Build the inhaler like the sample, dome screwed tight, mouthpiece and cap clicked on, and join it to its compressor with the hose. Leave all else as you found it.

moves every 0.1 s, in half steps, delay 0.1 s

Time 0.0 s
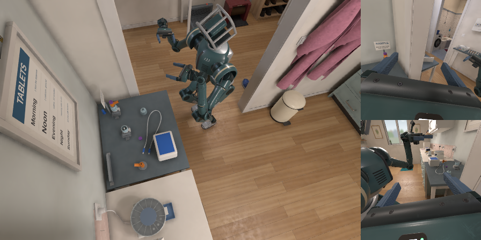C562 R481776564523507403405481476110e500839624 L488749472407506537537510592110e551815427

hold
R500496500 L500496500
R500490500e500490500 L500490500e500490500
R500478500e502478500 L500478500e500478500
R500468500e502466499 L500468500e502468500
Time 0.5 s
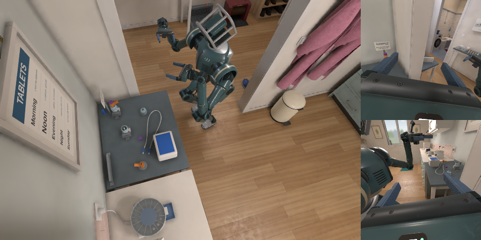C562 R481774564524507403405482475110e499839624 L488747472407506537537510592110e550814427

R500458500e500458500 L500458500e500458500
R500450500e496452501 L500450500e496450499
R500448500e493450503 L500448500e494448499
R500450500e495452503 L500450500e496450499
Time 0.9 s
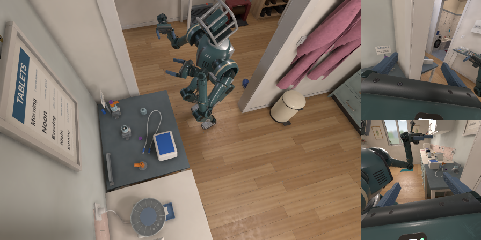C562 R481765564524507403405481475110e499830624 L488738472407506537537511592110e550806427

R500454500e498454501 L500454500e500454500
R500456500e500456500 L500456500e500456500
R500460500e502460499 L500460500e502460500
R500458500e500458498 L500460500e502458500
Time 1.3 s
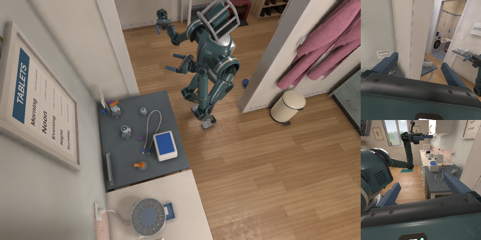C562 R481754564524507403405481475110e498818624 L488727472407506537537510592110e550794427

R500456500e500456500 L500456500e500456500
R500458500e500458500 L500456500e500458500
R500458500e500458500 L500456500e500456500
R500460500e502458499 L500460500e502460500
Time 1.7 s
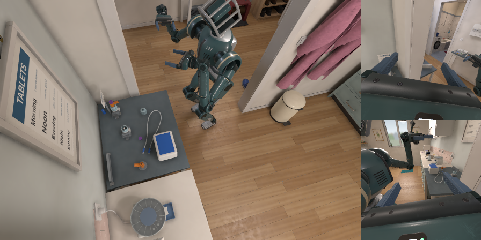C562 R481747564524507403405481475110e498811624 L488719472407506537537510592110e550787427

R500458500e502458499 L500460500e502458500
R500454500e500456500 L500456500e500456500
R500454500e500456500 L500454500e500454500
R500456500e500456500 L500456500e500456500
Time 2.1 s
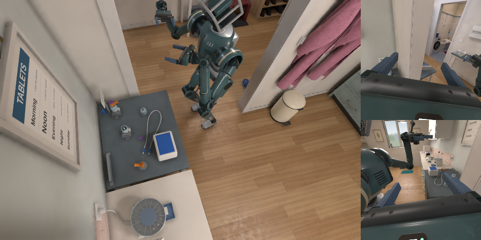C562 R481736564523507403405481476110e498800624 L488709472407506537537511592110e550776427

R500458500e502458500 L500458500e500458500
R500458500e500458500 L500458500e500458500
R500458500e500458500 L500458500e500458500
R500462500e502462499 L500462500e502462500
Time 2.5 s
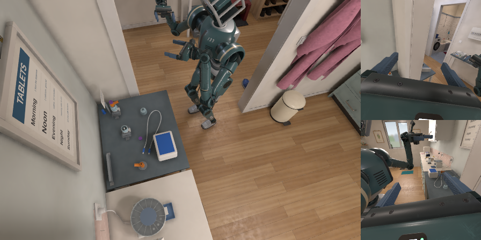C562 R481728564524507403405481475110e498793624 L488701472407506537537510592110e550769427

R500468500e507466496 L500468500e505468503
R500478500e509476496 L500478500e505478503
hold
L500496500
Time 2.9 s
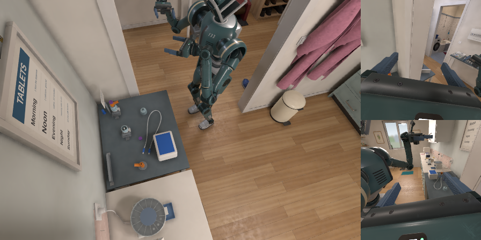C562 R481723564523507403405482476110e500786623 L488695472407506537537511592110e551762427

L500498500
hold
hold
hold
B500502497
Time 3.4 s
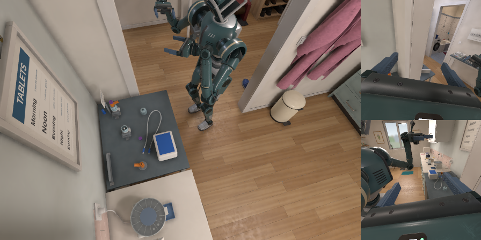C562 R481723564524507403405481476110e500786624 L488695472407506537537510592110e551762427

B500505493
B500508489
B500511486
B500514482
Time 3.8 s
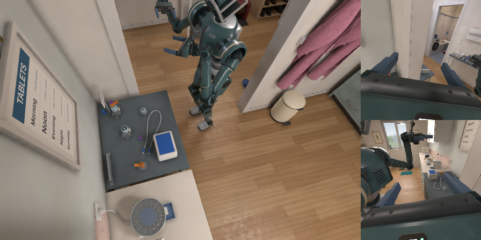C562 R483723564521507402404481478110e503786623 L488695472408506539540511591110e549762426

B500517477
B500519474
B500522471
B501524468
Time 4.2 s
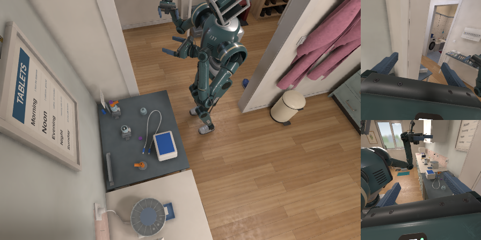C562 R487723564515507401403481484110e510786622 L486695472411506545545510589110e545762422

B501527463
B501529460
B500531458
B501533456
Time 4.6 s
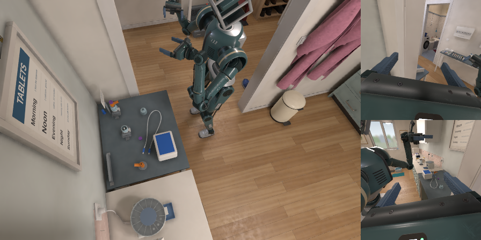C562 R496723562502507400402481496110e527786617 L484695471417506555556511582110e535762414

B501535454
B501537452
B501538449
B502539447
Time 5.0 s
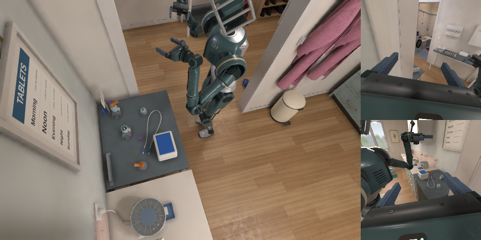C562 R504723560490507401402482508110e539786611 L481695471424506565565510575110e527762409

B502540446
B502541445
B501542444
B501542443
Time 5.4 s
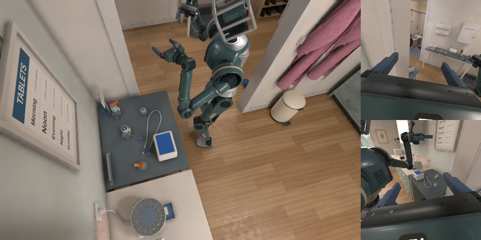C562 R514723555475507403405481523110e556786601 L477695471435506576576510564110e513762403

B501542444
B502542443
B502541445
B502541445
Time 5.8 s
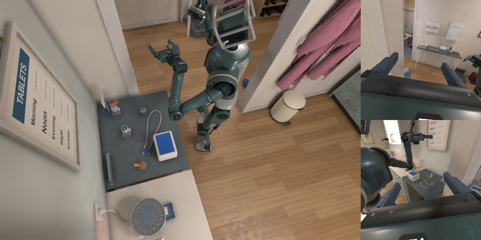C562 R524723549460507409410481539110e573786587 L474695472448506585586510551110e498762398

B502540446
B501539447
B501538449
B501537450
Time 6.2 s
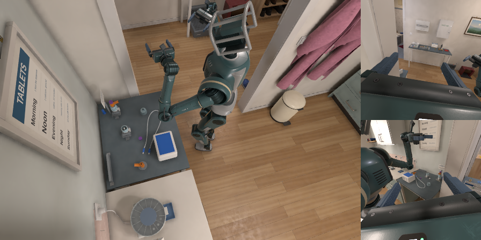C562 R532723542446507416417481552110e586786571 L471695473462506592592510537110e483762397

B501536452
B501533455
B501531458
B501529461
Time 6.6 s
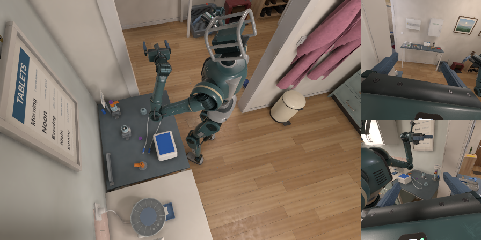C562 R538722534435507424424481563110e596786556 L468695474475506597597510524110e469762397

B501528463
B501525466
B500522470
B500520474
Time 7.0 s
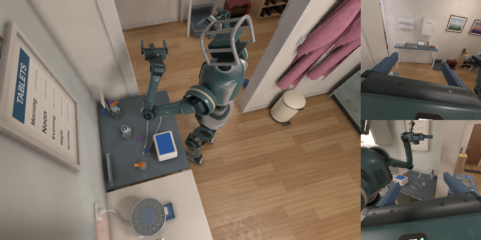C562 R541722528428507431431481570110e602786543 L466695476485506599598510514110e459762399

B500517477
B500514480
B500511484
B500509489
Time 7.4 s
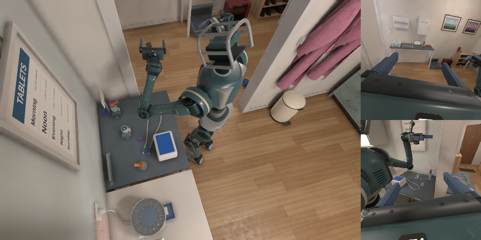C562 R544722524423507436436481575110e605786534 L465695477492506599599510507110e453762401

B500506493
hold
hold
hold
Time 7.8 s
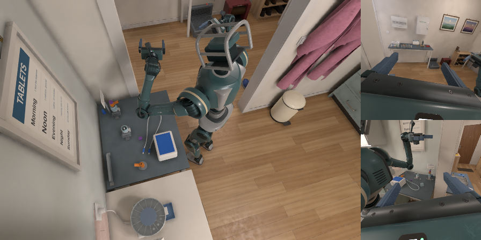C562 R544722523422507438437481576110e606786531 L464695477494506600599510506110e450762402

L492508492500500500460
L482516481500500500460
L465530465498498500460
L450544451496498499460
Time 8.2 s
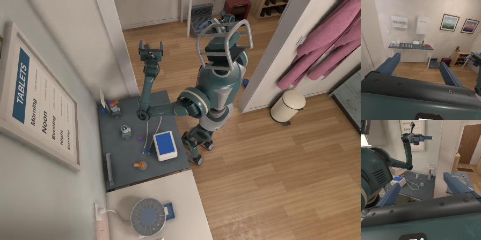C562 R544723523422507437437481576110e606786531 L462697475494506600599511506095e451764399

L435558436495498497460e533556430
L427568427495498497460e543560430
L423572425493496496460e548556433
L423574425493494496466e549546440
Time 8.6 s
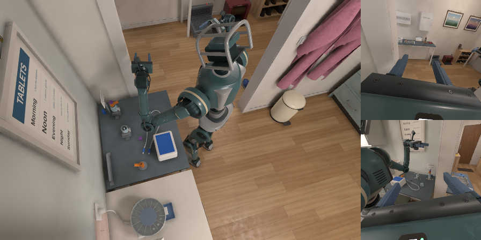C562 R544723523422507437437481576110e606786531 L448710461492510599599509507059e457774386

L423578425491494496500e547540447
L424580429489494495500e541532454
L424582431489492493500e538524462
L424584431489492493500e535520465
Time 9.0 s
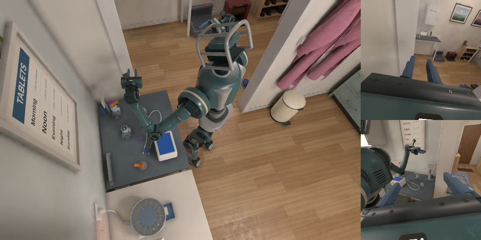C562 R544723523422507437437481576110e606786531 L430727444488517598599506512029e469784372

L424588431489490493500e532516470
L427588436487490495500e527510473
L426594438485488494500e522508476
L427596442487488493500
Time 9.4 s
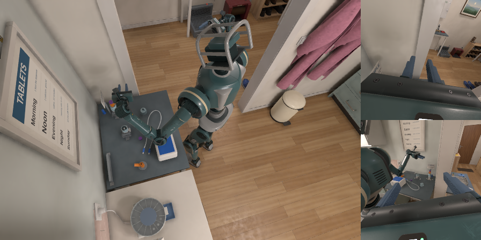C562 R544722523422507437437481576110e606786531 L417744432483525595598503517029e474787368

L431598445487488493500
L432600447485486492500
L432602447485484494500
L433604452485484494500e507502496
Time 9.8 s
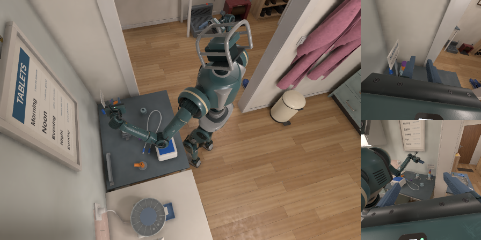C562 R544722523422507437437481576110e606786531 L402764421476535591597500526029e477787364

L433608454485482494500e504502501
L436608456487482495500e499500504
L439606463487482495500e495500505
L444598475487482495500e489498512
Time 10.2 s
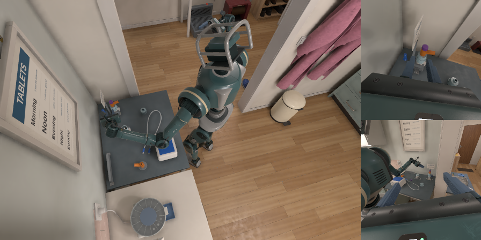C562 R544723523422507437437481576110e606786531 L388786411467544583593500537029e477787363

L450582495491486496500
L458566513494490499500
L464552531496494499500
L469540544
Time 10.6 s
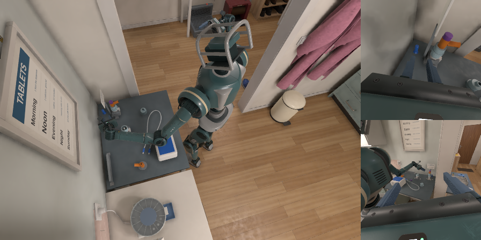C562 R544723523422507437437481576110e606786531 L378803411461550578589500545029e474787367

L475530546
L480526541
L485518527
L490510518
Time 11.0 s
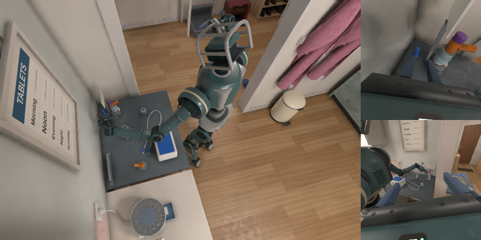C562 R544723523422507437437481576110e606786531 L373809420461550577589500545029e470786373

hold
hold
hold
L495504505
L487510511500498500500
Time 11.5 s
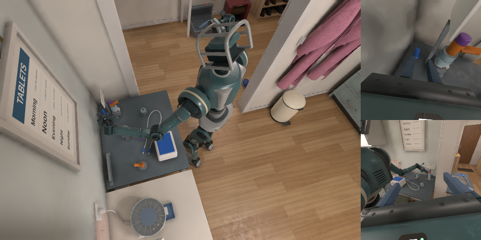C562 R544723523422507437437481576110e606786531 L372810422461550577589500546029e469785375

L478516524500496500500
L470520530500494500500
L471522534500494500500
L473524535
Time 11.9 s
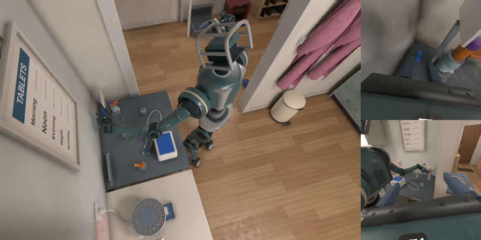C562 R544723523422507437437481576110e606786531 L368813426459550576588500548029e466783379

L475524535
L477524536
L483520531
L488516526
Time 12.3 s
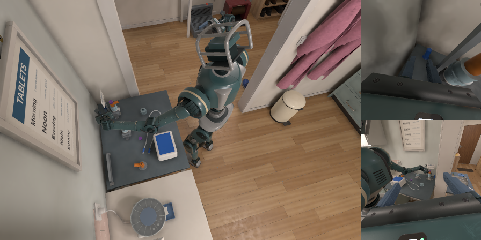C562 R544723523422507437437481576110e606786531 L363818433458550576587500549029e460778387

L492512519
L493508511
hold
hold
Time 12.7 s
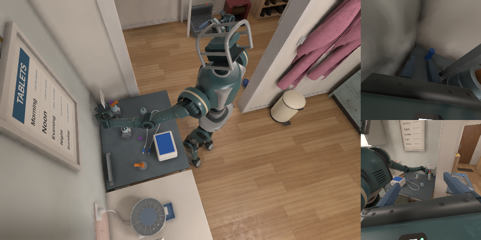C562 R544723523422507437437481576110e606786531 L361820438458550576587500549029e457774391

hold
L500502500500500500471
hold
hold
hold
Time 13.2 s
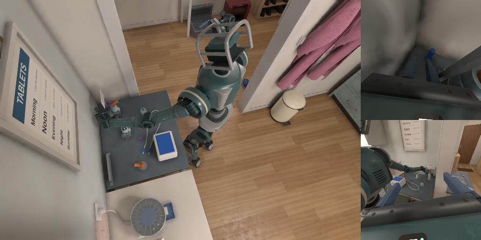C562 R544723523422507437437481576110e606786531 L361821438458550576587500549021e457774391

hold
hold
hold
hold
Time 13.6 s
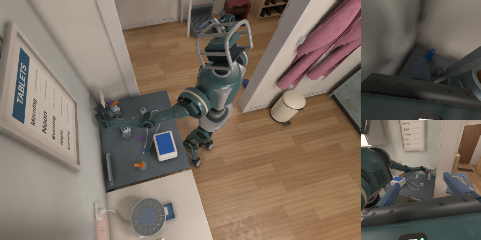C562 R544723523422507437437481576110e606786531 L361821438458550576587500549000e457774391

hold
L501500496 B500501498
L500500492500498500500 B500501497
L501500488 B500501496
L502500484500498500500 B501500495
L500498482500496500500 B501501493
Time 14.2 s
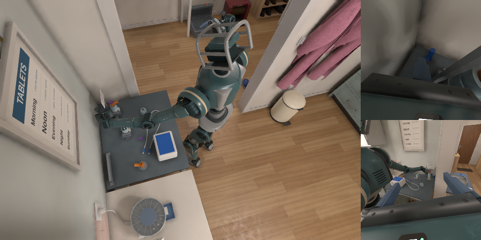C562 R545723523422507438438481576110e607786531 L361821438458550576587500549000e457775391

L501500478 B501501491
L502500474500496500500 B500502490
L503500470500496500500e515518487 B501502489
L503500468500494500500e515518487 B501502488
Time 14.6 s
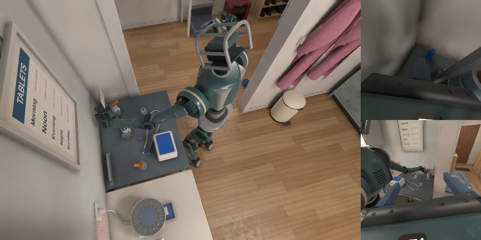C562 R547723523420507440440481578110e609786529 L361821438457550575587500549000e457777390

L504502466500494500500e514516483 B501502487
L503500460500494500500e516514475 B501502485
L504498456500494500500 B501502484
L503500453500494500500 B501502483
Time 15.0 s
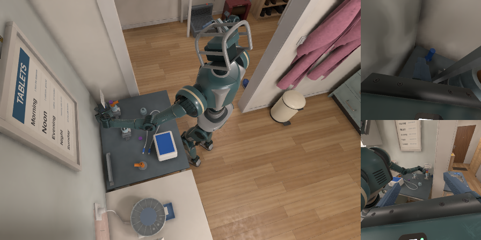C562 R550723523417507444444481581110e613786527 L361820438457550575587500549000e458781389

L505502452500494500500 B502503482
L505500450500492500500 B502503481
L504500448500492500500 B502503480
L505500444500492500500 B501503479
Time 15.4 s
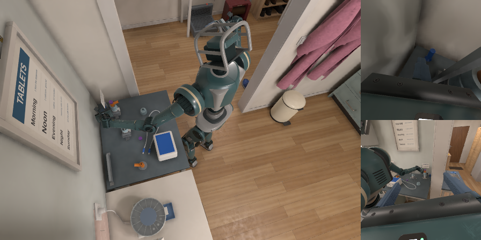C562 R553723523415507448448481583110e615786524 L361821438457550575587500549000e458784388

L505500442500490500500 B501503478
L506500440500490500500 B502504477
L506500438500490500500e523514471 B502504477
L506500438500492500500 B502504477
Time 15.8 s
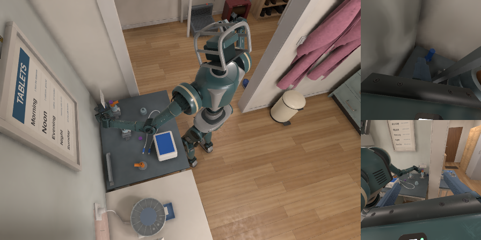C562 R558722523412507453453481586110e620786520 L361820438457550575587500550000e459786387

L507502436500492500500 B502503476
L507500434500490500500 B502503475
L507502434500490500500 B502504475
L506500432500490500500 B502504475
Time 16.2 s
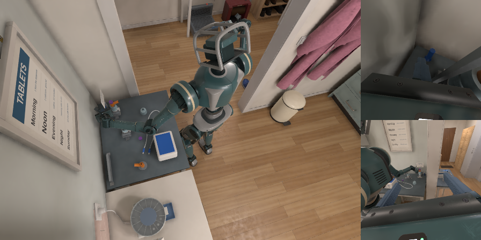C562 R563723523409507460459481589110e625786516 L361821438457550575587500549000e459788387

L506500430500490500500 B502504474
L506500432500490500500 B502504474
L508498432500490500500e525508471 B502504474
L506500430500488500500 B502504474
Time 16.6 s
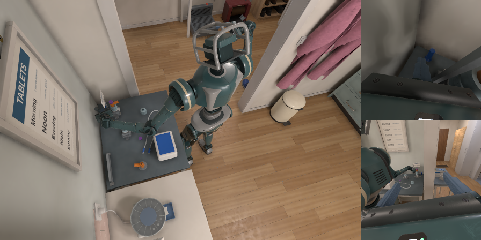C562 R569723522406507467466481592110e629786510 L361821438458550575587500549000e459789385

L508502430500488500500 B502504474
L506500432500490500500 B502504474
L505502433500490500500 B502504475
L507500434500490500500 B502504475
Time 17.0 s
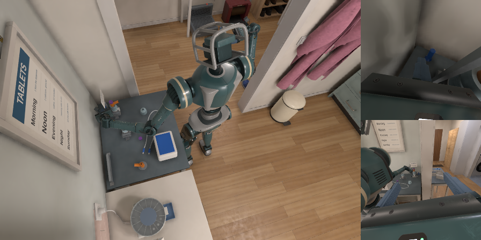C562 R574723521404507474473481594110e634786504 L361821438457550575587500549000e459791386

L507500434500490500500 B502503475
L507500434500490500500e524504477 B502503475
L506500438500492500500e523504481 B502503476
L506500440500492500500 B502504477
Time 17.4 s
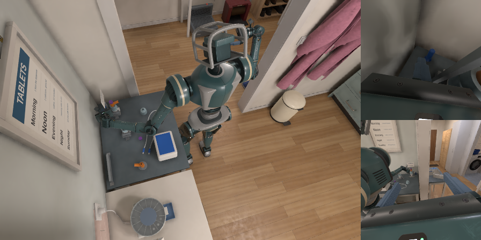C562 R579723519402507481480481596110e638786498 L361821438457550575587500549000e459791387

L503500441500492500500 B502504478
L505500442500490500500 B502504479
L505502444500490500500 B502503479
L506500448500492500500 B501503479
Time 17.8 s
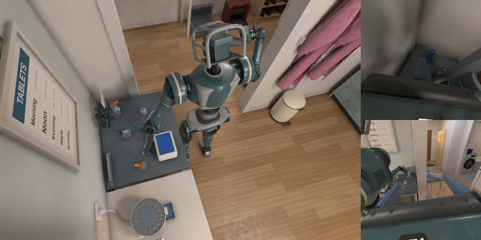C562 R583723517401507487486481597110e640786493 L361821438457550575587500549000e459791388

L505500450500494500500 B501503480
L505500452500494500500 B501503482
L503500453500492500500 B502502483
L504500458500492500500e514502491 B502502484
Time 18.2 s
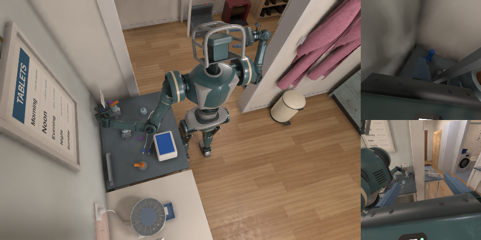C562 R587722516401507493492481598110e643786488 L361821438458550576587500549000e459791389

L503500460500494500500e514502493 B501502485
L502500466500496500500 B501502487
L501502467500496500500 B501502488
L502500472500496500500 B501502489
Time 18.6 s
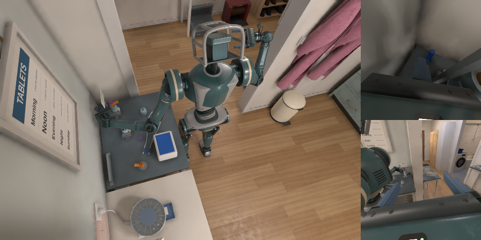C562 R590722514400507497496481598110e644786484 L361821438458550576587500549000e459791391

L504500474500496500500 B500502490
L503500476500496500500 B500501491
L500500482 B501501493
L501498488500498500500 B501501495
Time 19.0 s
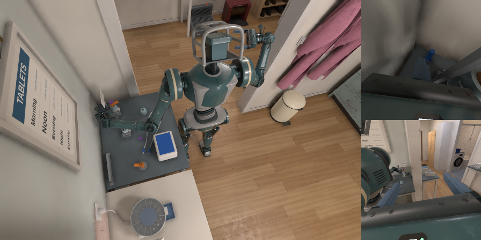C562 R592722513400507500498481598110e645786481 L361821438458550576587500549000e459791391

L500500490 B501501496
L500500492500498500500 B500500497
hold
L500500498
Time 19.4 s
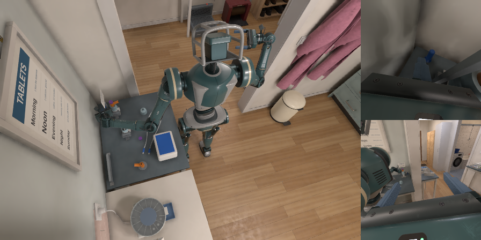C562 R592722513400507501499481598110e645786480 L361821439458550576587500549000e459791392

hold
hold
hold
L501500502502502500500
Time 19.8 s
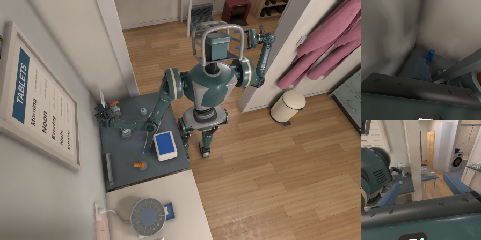C562 R592723513400507501499481598110e645786480 L361821438458550576587500549000e459791392

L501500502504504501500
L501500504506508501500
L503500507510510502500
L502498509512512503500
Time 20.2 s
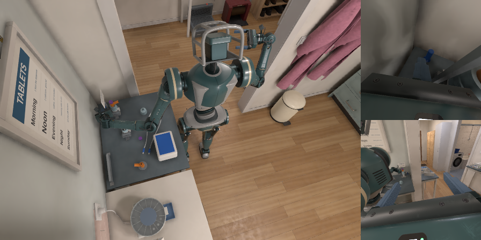C562 R592723513400507501499481598110e645786480 L361821439460547579589499545000e458791392

L504498511514512503527
L504498509514512503500
L504500507511512505500
L501498506511512505500
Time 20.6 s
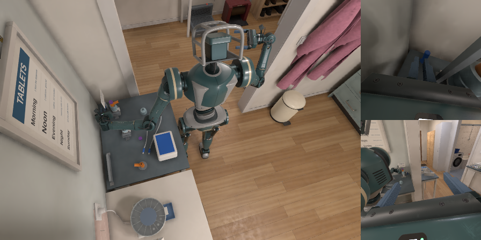C562 R592723513400507501499481598110e646786480 L362821441466538586593497537017e456791395

L500498508511510505500
L503498507512508503500
L503498507510508502500
L503498505509508504500
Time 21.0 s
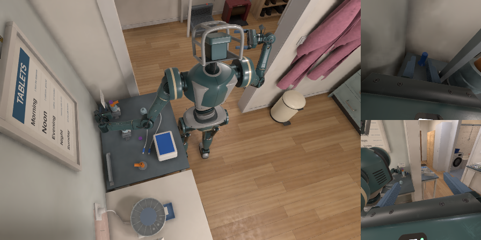C562 R592723513400507501499481598110e645786480 L362820443472530591595497530027e451789398

L503498507509508504500
L501498506509508504500
L501498504509506504500
L501500504510506502500
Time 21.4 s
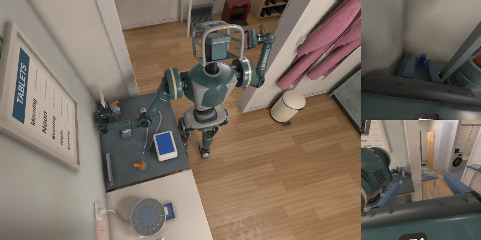C562 R592723513400507501499481598110e645786480 L363820444476523594597498525027e449789399

L501498504510506502500
L501498504509506504500
L501500504509506504500
L501498504507506504500
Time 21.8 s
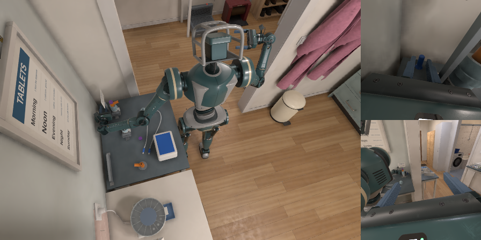C562 R592723513400507501499481598110e645786480 L363819444479516596598499521027e445787402

L501500504506504501500
L500502502504502501500
L500500500504502501500
hold
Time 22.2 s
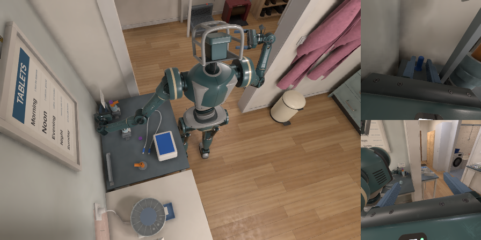C562 R592723513400507501499481598110e645786480 L363819445482512598598500518027e442785403

hold
hold
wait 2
Le499494485
Le499488477
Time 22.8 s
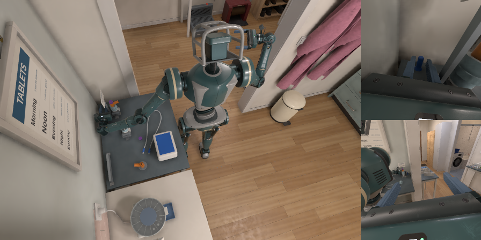C562 R592723513400507501499481598110e645786480 L363819445482511598598500518027e441784403

Le498486475
hold
L500502500e499492487
hold
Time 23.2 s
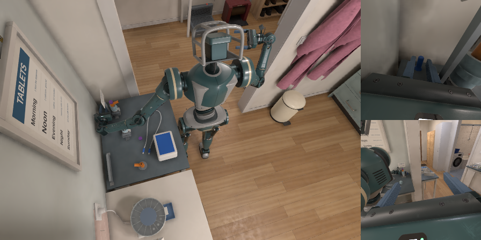C562 R592723513400507501499481598110e645786480 L363819445482511598598500518027e441782399

hold
hold
L500500502
L497500503
L494500507
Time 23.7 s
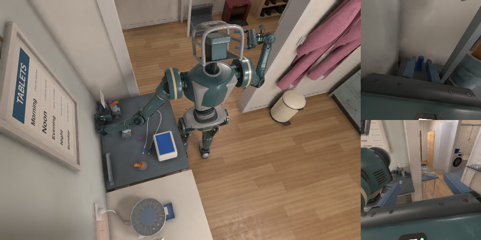C562 R592723513400507501499481598110e646786480 L363819445482511598598500518027e441782398

L493500511500500500505
L495500513
L495500513
L497502514
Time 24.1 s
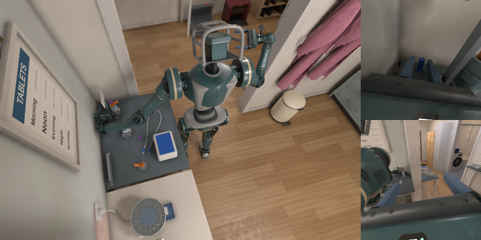C562 R592723513400507501499481598110e646786480 L362819447482511598598500518032e440781400

L497502514
L497502514
L497500512
L498500508
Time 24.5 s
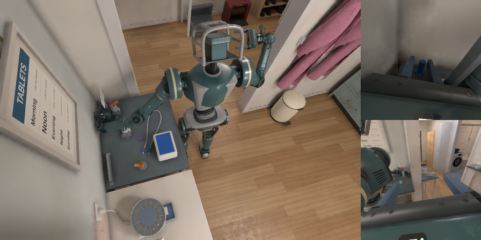C562 R592723513400507501499481598110e646786480 L361820450482511598598500518032e439782402

L499500506
hold
hold
hold
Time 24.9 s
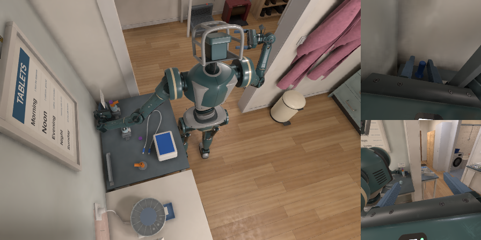C562 R592723513400507501499481598110e646786480 L361820451482511598598500518032e439782402

L500500500500500500468
hold
hold
hold
hold
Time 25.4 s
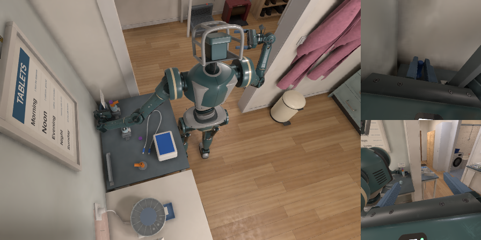C562 R592723513400507501499481598110e646786480 L361820451482511598598500518016e439782402

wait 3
L500500498
L501500496
L502498492
L503496488
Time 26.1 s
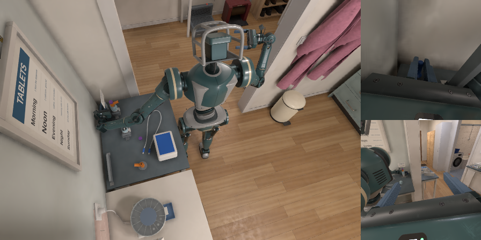C562 R592723513400507501499481598110e646786480 L361820451482511598598500518015e439782402

L504494484
L505492481
L508488475
L509484469500498500500
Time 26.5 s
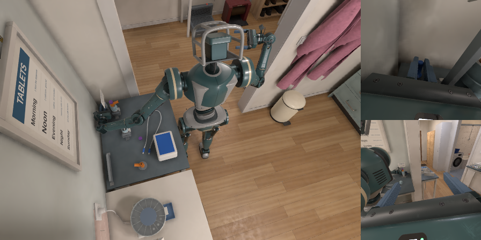C562 R592723513400507501499481598110e646786480 L362818448482511598598500518015e440782400

L513476460
L515470452
L519464445500498500500
L524460442
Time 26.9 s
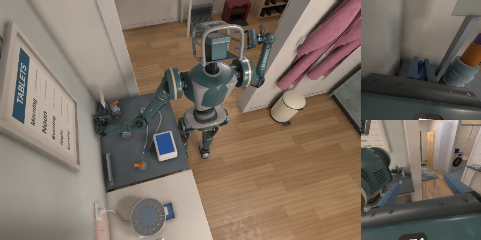C562 R592723513400507501499481598110e646786480 L365813439481512598598500519015e447781389

L531458435502494500500
L541456431502492500500e566502447
L552456426500490500500e580502447
L561458424500490500500
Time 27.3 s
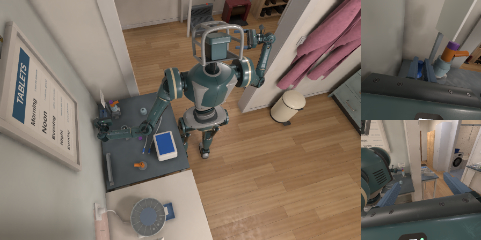C562 R592722513400507501499481598110e645786480 L372804425477511597597500524015e460781378

L569462424502488500500
L573468425502488500500
L579476426502490500500
L582482429500490500500
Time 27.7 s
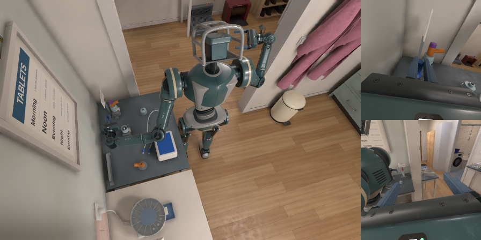C562 R592723513400507501499481598110e645786480 L384798411469512594595500531015e474780371

L582488437500490500500
L584490450502490500500
L585496470502492500500
L580502490500494500500
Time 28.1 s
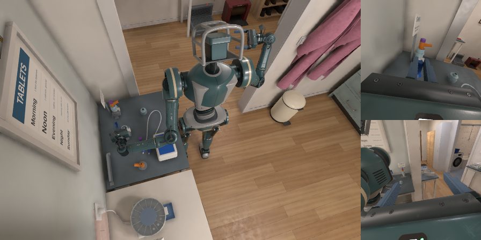C562 R592723513400507501499481598110e645786480 L401795397462511592592500538015e494778367

L575506505500496500500
L563508513e566494515
L546506513500498500500e548488507
L529504509e531484499
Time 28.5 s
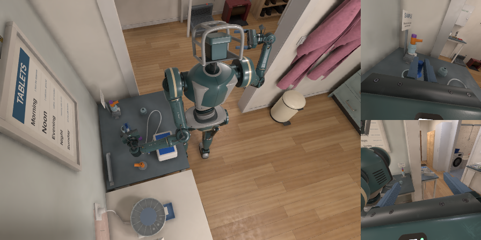C562 R592723513400507501499481598110e645786480 L418796397458511590591500542015e513776370

L514502503e515490497
Le502496499
hold
hold
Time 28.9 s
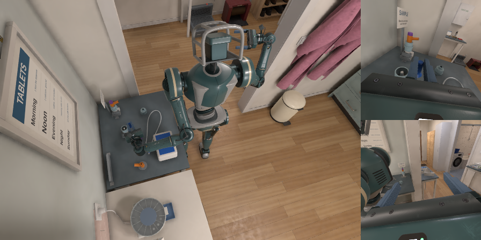C562 R592723513400507501499481598110e645786480 L420796398458512590590500543015e515775369

L492500498
L482502498
L466504494
L455506492
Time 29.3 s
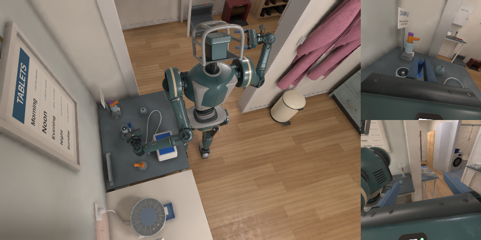C562 R592723513400507501499481598110e645786480 L419796398458512590591500542015e513775369

L453510491
L461516493
L478524497
L490528500
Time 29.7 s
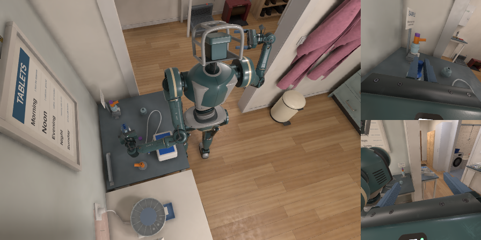C562 R592723513400507501499481598110e645786480 L410798396458511590591500542015e504777367

L498530500
L500528500
L500524500
L500518500
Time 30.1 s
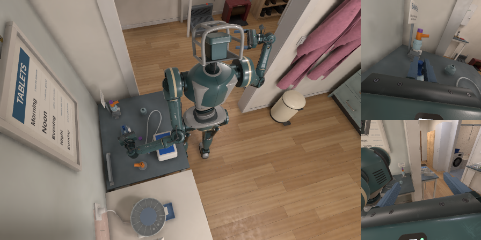C562 R592723513400507501499481598110e645786480 L409804396458511590590500543015e501779369

L500512500
L500508500
hold
hold
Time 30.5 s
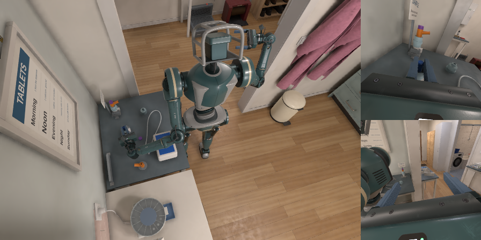C562 R592723513400507501499481598110e645786480 L409807396458512590590500543015e501780369

L500500500500500500517
hold
hold
hold
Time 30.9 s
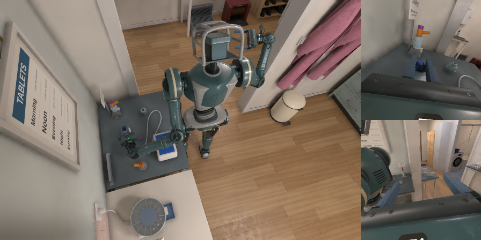C562 R592723513400507501499481598110e645786480 L409807396458511590591500542028e501780369

hold
L501496496
L504490493
L509478490500502500500
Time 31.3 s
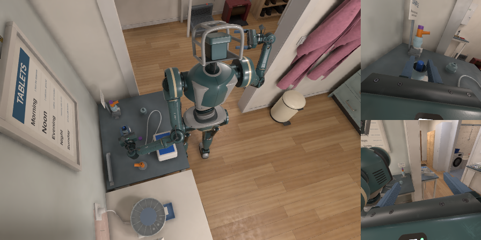C562 R592723513400507501499481598110e645786480 L409806396458511590591500543032e501780369

L514470495500504500528
L517460516498508500500
L521456542498514500500
L522452575496520501500
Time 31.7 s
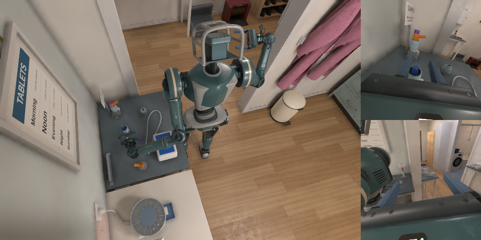C562 R592722513400507501499481598110e645786480 L412800397462512591592500539047e503777367

L522452600496526501500e503510507
L523452614496528499500e491516510
L522452616496530499500e481508502
L524450617496530499500
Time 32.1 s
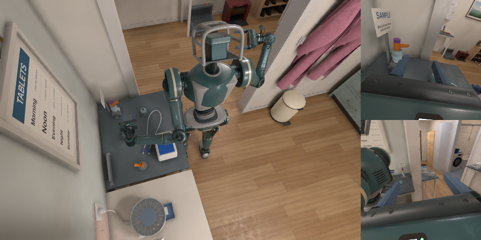C562 R592722513400507501499481598110e646786480 L417790417479515596598501522060e504778368

L525452615496532499500e457510500
L524452617496532499500e442522509
L521454612496530499500e432518509
L520456599496526499500
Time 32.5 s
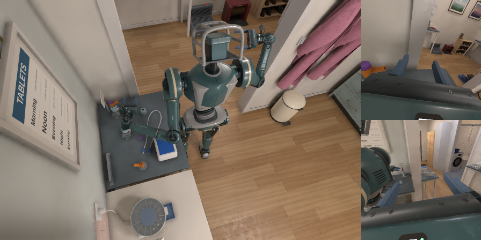C562 R592723513400507501499481598110e645786480 L422780442501519598600501499060e495779368

L518464582496522499500
L513474560498516500500
L506484536500510500500
L502492517
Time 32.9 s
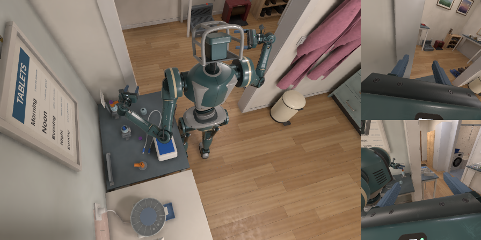C562 R592723513400507501499481598110e646786480 L425773457515521597599500485060e482780369

hold
L500500500
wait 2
B499499506
B496497517
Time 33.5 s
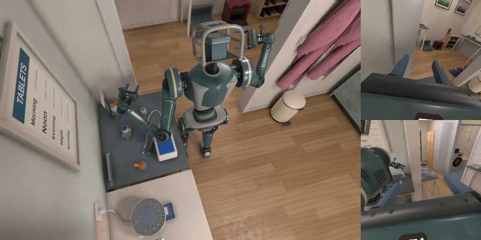C562 R592723513400507501499481598110e646786480 L426772458516521597599501484060e480780369

B493494530
B491491543
B489488553
B487487562
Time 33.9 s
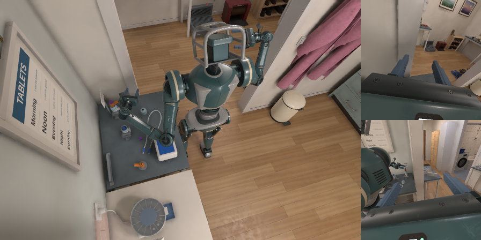C562 R588722514401507493492481598110e644786486 L426772447509521597600501491060e487780362

B486485569
B485484575
B484483579
B484483582
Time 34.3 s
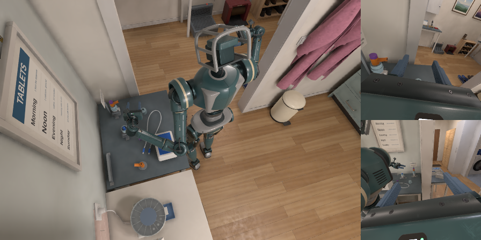C562 R578722516404507474473481594110e638786499 L432772419489521597599500511060e508780348

B484483582
B484483578
B485484573
B486486567
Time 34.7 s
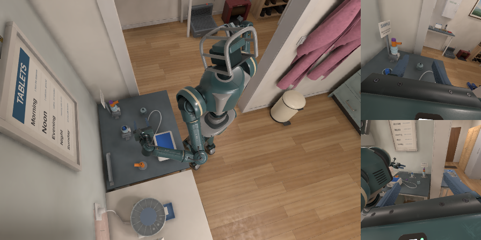C562 R565723516412507452452481586110e627786513 L445772387467521592594501533060e536780336

B488488558
B490490550
B493492538
L500500502 B495495525
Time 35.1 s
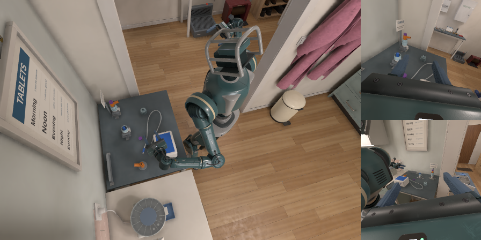C562 R556722514422507438438481576110e618786522 L460772366452520585587501549060e559780331

B497497512
B499500506
B499502508
B499504517
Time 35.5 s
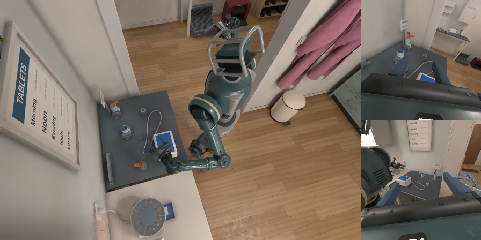C562 R553723513425507434434481573110e614786524 L465772361447521582584501554060e566780331

B498505526
B498506535
B497508543
B496509550
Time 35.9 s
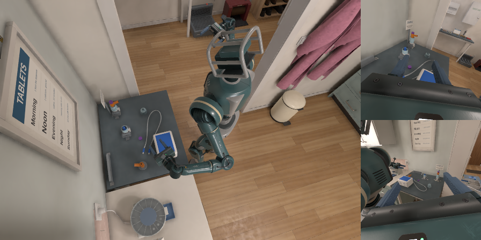C562 R546723509430507429429481568110e607786524 L469772352442521579581501559060e571780328

B495510556
B495511563
B495513569
B494514574
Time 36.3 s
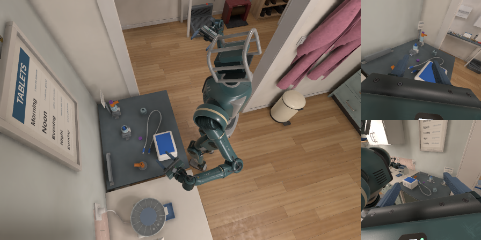C562 R529723497444507417418481554110e583786522 L482772328429521567568501573060e589780323

B493514578
B493515581
B493515583
B493516586
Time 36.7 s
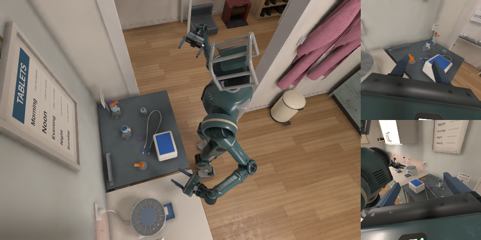C562 R514722480461507408409481537110e565786517 L501772305417521552553501585060e604780321

B493516587
B493516588
B493515587
B493515585
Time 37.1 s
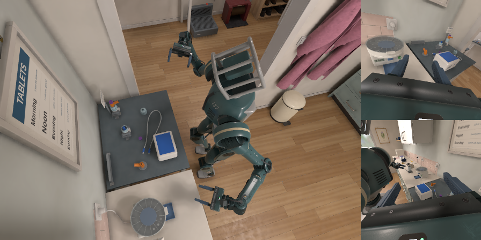C562 R500723455485507401403481513110e540786503 L531772283407521529530501595060e627780324

B494515581
B494514578
B494514575
B494513570
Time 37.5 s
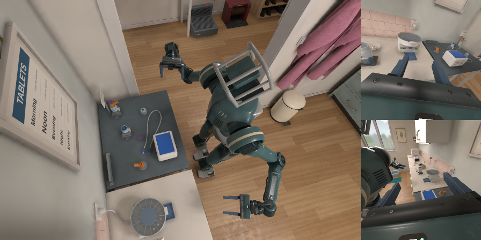C562 R493723429509507401402481490110e520786485 L563772269402521506507500600060e647780332

B495512564
B496510557
B496509551
B496508544
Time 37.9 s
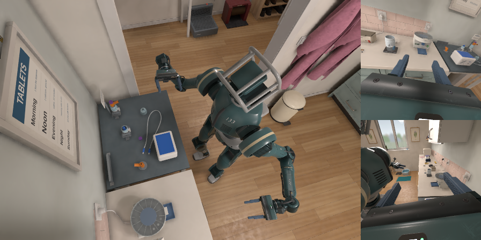C562 R492722407528507404406481471110e508786468 L591772263403521488488500599060e661780341

B497507536
B498505528
B499503519
B500502511
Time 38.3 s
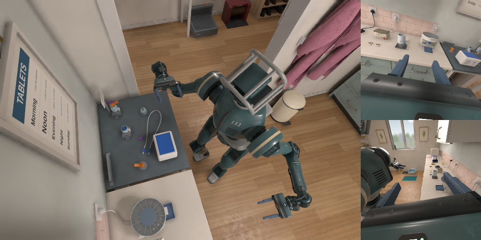C562 R493722395538507408410481461110e502786457 L608772263405521477477500597060e669780348

hold
hold
hold
hold
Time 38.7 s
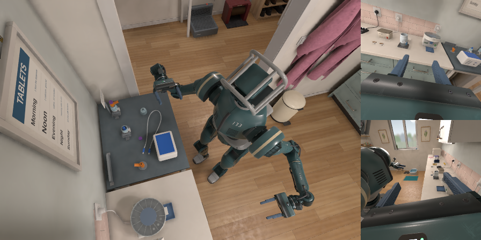C562 R493723393540507409410481459110e501786455 L610772263405521475475500597060e670780349

hold
hold
R495510503507500497468
R488522509514502493500
R476540517526504486500
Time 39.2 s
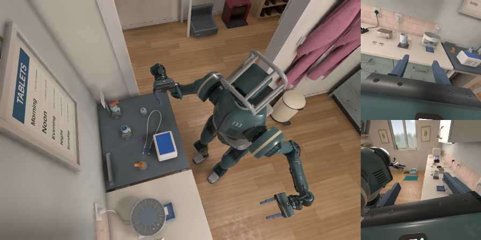C562 R493723393540508409410483459107e501786455 L610772263405521475475501597060e670780349

R466558523538508480500
R456576531549510474500e519468570
R450588538556514472500e522450589
R447592541558518472500e523436596
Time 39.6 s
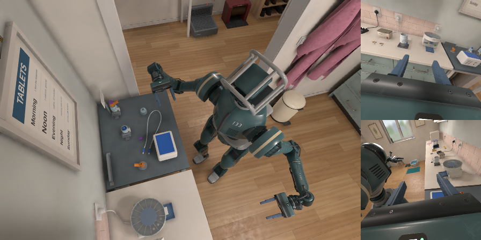C562 R486734398538526411408505462078e504782465 L610772263405521475475501597060e670780349

R445594543560524473500e517438576
R443592540559528475500e512436562
R443592540557530476500e508434553
R443594544556534478500
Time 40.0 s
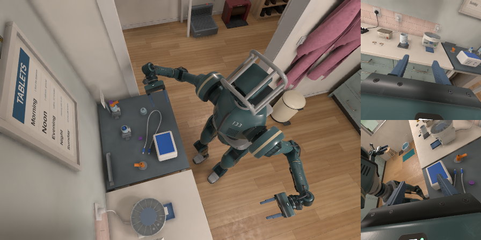C562 R475754406533553422408536486078e508769481 L610772263405521475475501597060e670780349

R440596546556538480500
R438598547557544483500
R438598547557548485500
R437598551558552489500
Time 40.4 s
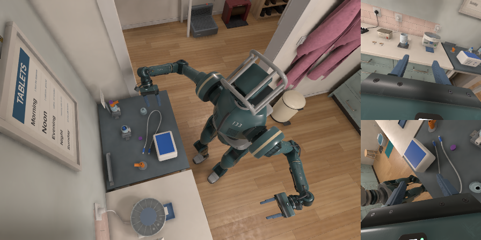C562 R463774416525577441416547527078e507759487 L610772263405521475475501597060e670780349

R434600553557556495500
R432602552554558498500
R433600550551558502500e465446492
R440592548546554507500e463462483
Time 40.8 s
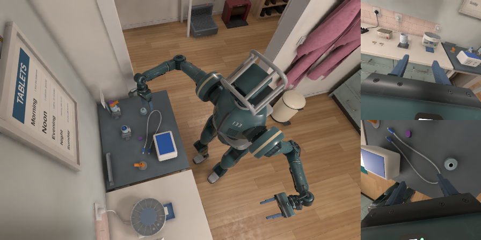C562 R450795427513594469439532572078e503748489 L610772263405521475475501597060e670780349

R447584543539550509500e472506477
R460572532529538509500e483538476
R471560520519526506500e491544477
R483542510511516505500e496534483
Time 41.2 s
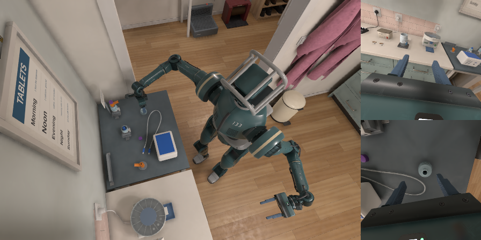C562 R439813437502600495467505594078e497747484 L610772263405521475475501597060e670780349

R493524503
R500510498
R500504498
hold
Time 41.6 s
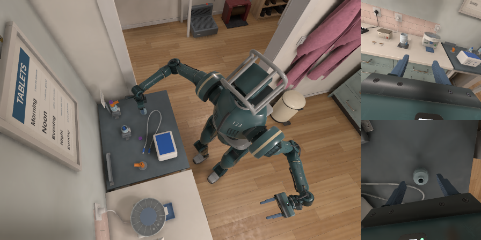C562 R437819438500600500474500597078e496752482 L610772263405521475475501597060e670780349

hold
R502506500
R504516501500500500484
R506530501
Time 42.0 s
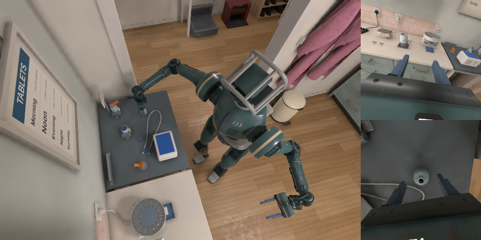C562 R437820438500600500474500597077e497753482 L610772263405521475475501597060e670780349

R504540499
R502542500
R500538500
R500528500
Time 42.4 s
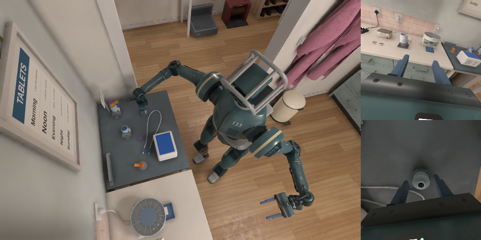C562 R438827438500600500474500597062e497756481 L610772263405521475475501597060e670780349

R500520500
hold
hold
hold
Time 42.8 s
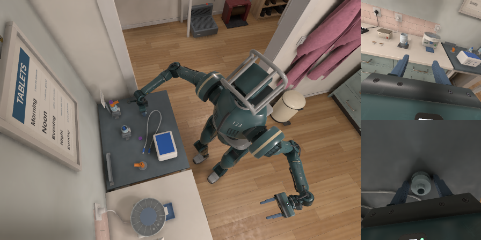C562 R438831438500600500474500597062e497759480 L610772263405521475475501597060e670780349

R500500500500500500460
R500500500500500500460
R500502500500500500460
R500500500500500500460
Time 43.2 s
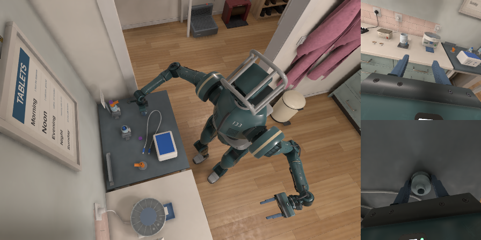C562 R438831438500600500474500597047e497759480 L610772263405521475475501597060e670780349

R500500500500500500490
R500500500500500500490
R500500500500500500490
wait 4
R500494500
R500488500500498500500
R496476493500490500500
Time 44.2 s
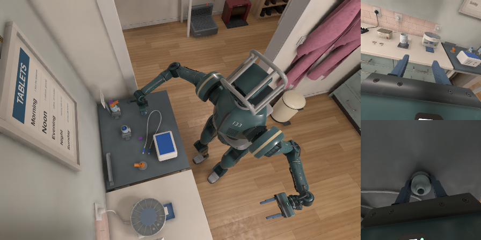C562 R438831438500600500474500597047e497758480 L610772263405521475475501597060e670780349

R491466484500480500500
R482456471500460500500
R473452457500438500500
R464454442500420500500
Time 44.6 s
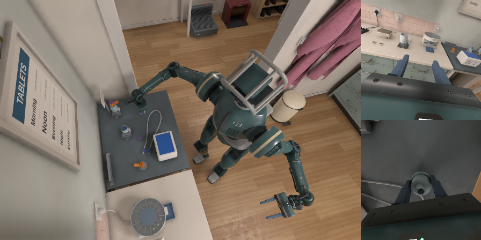C562 R435823434500600500454500589047e495757479 L610772263405521475475501597060e670780349

R459456431500408500500
R456456426500400500500
R456454426500400502500
R453454428500398502500
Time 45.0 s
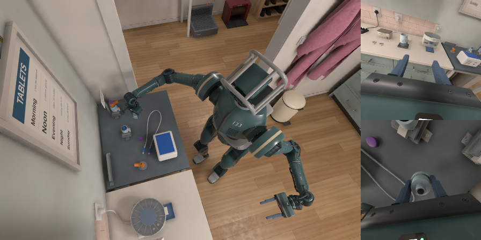C562 R426814420501600500409501542047e487760467 L610772263405521475475501597060e670780349

R455456428500398502500
R456460426500398502500e460492417
R457464428500402502500
R461476438500412500500
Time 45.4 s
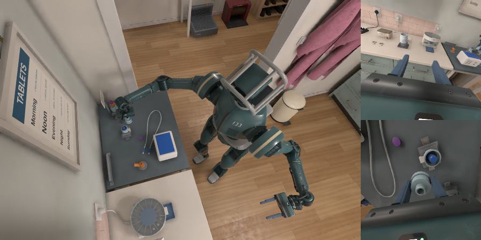C562 R417805405500600499404500472047e478758451 L610772263405521475475501597060e670780349

R467486449501426502500
R478500464500450502500
R487504478500470502500
R494504492500486500500
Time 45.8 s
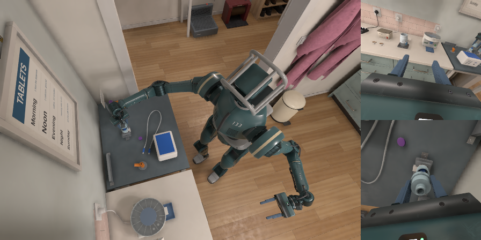C562 R411803395500600500427500432047e473755438 L610772263405521475475501597060e670780349

R499502498
hold
hold
R500506500
R500516500
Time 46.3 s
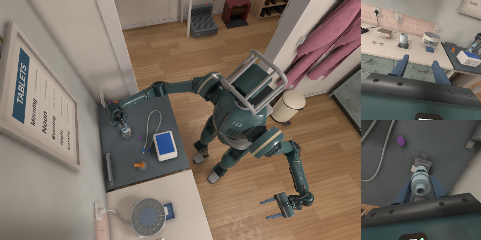C562 R410803394500600500429500429047e472754436 L610772263405521475475501597060e670780349

R500526500
R500532500
R500528500
R500524500
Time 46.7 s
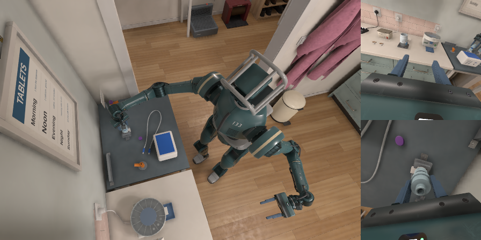C562 R410808395500600500429500429047e473756436 L610772263405521475475501597060e670780349

R500518500
R500514500
R500510500
R500508500500502498500
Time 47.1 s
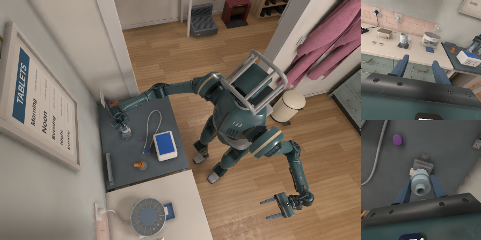C562 R410812395500600500429500429047e473757435 L610772263405521475475501597060e670780349

R500504500500514498500
R500504500500530500500
R500504500500556500500
R500504500500580500500
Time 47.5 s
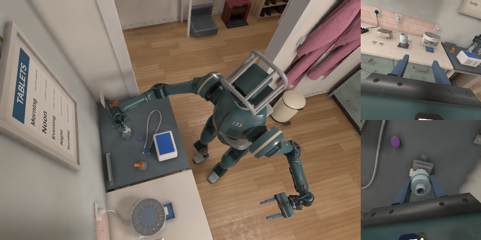C562 R410812394500600500423500437047e473757435 L610772263405521475475501597060e670780349

R500504500500596500500e506514493
R500504500500602500500
R500506500500604500500
R500506500500604500500
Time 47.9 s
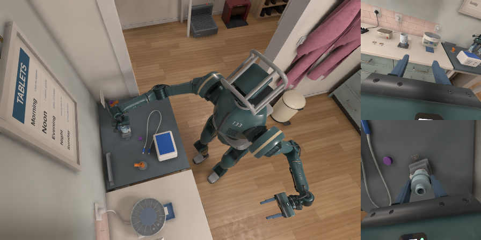C562 R410812394500600500400500494047e474759433 L610772263405521475475501597060e670780349

R500506500500604500500
R500506500500604500500
R500506500500606500500
R500506500500606498500e505512489
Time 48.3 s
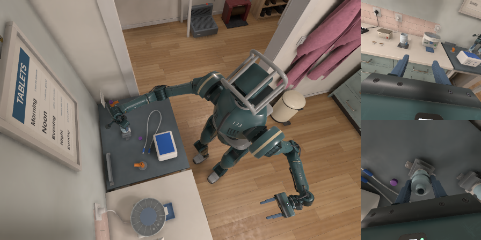C562 R410812394500600500422500562047e474760433 L610772263405521475475501597060e670780349

R500506500500606498500
R502506500500606500500
R502506500502604500500
R502506500500606498500
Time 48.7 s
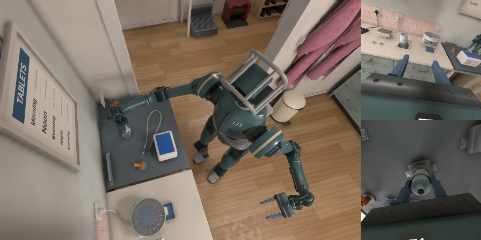C562 R410813394500600501484499599047e475762431 L610772263405521475475501597060e670780349

R500506502500606498500
R501506502500604498500
R502506500500606498500e500498502
R502506500500606498500
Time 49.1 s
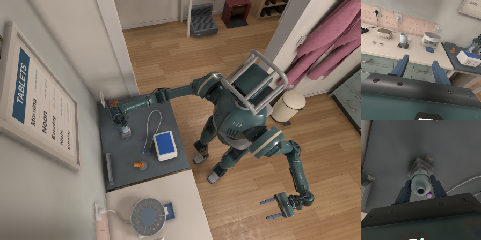C562 R410813395500600501555499584047e476764429 L610772263405521475475501597060e670780349

R502506500500604498500
R502506500500604498500e500500498
R502506500502600499500
R502506500500594498500
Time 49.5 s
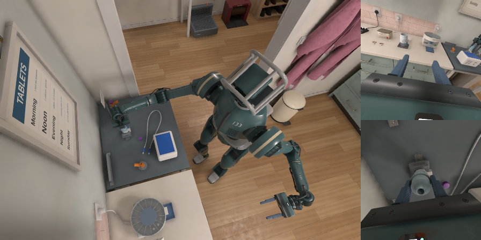C562 R410813395500600501597500525047e476763430 L610772263405521475475501597060e670780349

R502504500500574498500e500498502
R502504500500548500500
R502504500500524498500
hold
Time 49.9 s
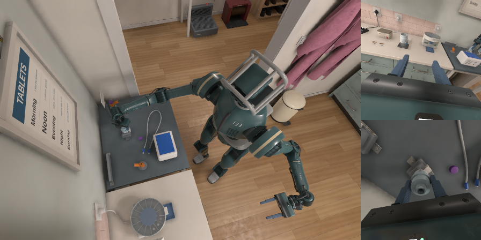C562 R410813395500600501596500474047e476763430 L610772263405521475475501597060e670780349

hold
R500504500500500500511
hold
hold
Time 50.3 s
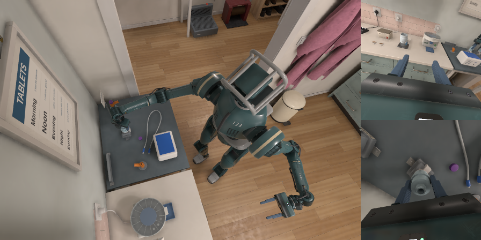C562 R410813395500600501595500470048e476763430 L610772263405521475475501597060e670780349

R500500500
R500500500500498500500
R500500500500482500500
R500500500500462500500
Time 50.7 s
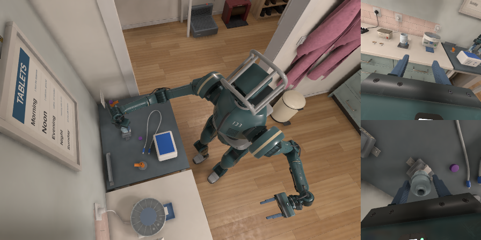C562 R410814395500600501596500472058e476763430 L610772263405521475475501597060e670780349

R500498500500430500500
R500498500498404500500
R500498500498392500500
R500500500500388500500
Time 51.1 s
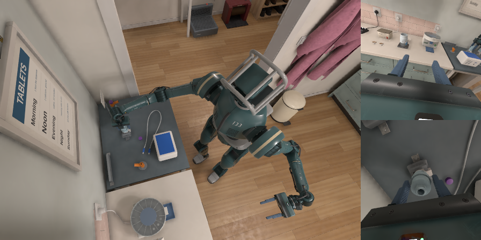C562 R410813395500600501597499526058e475762431 L610772263405521475475501597060e670780349

R500500500500388500500
R498500500500384500500
R498500500498384500500
R500500500498386500500
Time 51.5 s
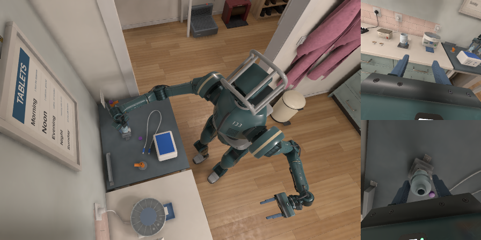C562 R410813394500600501548499588058e474759433 L610772263405521475475501597060e670780349

R500500502500386500500
R500500500500386500500
R500500498500386500500e500498502
R500500500498392500500
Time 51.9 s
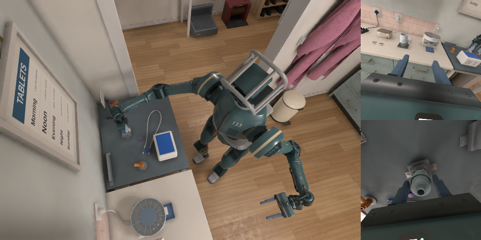C562 R410813395501600501470499595058e473757434 L610772263405521475475501597060e670780349

R500500500498416500500
R500500500500440500460
R500500500500470500460
R500500500500490500460
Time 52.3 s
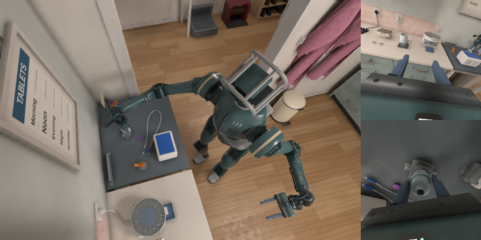C562 R410814395501600501424500565049e473757435 L610772263405521475475501597060e670780349

R500500500500500500490
R500500500500502500490
R500500500500514500490
R500500500500530500500
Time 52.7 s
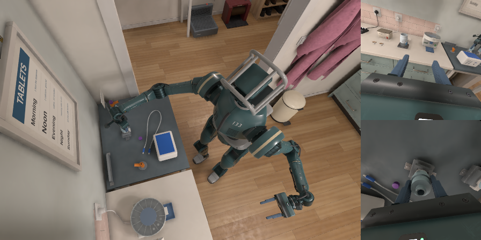C562 R410814395501600501424500565047e473757435 L610772263405521475475501597060e670780349

R500500500500556500500
R500502500500580500500
R500502500500596500500
R500502500500600500500
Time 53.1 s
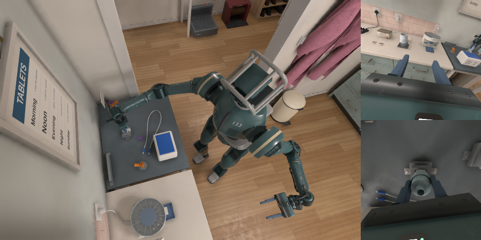C562 R410814395500600501468500595047e473757434 L610772263405521475475501597060e670780349

R500502500502602500500
R500502500502602500500
R500502500500602500500e504514491
R500502500500604500500
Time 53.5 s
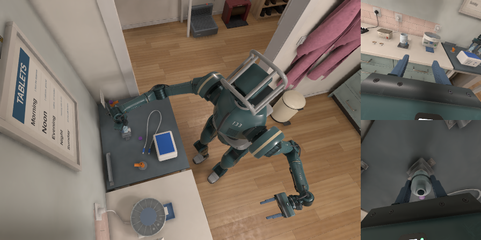C562 R410814395500600501531499595047e474758434 L610772263405521475475501597060e670780349

R500502500500604500500
R502502500502604500500
R502502500502604499500
R502502500500604498500
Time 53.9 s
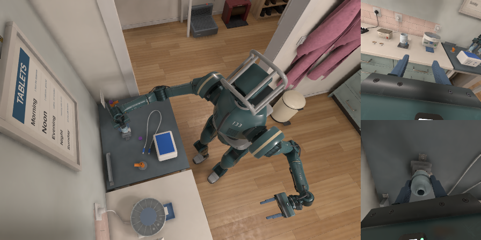C562 R410814395500600501587500550047e475761432 L610772263405521475475501597060e670780349

R502502500500600498500
R500502500500594500500
R500504502502578500500
R502502500500552498500
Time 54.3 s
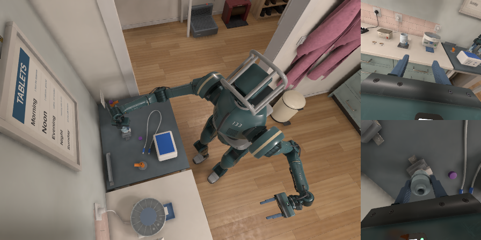C562 R410814395500600501599500488048e475762431 L610772263405521475475501597060e670780349

R502502500500532498500
hold
hold
R500502500500506500515
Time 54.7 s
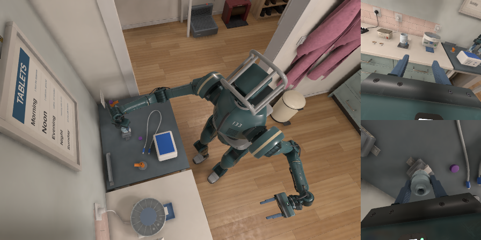C562 R410814395501600501596500472047e475762430 L610772263405521475475501597060e670780349

hold
hold
R500500500
R500498500
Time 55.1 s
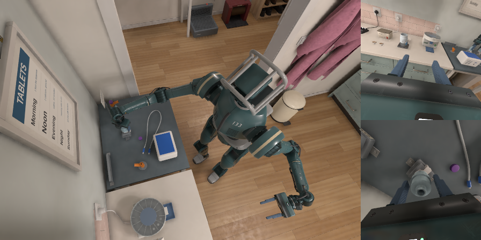C562 R410814395501600501595500470062e475763430 L610772263405521475475501597060e670780349

R500492500
R500482500500498500500
R500468500
R500456498500494500497e497492497
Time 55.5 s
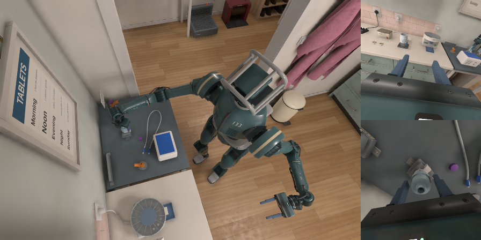C562 R410812395501600501596500470062e475762431 L610772263405521475475501597060e670780349

R503452495500482498500
R508454485499466498500
R511466478498446500500
R517482471498426500500
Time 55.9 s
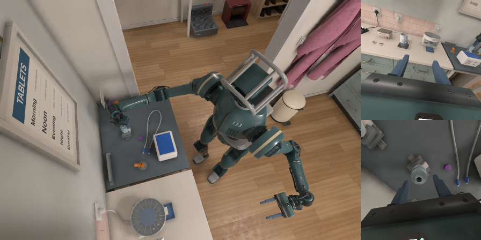C562 R411802393501600501599499487059e474760430 L610772263405521475475501597060e670780349

R519496463499412498500
R522504460499406498500
R522508458498402500500
R522510460498400500500
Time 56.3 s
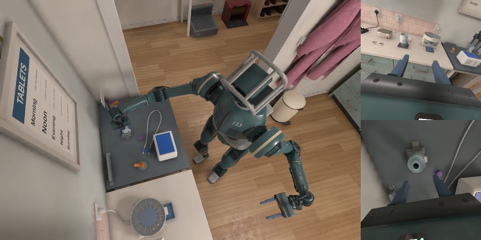C562 R416802384502600501583498556059e473758429 L610772263405521475475501597060e670780349

R522510460497402497500
R522510460497402497500
R522510460496402499500
R522510460496402499500
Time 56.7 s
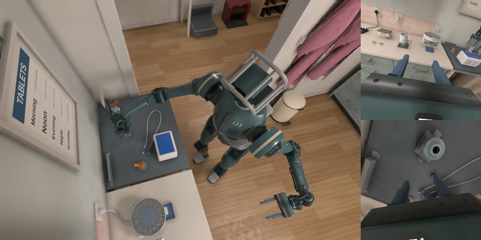C562 R420804377504600501535498594059e473758427 L610772263405521475475501597060e670780349

R522510460496402499500e503504480
R522510460496402499500
R524512460496402499500
R522510460496404499500
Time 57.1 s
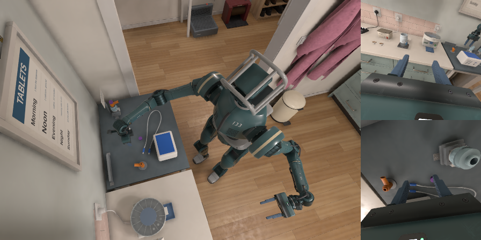C562 R424806368504600501466501594059e473758423 L610772263405521475475501597060e670780349

R522510460494402499500
R522510460494402499500
R522510460494402499500
R522510460496402499500
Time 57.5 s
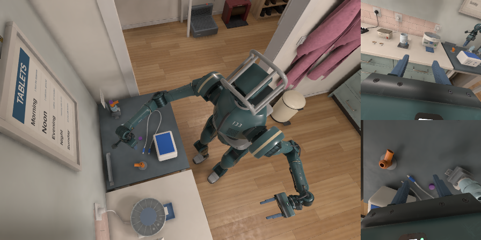C562 R429808360505600500414504550059e473757419 L610772263405521475475501597060e670780349

R522510460496402499500
R522510460494402499500
R522510460494404499500
R523510462494404499500
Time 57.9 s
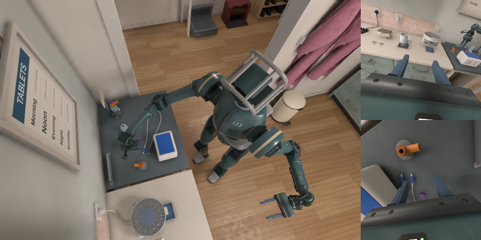C562 R433810352506600501402506482059e473756413 L610772263405521475475501597060e670780349

R522510460494404499500e509502469
R522510460494402499500
R522510460492402498500
R521510462492404498500
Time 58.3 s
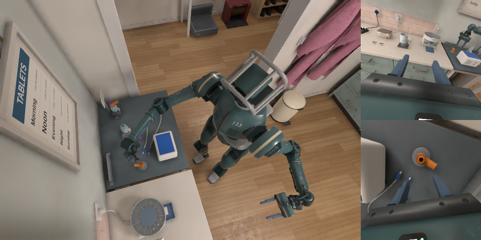C562 R438812343507600501436505423059e475756407 L610772263405521475475501597060e670780349

R521514464494410499500
R518516465494418501500
R514520475494438501500
R510524484496456499500
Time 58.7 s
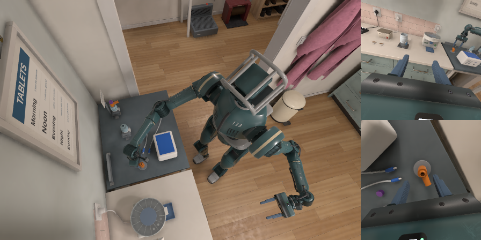C562 R442815336507600500492501400059e477754400 L610772263405521475475501597060e670780349

R506522491498476500500
R501516496
R500510500500498500500
hold
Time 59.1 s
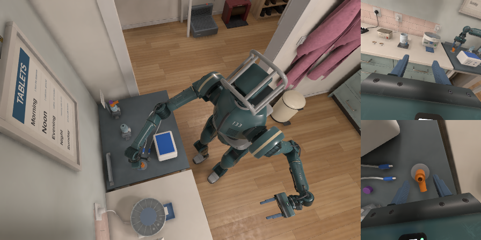C562 R443819334507600500507499400059e478755398 L610772263405521475475501597060e670780349

hold
hold
R502506500502500500500
R504516501501500502482
R506528501501500502500
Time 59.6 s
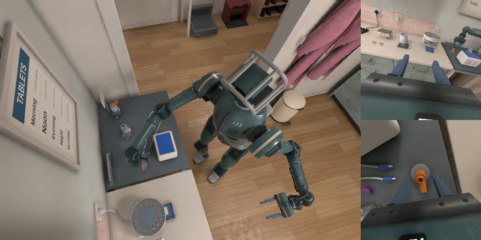C562 R443820334507600501508500400059e478756397 L610772263405521475475501597060e670780349

R505534503
R503530503
R502520500
R500510500
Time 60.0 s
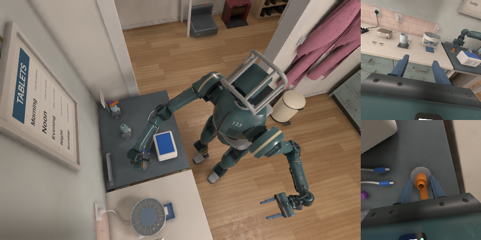C562 R444826335506600501508501400041e479758397 L610772263405521475475501597060e670780349

R500504500502500500500
R500500500
R500500500500500500460
R500500500500500500460
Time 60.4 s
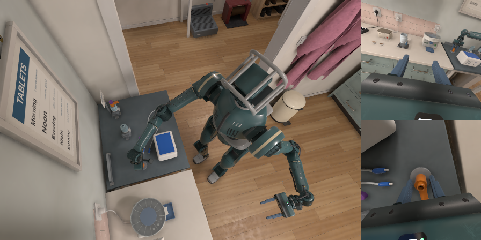C562 R444827335506600502508501400040e480758396 L610772263405521475475501597060e670780349

R500500500500500500460
hold
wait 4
R500496500
R500488500
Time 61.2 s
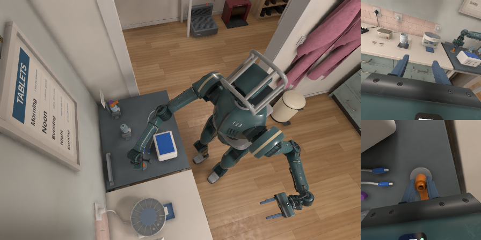C562 R444827335506600502508501400026e480758396 L610772263405521475475501597060e670780349

R498476500
R498466501500502500500
R494456509500510500500
R492456519500522500500
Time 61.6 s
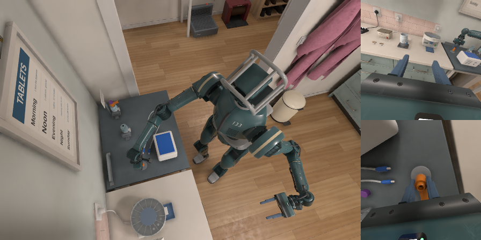C562 R444823335506600502507501400026e479757398 L610772263405521475475501597060e670780349

R484458533502542500500
R480464549504560501500e484502550
R475470564504576501500
R473476574503588503500
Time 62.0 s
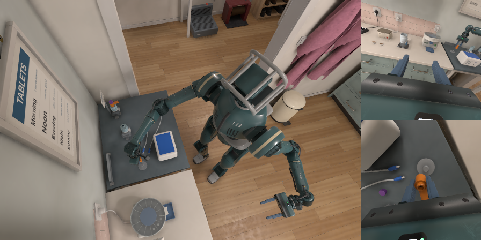C562 R441814341506600501480502402026e475755406 L610772263405521475475501597060e670780349

R471478580505594503500
R471476580505594503500
R472476578503594503500
R472476578503596503500
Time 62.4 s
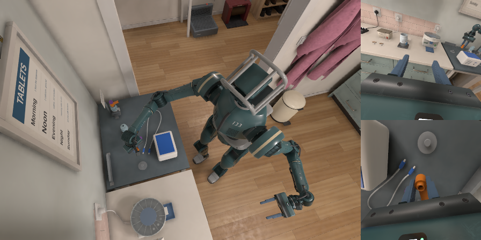C562 R435809357504600501425504434026e473756420 L610772263405521475475501597060e670780349

R471478580502596500500
R471476580501594502500e503502556
R471476580501596502500
R472476578501596502500
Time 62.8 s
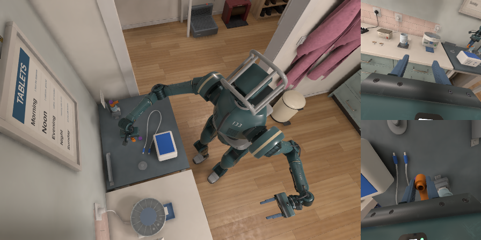C562 R429804374502600500400503496026e473756433 L610772263405521475475501597060e670780349

R471476580502598500500
R472476578501594502500
R475480570500584502500
R478482559500570502500
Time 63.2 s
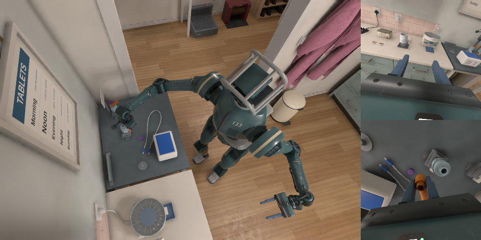C562 R424799390501600500421500561026e474754444 L610772263405521475475501597060e670780349

R484488541500552500500
R490492526502534500500
R495496513502516500500
hold
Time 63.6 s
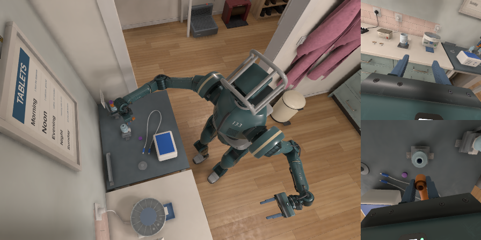C562 R420796399500600500450500587026e475753449 L610772263405521475475501597060e670780349

hold
hold
R493502494
R482504488498500500500
R466506480
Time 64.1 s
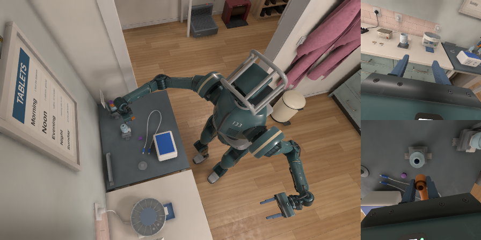C562 R419796399500600501452499588026e474753447 L610772263405521475475501597060e670780349

R457508474
R464512477
R476514486
R487518495
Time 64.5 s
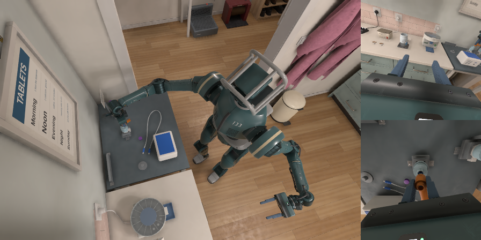C562 R412798395500600500452500588026e472752439 L610772263405521475475501597060e670780349

R494518499500502500500
R498520500500504500500
R500520500500508500500
R502528500500514500500
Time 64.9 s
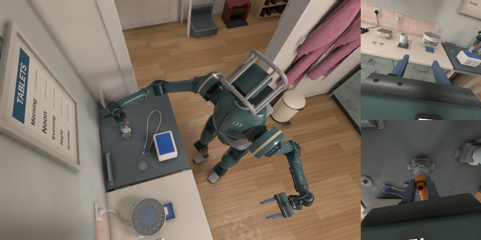C562 R410801395500600500453500588026e472752437 L610772263405521475475501597060e670780349

R502530500500520498500
R502534500500522498500
R502540500500520498500
R502540500500514498500
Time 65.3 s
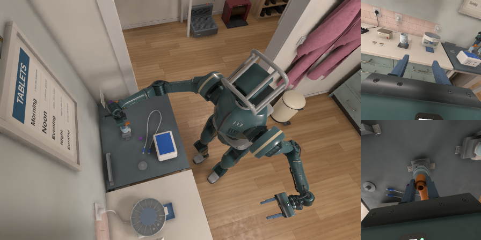C562 R410802395499600499464500593026e472753437 L611772263405520475475500597060e670780349

R502538500501510496500
R500534498
R500528498
R502520499
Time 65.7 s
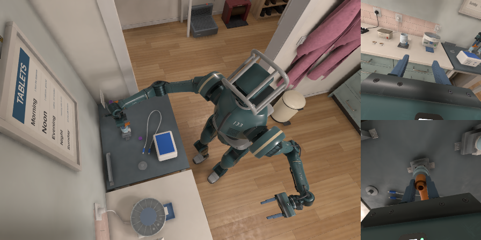C562 R410803395499600500471499596026e472753436 L611772263405520475475500597060e670780349

R502512499
R502506499
R502502499
hold
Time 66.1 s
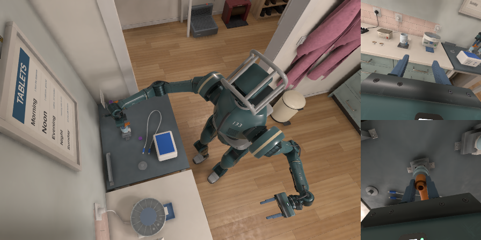C562 R410803395500600500471499596026e472753437 L610772263405521475475501597060e670780349

hold
R502502499498502500517
hold
hold
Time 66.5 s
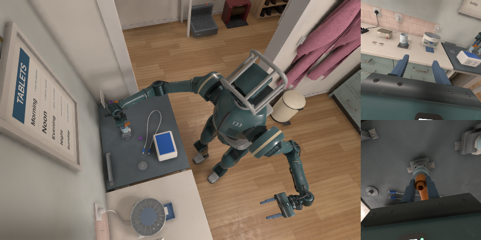C562 R411803394500600500471500596035e472754437 L610772263405521475475501597060e670780349

R500498500500500498500
hold
R500494500
R500486500
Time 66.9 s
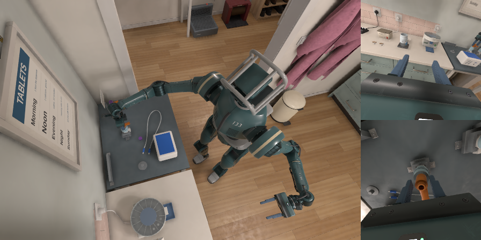C562 R411803394500600500471500596043e472753437 L610772263405521475475501597060e670780349

R500472500500500502500
R502460500497498503509
R511454496494492509500
R520454492489488514500e510506545
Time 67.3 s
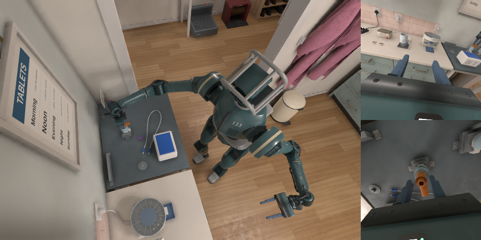C562 R411798394499600499471500596046e472752438 L610772263405521475475501597060e670780349

R536466488483480521500
R547478482477474529500
R558492479473470537500
R563504476472468541500
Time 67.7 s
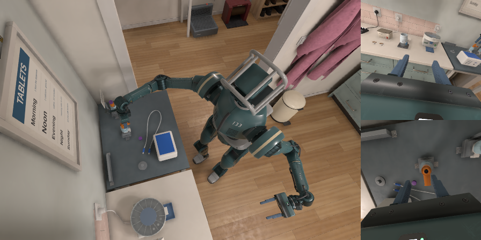C562 R417791392485598487458506591052e476754452 L610772263405521475475501597060e670780349

R563520476476470540500
R557536476479472538500
R548562480482476533500
R539584484488482526500
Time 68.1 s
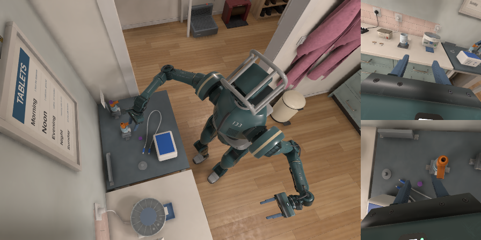C562 R430794387464587466438505578052e486753471 L610772263405521475475501597060e670780349

R526602487492488519500
R514604491493492511500
R508594494496496507500
R503572495499498506500
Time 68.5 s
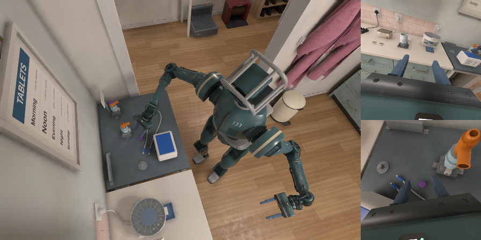C562 R436813384456578455430501572052e492757475 L610772263405521475475501597060e670780349

R501548496
R499526498
R499510498
hold
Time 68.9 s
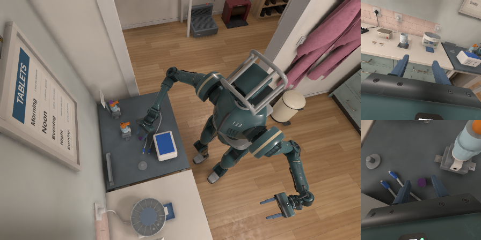C562 R437824383454576455429500571052e494764473 L610772263405521475475501597060e670780349

hold
R498504500
R497512497500500500488
R497520495
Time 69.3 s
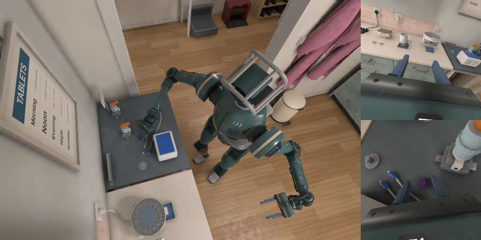C562 R436825383454577455429500571052e494764473 L610772263405521475475501597060e670780349

R497522493
R497518495
R497512497
R498506500
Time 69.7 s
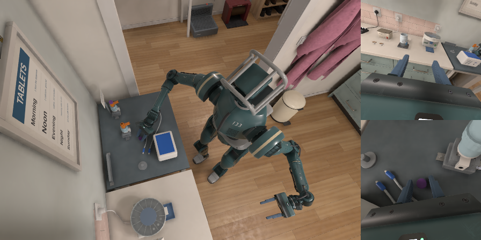C562 R436829382454577455429500571040e494767471 L610772263405521475475501597060e670780349

hold
hold
R500500500500498500460
hold
R500500500500500500500
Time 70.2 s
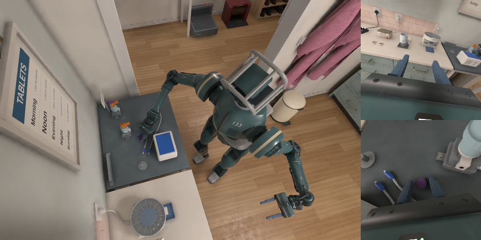C562 R436830382455576454429500570034e494767471 L610772263405521475475501597060e670780349

hold
R500502500
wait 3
R500496500
R500486500
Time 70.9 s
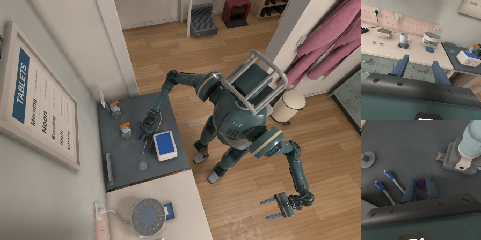C562 R436830382455576454429500571024e494767471 L610772263405521475475501597060e670780349

R498466501498502500500
R498446501498506500500
R493426504500516500500
R488412507500528498500
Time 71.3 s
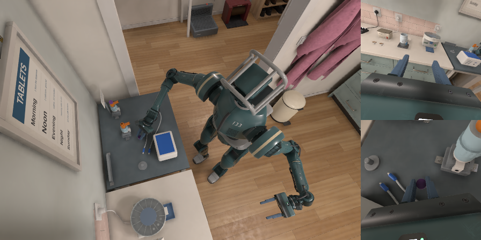C562 R435824382454576455430501572024e494765472 L610772263405521475475501597060e670780349

R481404512499544498500
R476404517498556500500e481500477
R473414518500562500500
R473426520502564500500
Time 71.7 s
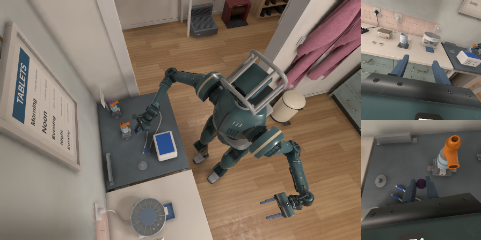C562 R432805385444577469453502588024e491763471 L610772263405521475475501597060e670780349

R475446521504564501500
R477460519502564499500e471516432
R482476516500558498500e468494445
R484484515500548500500e470480460
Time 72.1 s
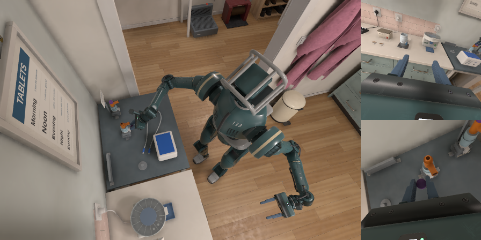C562 R426791389436577501503500600024e484766456 L610772263405521475475501597060e670780349

R489492512500534500500e477482474
R494494509500522500500e488490483
R497498505500512500500e494496492
hold
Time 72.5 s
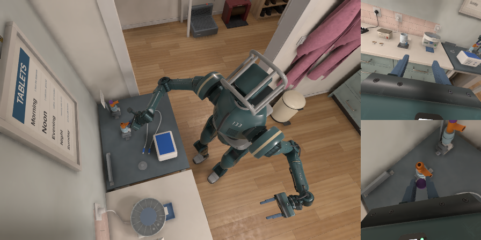C562 R424790391438577515524500597024e481764452 L610772263405521475475500597060e670780349

hold
hold
R489500502
R476502505e495484505
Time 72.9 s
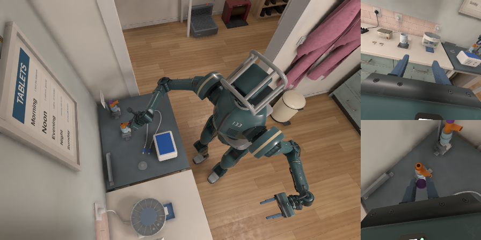C562 R423790391438577516526500597024e480763452 L610772263405521475475501597060e670780349

R457502508e489476502
R444504512e490480500
R443506514
R452508511
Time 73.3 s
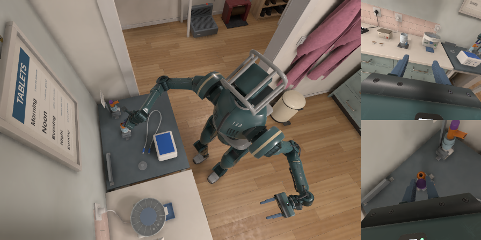C562 R414790393438577517526500597024e479760452 L610772263405521475475501597060e670780349

R470512507
R485516503
R496520499500500498500
R500522500
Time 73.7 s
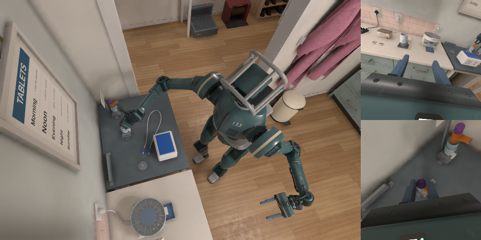C562 R408793395438577516526500597024e478760451 L610772263405521475475501597060e670780349

R502522500
R502520500500500498500
R502526499499498496500
R500534498499498494500
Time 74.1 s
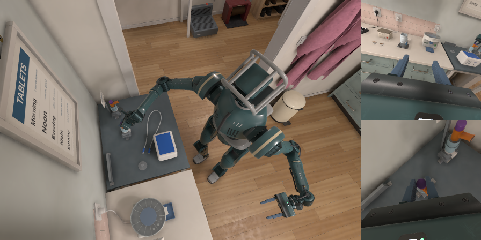C562 R409795395438577517526500597024e479761451 L611772263405520475475501597060e670780349

R502538500
R502538500
R502534499
R500528498
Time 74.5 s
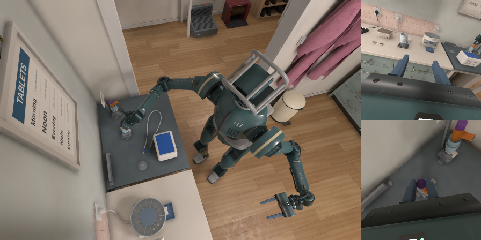C562 R409795395438576516525500597024e479761451 L611772263405520475475500597060e670780349

R500520500499500494500
R500510500501500496500
R500506500500500498500
R500502498
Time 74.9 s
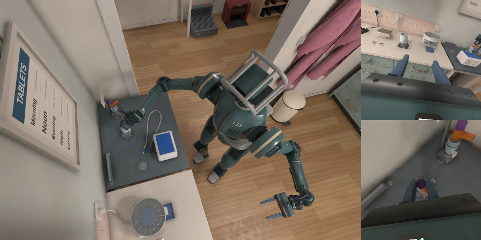C562 R408795395438577517526500597024e479761451 L611772263405520475475501597060e670780349

R502500500500500500500
hold
hold
hold
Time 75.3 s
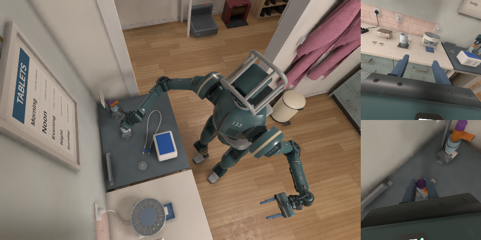C562 R409795395438577516526500597024e479761451 L610772263405521475475501597060e670780349

R500500500500500498516
hold
hold
hold
hold
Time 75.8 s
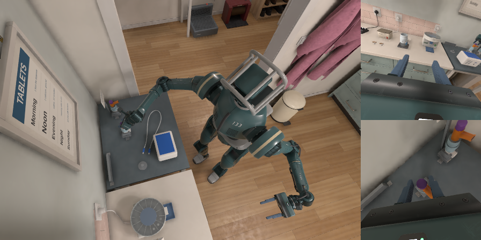C562 R409795395438577517525499597040e478760451 L610772263405521475475501597060e670780349

hold
R500498498
R505492497
R512484494500496498496
R518478492503490495500
R526478486507480489500
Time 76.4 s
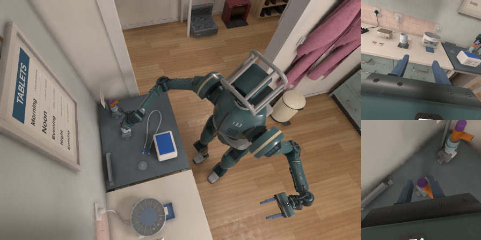C562 R410794394439577516525499597040e478760451 L610772263405521475475501597060e670780349

R532482479510468484500
R537492472511454478500
R541506466513444472500
R543518465513436470500
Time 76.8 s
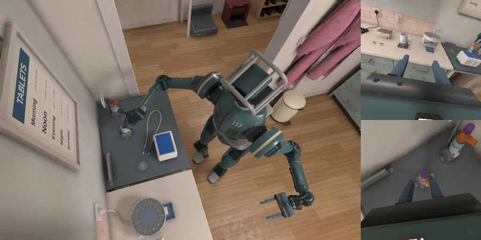C562 R416790390445583508502492600036e478757452 L610772263405521475475501597060e670780349

R545524463511430472500
R548528462506426473500
R551528458500422475500
R551528456495418478500
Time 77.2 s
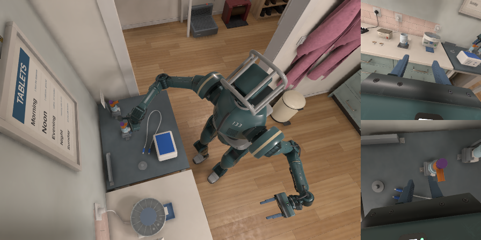C562 R427795381466593490447490584036e478756454 L610772263405521475475501597060e670780349

R553528459492416482500
R553528459488416483500
R555528459485416486500
R553526459479418491500
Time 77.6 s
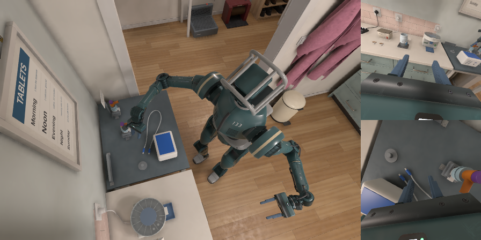C562 R436800374488595472412502547036e478757455 L610772263405521475475501597060e670780349

R550524460477422495500
R545522465476430498500
R540518470475440500500
R532514477479454501500
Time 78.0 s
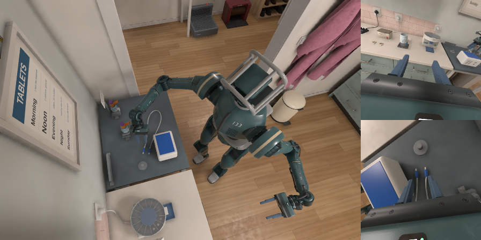C562 R447805366512590457401510493036e479761453 L610772263405521475475501597060e670780349

R520508486485470503500
R510504492491482502500
R505502497
hold
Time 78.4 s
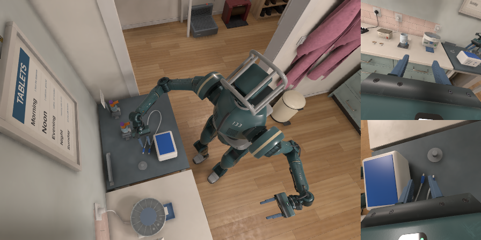C562 R452807362523585452406507468036e480763452 L610772263405521475475501597060e670780349

hold
hold
R500510502
R501524502
R503544503502502499500
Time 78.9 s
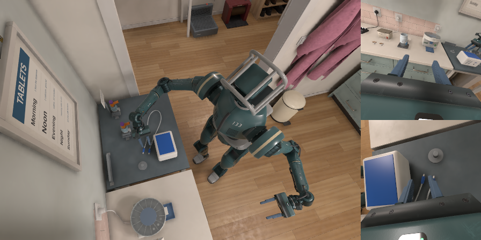C562 R452809362523584452406507467036e480764451 L610772263405521475475501597060e670780349

R504558501
R502566499
R502562499
R502546499
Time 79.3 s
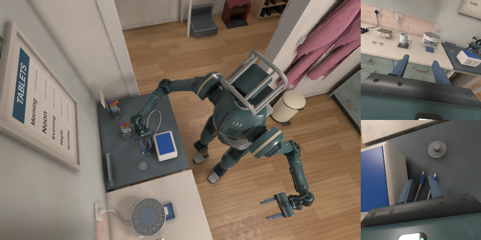C562 R452820362523585452406508468036e482768450 L610772263405521475475501597060e670780349

R500526498
R500510498
hold
hold
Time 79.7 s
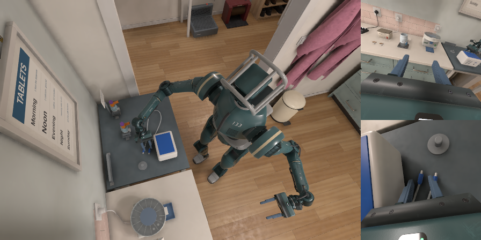C562 R453825362523585452406508468036e483769449 L610772263405521475475501597060e670780349

R500504498500500500497
R501512496
R501520494500498502500
R501522494
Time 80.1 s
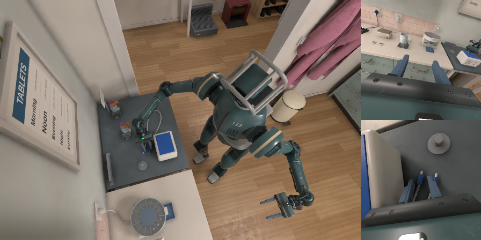C562 R453828361523585452406507468033e483770448 L610772263405521475475501597060e670780349

R503518495
R503512497
R500506498
hold
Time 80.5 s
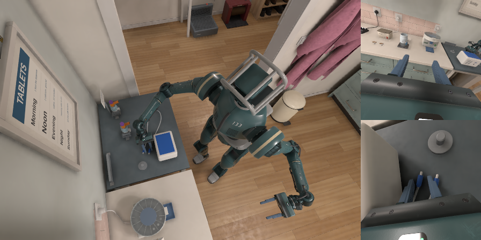C562 R453830360523585452406507467033e483771447 L610772263405521475475501597060e670780349

hold
R500500500500500500466
hold
hold
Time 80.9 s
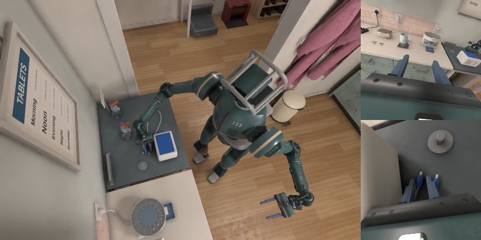C562 R453830360523585452406507467023e484772447 L610772263405521475475501597060e670780349

hold
R500502500
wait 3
R500496500
R498490500
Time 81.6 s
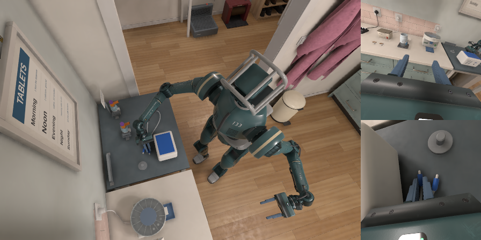C562 R453830360523585452406507467011e484771447 L610772263405521475475501597060e670780349

R496476501
R495466503500502500500
R494460509506512501500
R490462518512522501500
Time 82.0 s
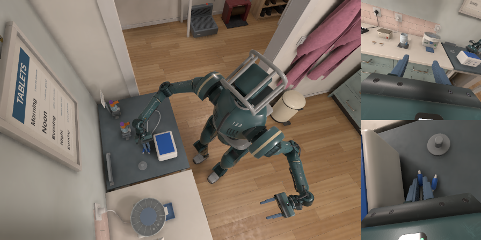C562 R453826361522585452406507468011e483770448 L610772263405521475475501597060e670780349

R486470534519538505500
R484480550525552508500
R484488560526562510500
R481492563525568514500
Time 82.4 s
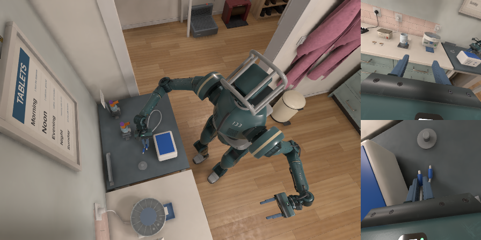C562 R450820367508591460400506493011e482765455 L610772263405521475475501597060e670780349

R481494563524572520500
R483494564521572523500e512494527
R483492566517572524500
R483492566510572527500
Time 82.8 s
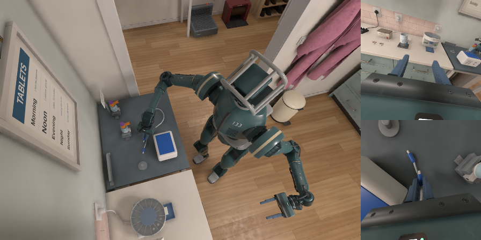C562 R447818380480596479409490541011e484761462 L610772263405521475475501597060e670780349

R482492568507572532500
R483492566502570533500
R482498559499562533500
R478508550497552530500
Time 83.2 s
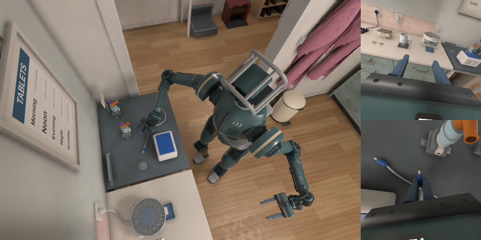C562 R443817394454589501444471578011e487761466 L610772263405521475475501597060e670780349

R472520532497538522500
R465526517496526516500
R463528502498512508500
R462526495
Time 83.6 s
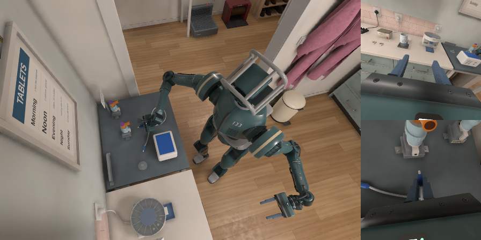C562 R438820401442580514475466591011e488765465 L610772263405521475475501597060e670780349

R471518493500500500500
R481510494
R491504496
hold
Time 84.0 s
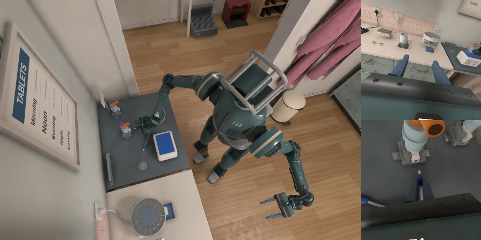C562 R432824400441580515477466591011e488767462 L610772263405521475475501597060e670780349

hold
hold
R495498497
R489498495500498500500
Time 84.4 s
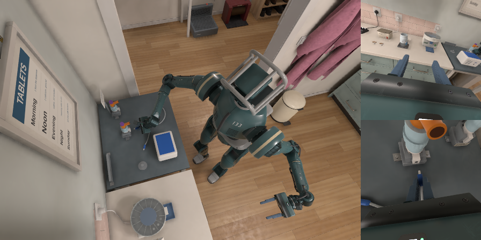C562 R431824400441580515476466591011e488767462 L610772263405521475475501597060e670780349

R481496492
R478496491500498500500
R478498491500498500500
R479500493
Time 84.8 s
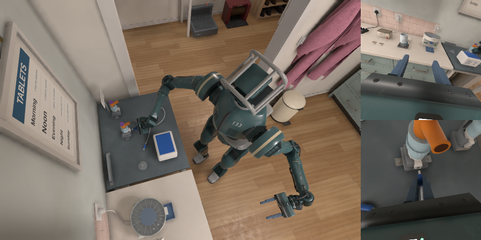C562 R427823398441580514475466591011e487768460 L610772263405521475475501597060e670780349

R481500495
R481500495500500502500
R479498495
R473498494499498506500
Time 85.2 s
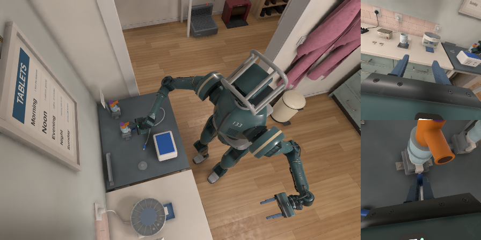C562 R424824398442580514475465590011e486768458 L611772263405520475475501597060e670780349

R469498493
R465496492496498507500
R463496491
R467496492
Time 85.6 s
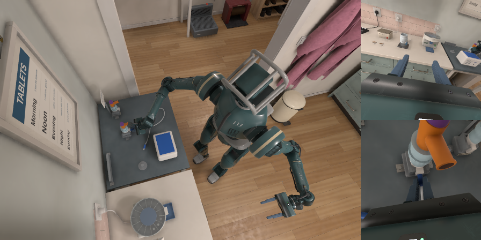C562 R423824397442580515475465590011e486768457 L611772263405520475475501597060e670780349

R471496493
R477496495
R486496497496498507500
R496498499497498503500
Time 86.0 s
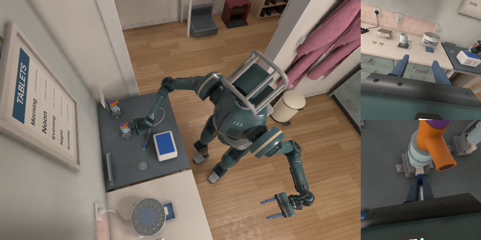C562 R423824397442580514475466590011e486768457 L611772263405520475475501597060e670780349

R500498500
R504498501500498502500
R504498499500500500500
hold
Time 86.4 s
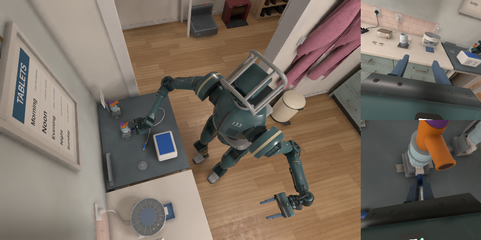C562 R423823398441580514474466590011e486768458 L610772263405521475475501597060e670780349

hold
R502500500500500500517
hold
R502500500
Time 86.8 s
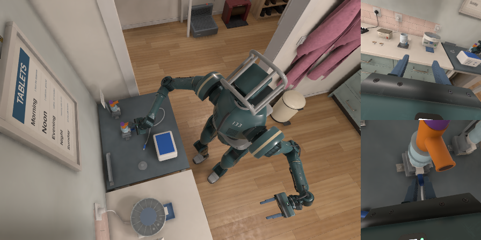C562 R423823397441580514475466591022e486768458 L610772263405521475475501597060e670780349

hold
hold
R504494499
R509486498
R517472496
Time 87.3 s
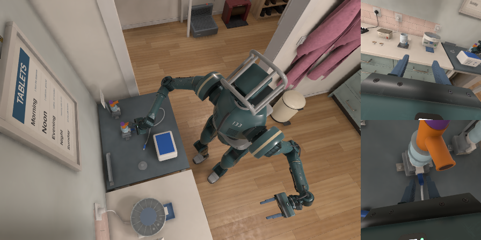C562 R424823397441580514475466590028e486768458 L610772263405521475475501597060e670780349

R524460493500500500507
R526442494
R524426493500498500500
R519420490499488498500
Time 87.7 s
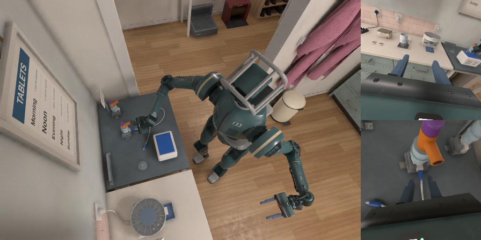C562 R429813396441580514475466591035e485765460 L610772263405521475475501597060e670780349

R514422485497478495500
R512440476494464492500
R513460470488454491500
R514486468484448490500
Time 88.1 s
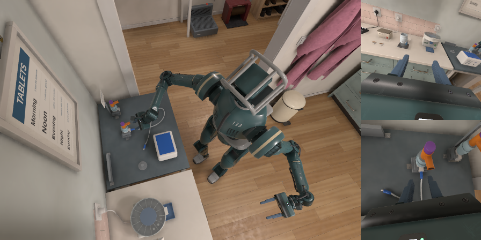C562 R432799393442582503461469586035e484759463 L610772263405521475475501597060e670780349

R514500466480446489500
R516510467478448489500
R515512469478450489500
R517514469478450489500
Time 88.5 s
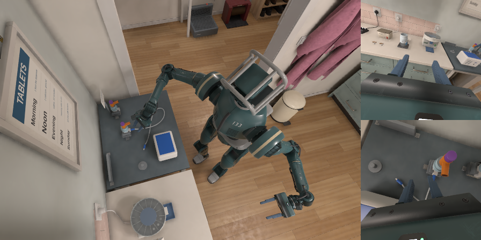C562 R435798386454584472429484569035e487753472 L610772263405521475475501597060e670780349

R517512469476450488500
R519514470476448488500
R521514470477446493500
R522516468478444497500
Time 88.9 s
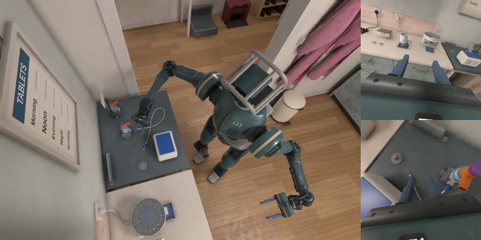C562 R438801380475580446409500541035e488750475 L610772263405521475475501597060e670780349

R522516466477444501500
R521516470476450505500
R520514476478456507500
R514508483486470507500
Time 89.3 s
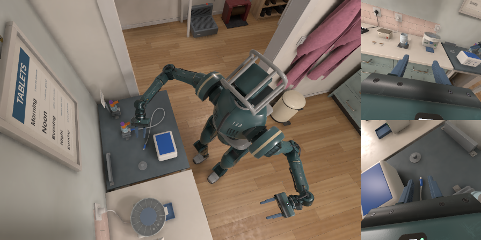C562 R443805373502568427400503500035e489758471 L610772263405521475475501597060e670780349

R509504488491482504500
R503502495495490503500
hold
R500500500
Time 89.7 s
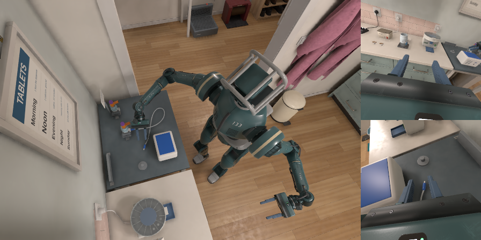C562 R445806371509564424401500488035e489761469 L610772263405521475475501597060e670780349

hold
hold
R502510500
R502522500
R502546500
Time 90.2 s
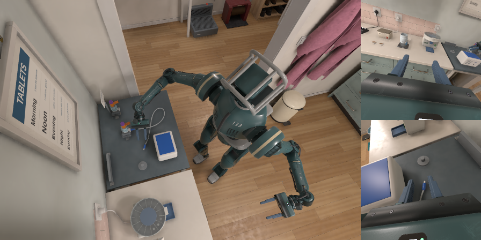C562 R445806371509564424401500488035e489761469 L610772263405521475475501597060e670780349

R502564499
R503574497502502499500
R501570494
R501550494
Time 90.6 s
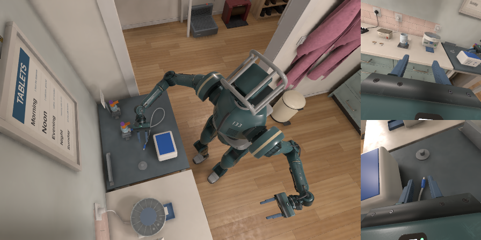C562 R445818371509564424401500488035e490766466 L610772263405521475475501597060e670780349

R501530496
R500512498
hold
hold
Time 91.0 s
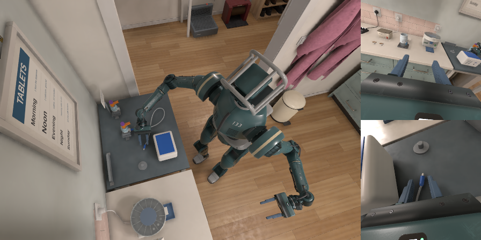C562 R446825370509565424401500489035e491770464 L610772263405521475475501597060e670780349

R499504498500498500500
R499510496498496501497
R500518492
R500522490500498500500
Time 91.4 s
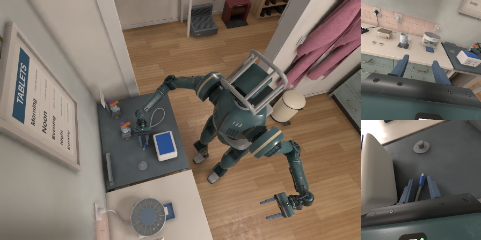C562 R445827369510564424401500487032e491771463 L610772263405521475475501597060e670780349

R500518490
R499512496
hold
R500502500
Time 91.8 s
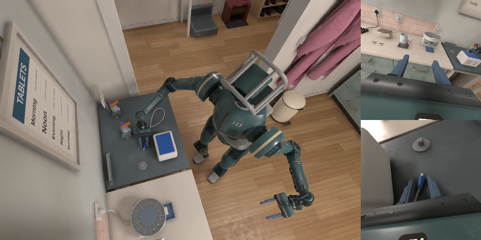C562 R445830368511564424401500486032e491773460 L610772263405521475475501597060e670780349

R500500500500500500468
hold
R500502500
hold
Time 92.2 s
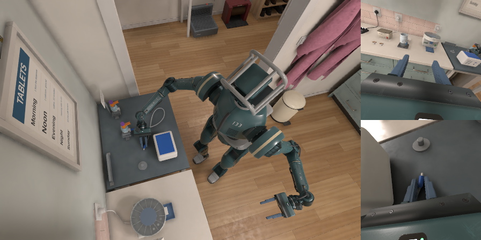C562 R445830368511564424401500486015e491773460 L610772263405521475475501597060e670780349

hold
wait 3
R500496500
R500488500
R500474500
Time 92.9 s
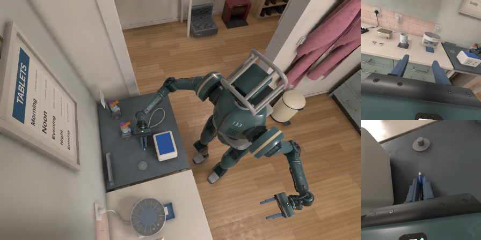C562 R445830368511564424401500486011e491773460 L610772263405521475475501597060e670780349

R500460500
R500440500
R500422500
R500414500500502500500
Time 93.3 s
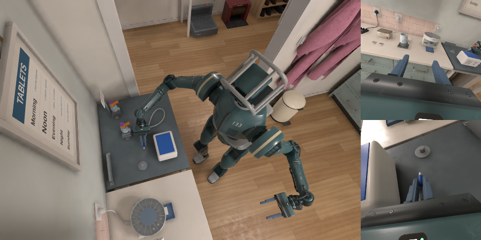C562 R446820368510564424401500486011e490769463 L610772263405521475475501597060e670780349

R500422500
R502440500
R500458500498500500500
R500480498
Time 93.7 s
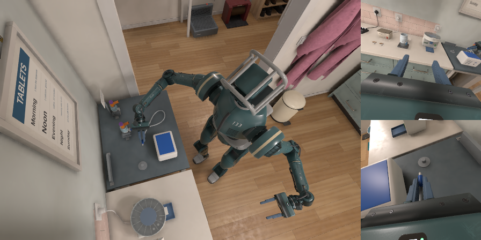C562 R446805368510564424401500487011e488761467 L610772263405521475475501597060e670780349

hold
hold
hold
B500500499
B499502494
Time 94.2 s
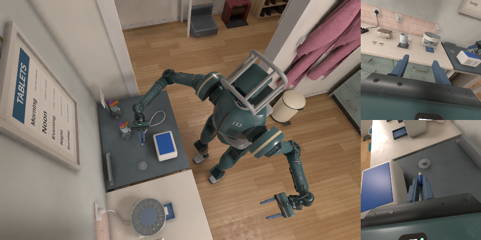C562 R445804368510564424401500487011e488761467 L610772263405521475475501597060e670780349

B497506484
B494511471
R502498500 B492515459
B491519448
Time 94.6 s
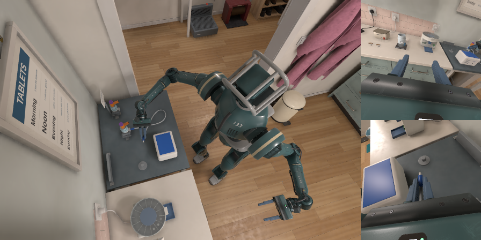C562 R447804374505564423400500493011e493761470 L606772260404521481480501598060e670780344

B490523439
B488526432
B487529425
B487530421
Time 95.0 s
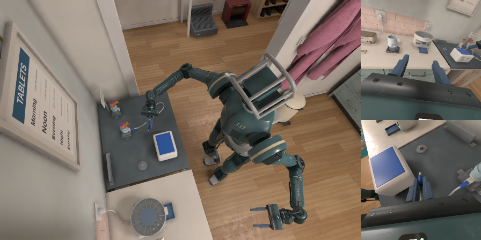C562 R457804395491564423401500511011e517761480 L592772254402521498498501600060e671780326

B487531419
B486531418
B486530420
R500500500502500500500 B487528424
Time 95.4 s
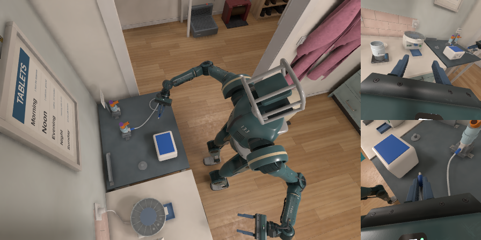C562 R474804418474564428406500534011e552761487 L573772249405521521522501598060e666780302

B488526430
B489524435
B491521445
B492517455
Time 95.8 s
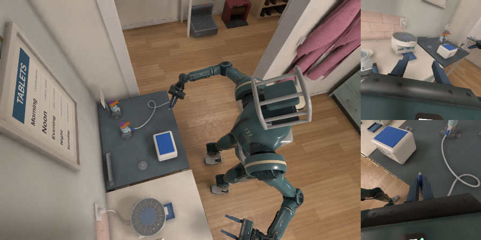C562 R492804434460564435415499552011e584761487 L556772249411521540541501591060e657780282

B494513466
B496508477
hold
hold
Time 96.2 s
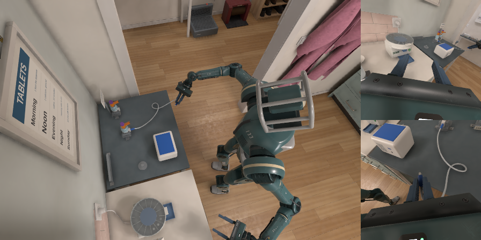C562 R501804440454564439420499559011e600761483 L548772250415521548549500587060e651780272

hold
hold
hold
R503502488497504497500 L491502510498502500460
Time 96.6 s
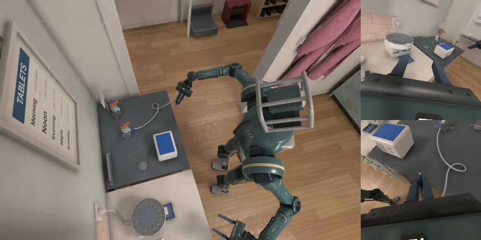C562 R501804440454564438419500559011e600761483 L548772251414521547549501587060e651780272

R508506475493508494500 L480506524497502497460
R513510454488516491500 L465510543493504496460
R519514435482524488500 L451514560489508493500
R524520413477530484500 L434520579485510492500
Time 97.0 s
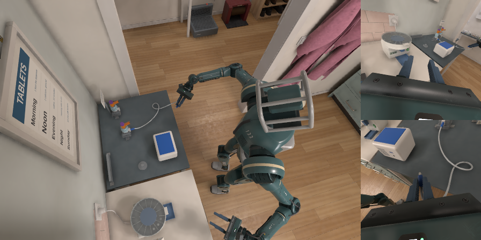C562 R503805433452563438425507565011e601761483 L543774257416524549551503586034e650780271

R527524400473534482500 L423524591484512490500
R529526392470536479500 L420524596484512490500
R531524394468536478500 L421524594484512490500
R531524392466534478500 L420524596486514491500
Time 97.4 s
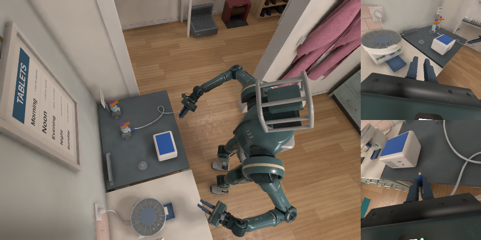C562 R508810413445558439445530578011e603765482 L528779276422535552558508581016e643781262

R529524394466534478500 L420524598486516489500
R524524399468532480500 L421524601486516489500
R517524409471530483500 L424524599486516489500e363508454
R501526426477522484500 L425526600486516489500e354512474
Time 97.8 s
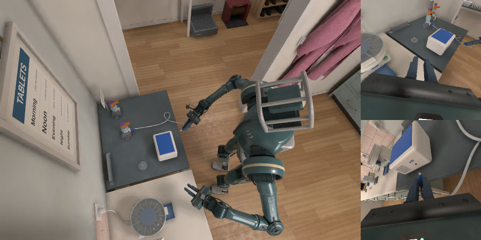C562 R514815391439551439468555578011e606779473 L511783297431546556568512573016e622781248

R484528445484516488500 L424526599486516489500e349514498
R471528465491508494500 L422526597486518489500e349516522
R468524478 L422524597486518489500e352518546
R472516489 L422524599487520487500e360516564
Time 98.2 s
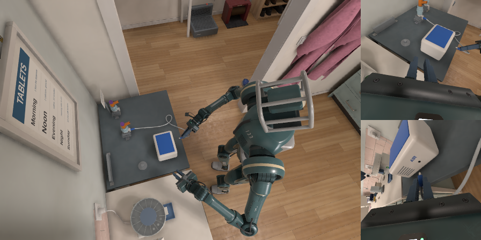C562 R510820380437549440480564574011e606792458 L496789317442556559577513563016e592785247

R481510495 L421524601489520487500
L424522599489520487500
L424524597489520487500
R500500500 L424522597489522485500
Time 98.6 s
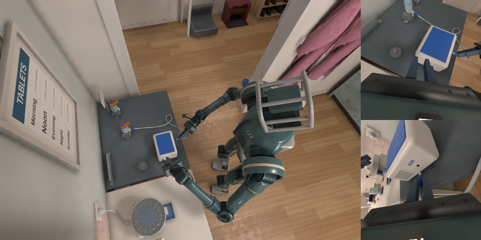C562 R507822379437549440480564574011e602793456 L480793337456566561586510551016e565786262

L424524599489522485500
L424522599487522485500
L429522594489522487500
L438520582491520488500
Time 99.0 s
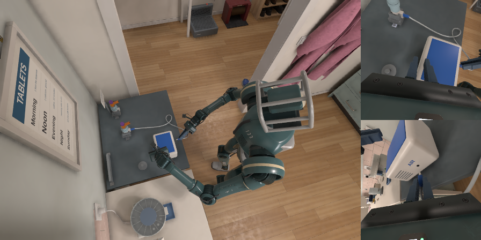C562 R507822379437549440480564574011e602793456 L463799360475576560594504534016e539775289

L450518566492514490500
R500500500498500500500 L464512547494510492500
L481510528
L493506513499502498500
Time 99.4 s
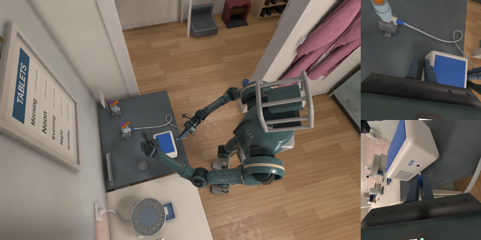C562 R507822379437549440480564574011e602793456 L455801370484580558596500527016e531765303

hold
hold
hold
R494498501 L498508501
R488496499500500502500 L497518505500502502500
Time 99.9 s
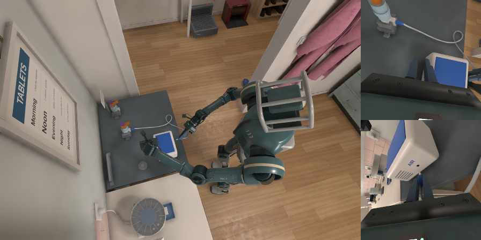C562 R507822379437549440480564574011e602793456 L455802371485580558596500526016e530763305

R481496495 L496530507
R477496495500500502500 L499540506
R477496495500500502500 L501542504
R481500494 L505536503
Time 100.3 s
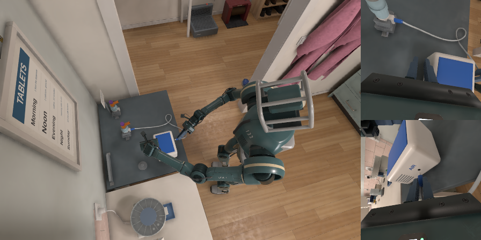C562 R503821379436548440479564574011e599793455 L454808372484580558597500525016e531763308

R481500494500500502500 L506524501
R481500495 L506514501
R475498494500502502500 L506506501
R469498493499504504500 L508504502
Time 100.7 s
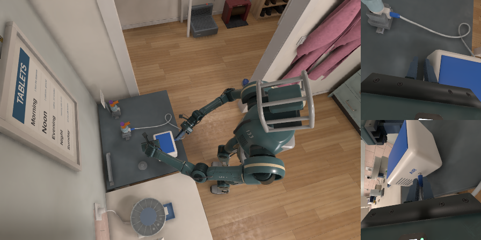C562 R501821378437548439478564573011e597793454 L455813372484580558597501525016e532765309

R467498492 L514502503
R464496494499504506500 L519502508
R464492494 L520504511
R464490496 L522506513
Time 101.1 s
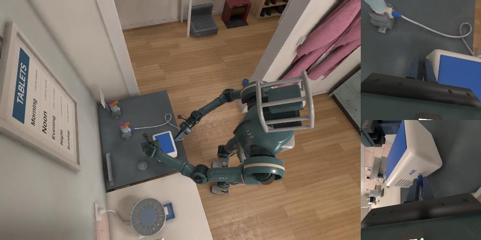C562 R499822377437548439478564573011e595793453 L455812371482580558596502527014e532767307

R468490497 L518508512
R476490498 L516510512
R484490500499506506500 L510510511
R493490503499504504500 L506508510
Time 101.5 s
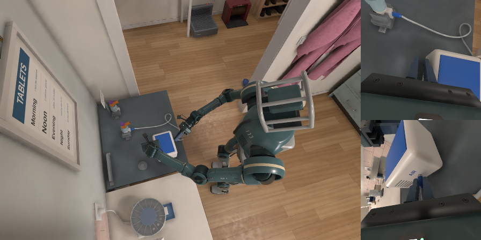C562 R498822377437549439478564573011e594793453 L455812371482580558596501527014e532767307

R497492503499502504500 L504506507
R501492504 L504502507
R501492504 L505502505
hold
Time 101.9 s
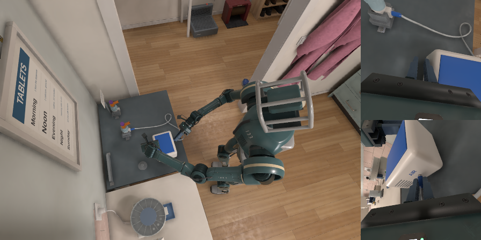C562 R498822377437549440479564574011e595794452 L455813372484580558597500526016e532765308

R501492504
hold
R501492504500500502500
R499492504500498498500
R499492504501494496500
R497494503504490493500
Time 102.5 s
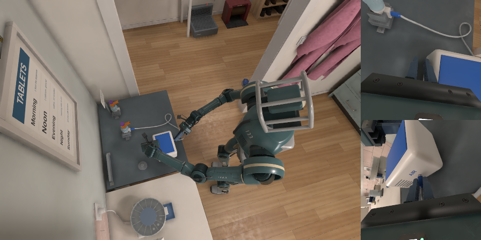C562 R499822377439551439479564574011e594793453 L455813372484580558597501526016e532765308

R495494503505488489500
R491496502505490489500
R488496499501494494500 L505500503
R484498498 L509500504
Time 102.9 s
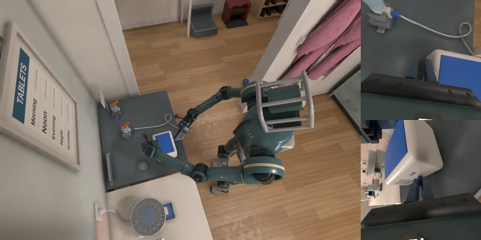C562 R499822377448557436478564574011e589789456 L455813372484580558597501526016e532765308

R479498495 L513500505
R477498495499504504500 L515500508
R475498494499506506500 Le508514502
L514504509
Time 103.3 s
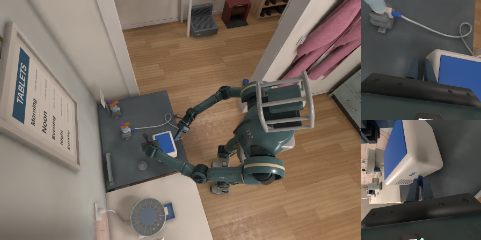C562 R498822377450557435478564574011e587789456 L455813372483580558596502527015e532766307

R476496497
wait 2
R476494497
R474492498
R472490498 L516504510
R467490499 L518504510
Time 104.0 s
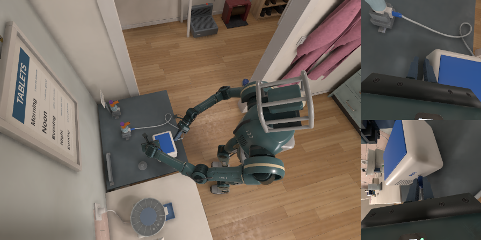C562 R498822377450557435478564574011e587789455 L455813371483580558596501527014e532767308

R466490498
R466488498 L520508513
hold
hold
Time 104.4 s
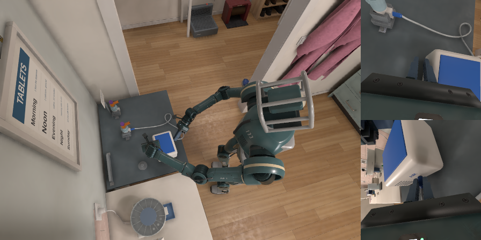C562 R497822377451558435478564574011e586789455 L455812371482580558596502527014e533767307

hold
hold
R477490501498506508500 L516508512
R481492502499506506500 L512508509
R487494501499504504500 L509508506
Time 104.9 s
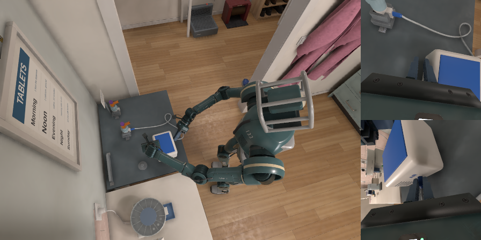C562 R497822377450558435478564574011e586789455 L455812371483580558596501527014e533767307

R495496503500502502500 L503508503
R500498502 L502506500
R503500503500502500500 L502504500
L502500500
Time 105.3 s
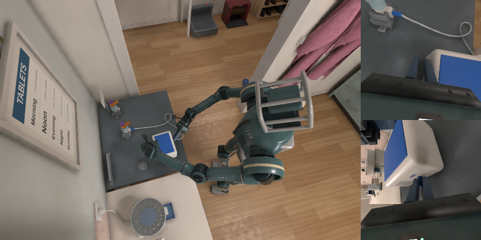C562 R497822377450558435478564574011e586789455 L454813371484580558597500526016e532766308

hold
hold
R505500503500500500517
hold
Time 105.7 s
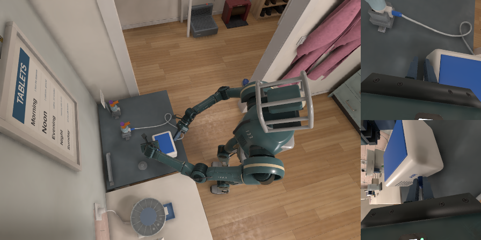C562 R497822377450558435478564574011e586789455 L454813371484580558597500526016e532765309

hold
hold
hold
R503496505 L502494500
R508492510 L500488500
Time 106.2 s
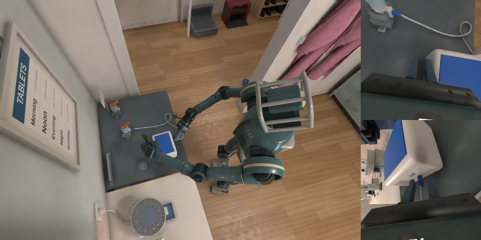C562 R497822377450558435478564574028e586789455 L454813371484580558597501526016e532765309

R514484518 L498474500
R519474525500500500532 L494462499
R526462537 L494448492
R535452545 L499438485500500500540
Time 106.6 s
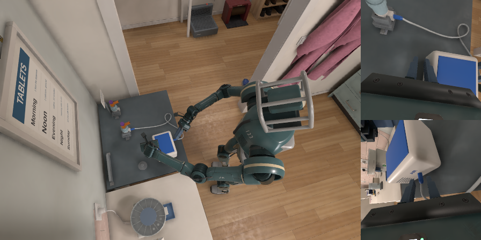C562 R500819381450558436479564574033e589787459 L454809371484580558597501525016e531764308

R543440553e535456562 L508428475500500500540
R547432556 L515424469500500500540
R545432554 L520428466500500500533
R539442544500500500500 L522442468
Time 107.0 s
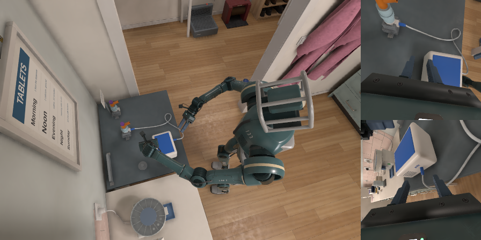C562 R510805393450558436479564574060e598776474 L456792365484580558597501526041e530763298

R527456533 L518460475e506506475
R518472521 L512474484
R508488510 L506488491
L501496496
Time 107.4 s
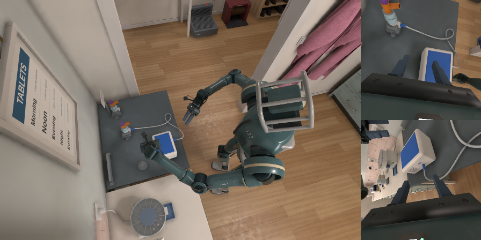C562 R515797399450558436479564574060e602770479 L459784361484580558597501526060e531764294

hold
hold
hold
hold
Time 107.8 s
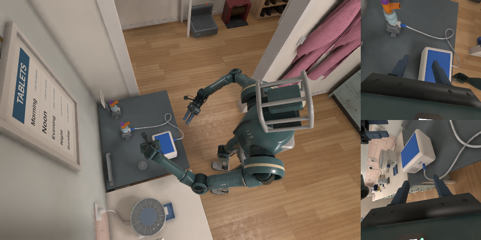C562 R515797399450558436479564574060e602770479 L459784360484580558597501525060e531764294

hold
hold
hold
hold
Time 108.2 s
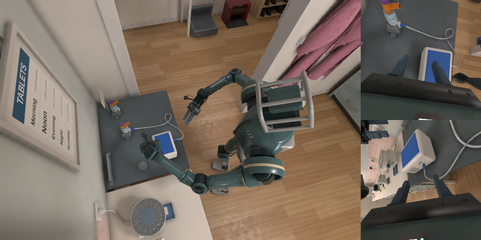C562 R515797399450558436479564574060e602770479 L459784360484580558597501525060e531764294

hold
hold
hold
hold
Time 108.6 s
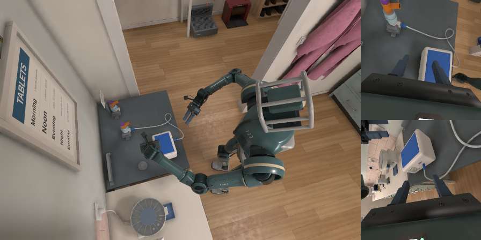C562 R515797399450558436479564574060e602770479 L459784360484580558597501525060e531764294

done
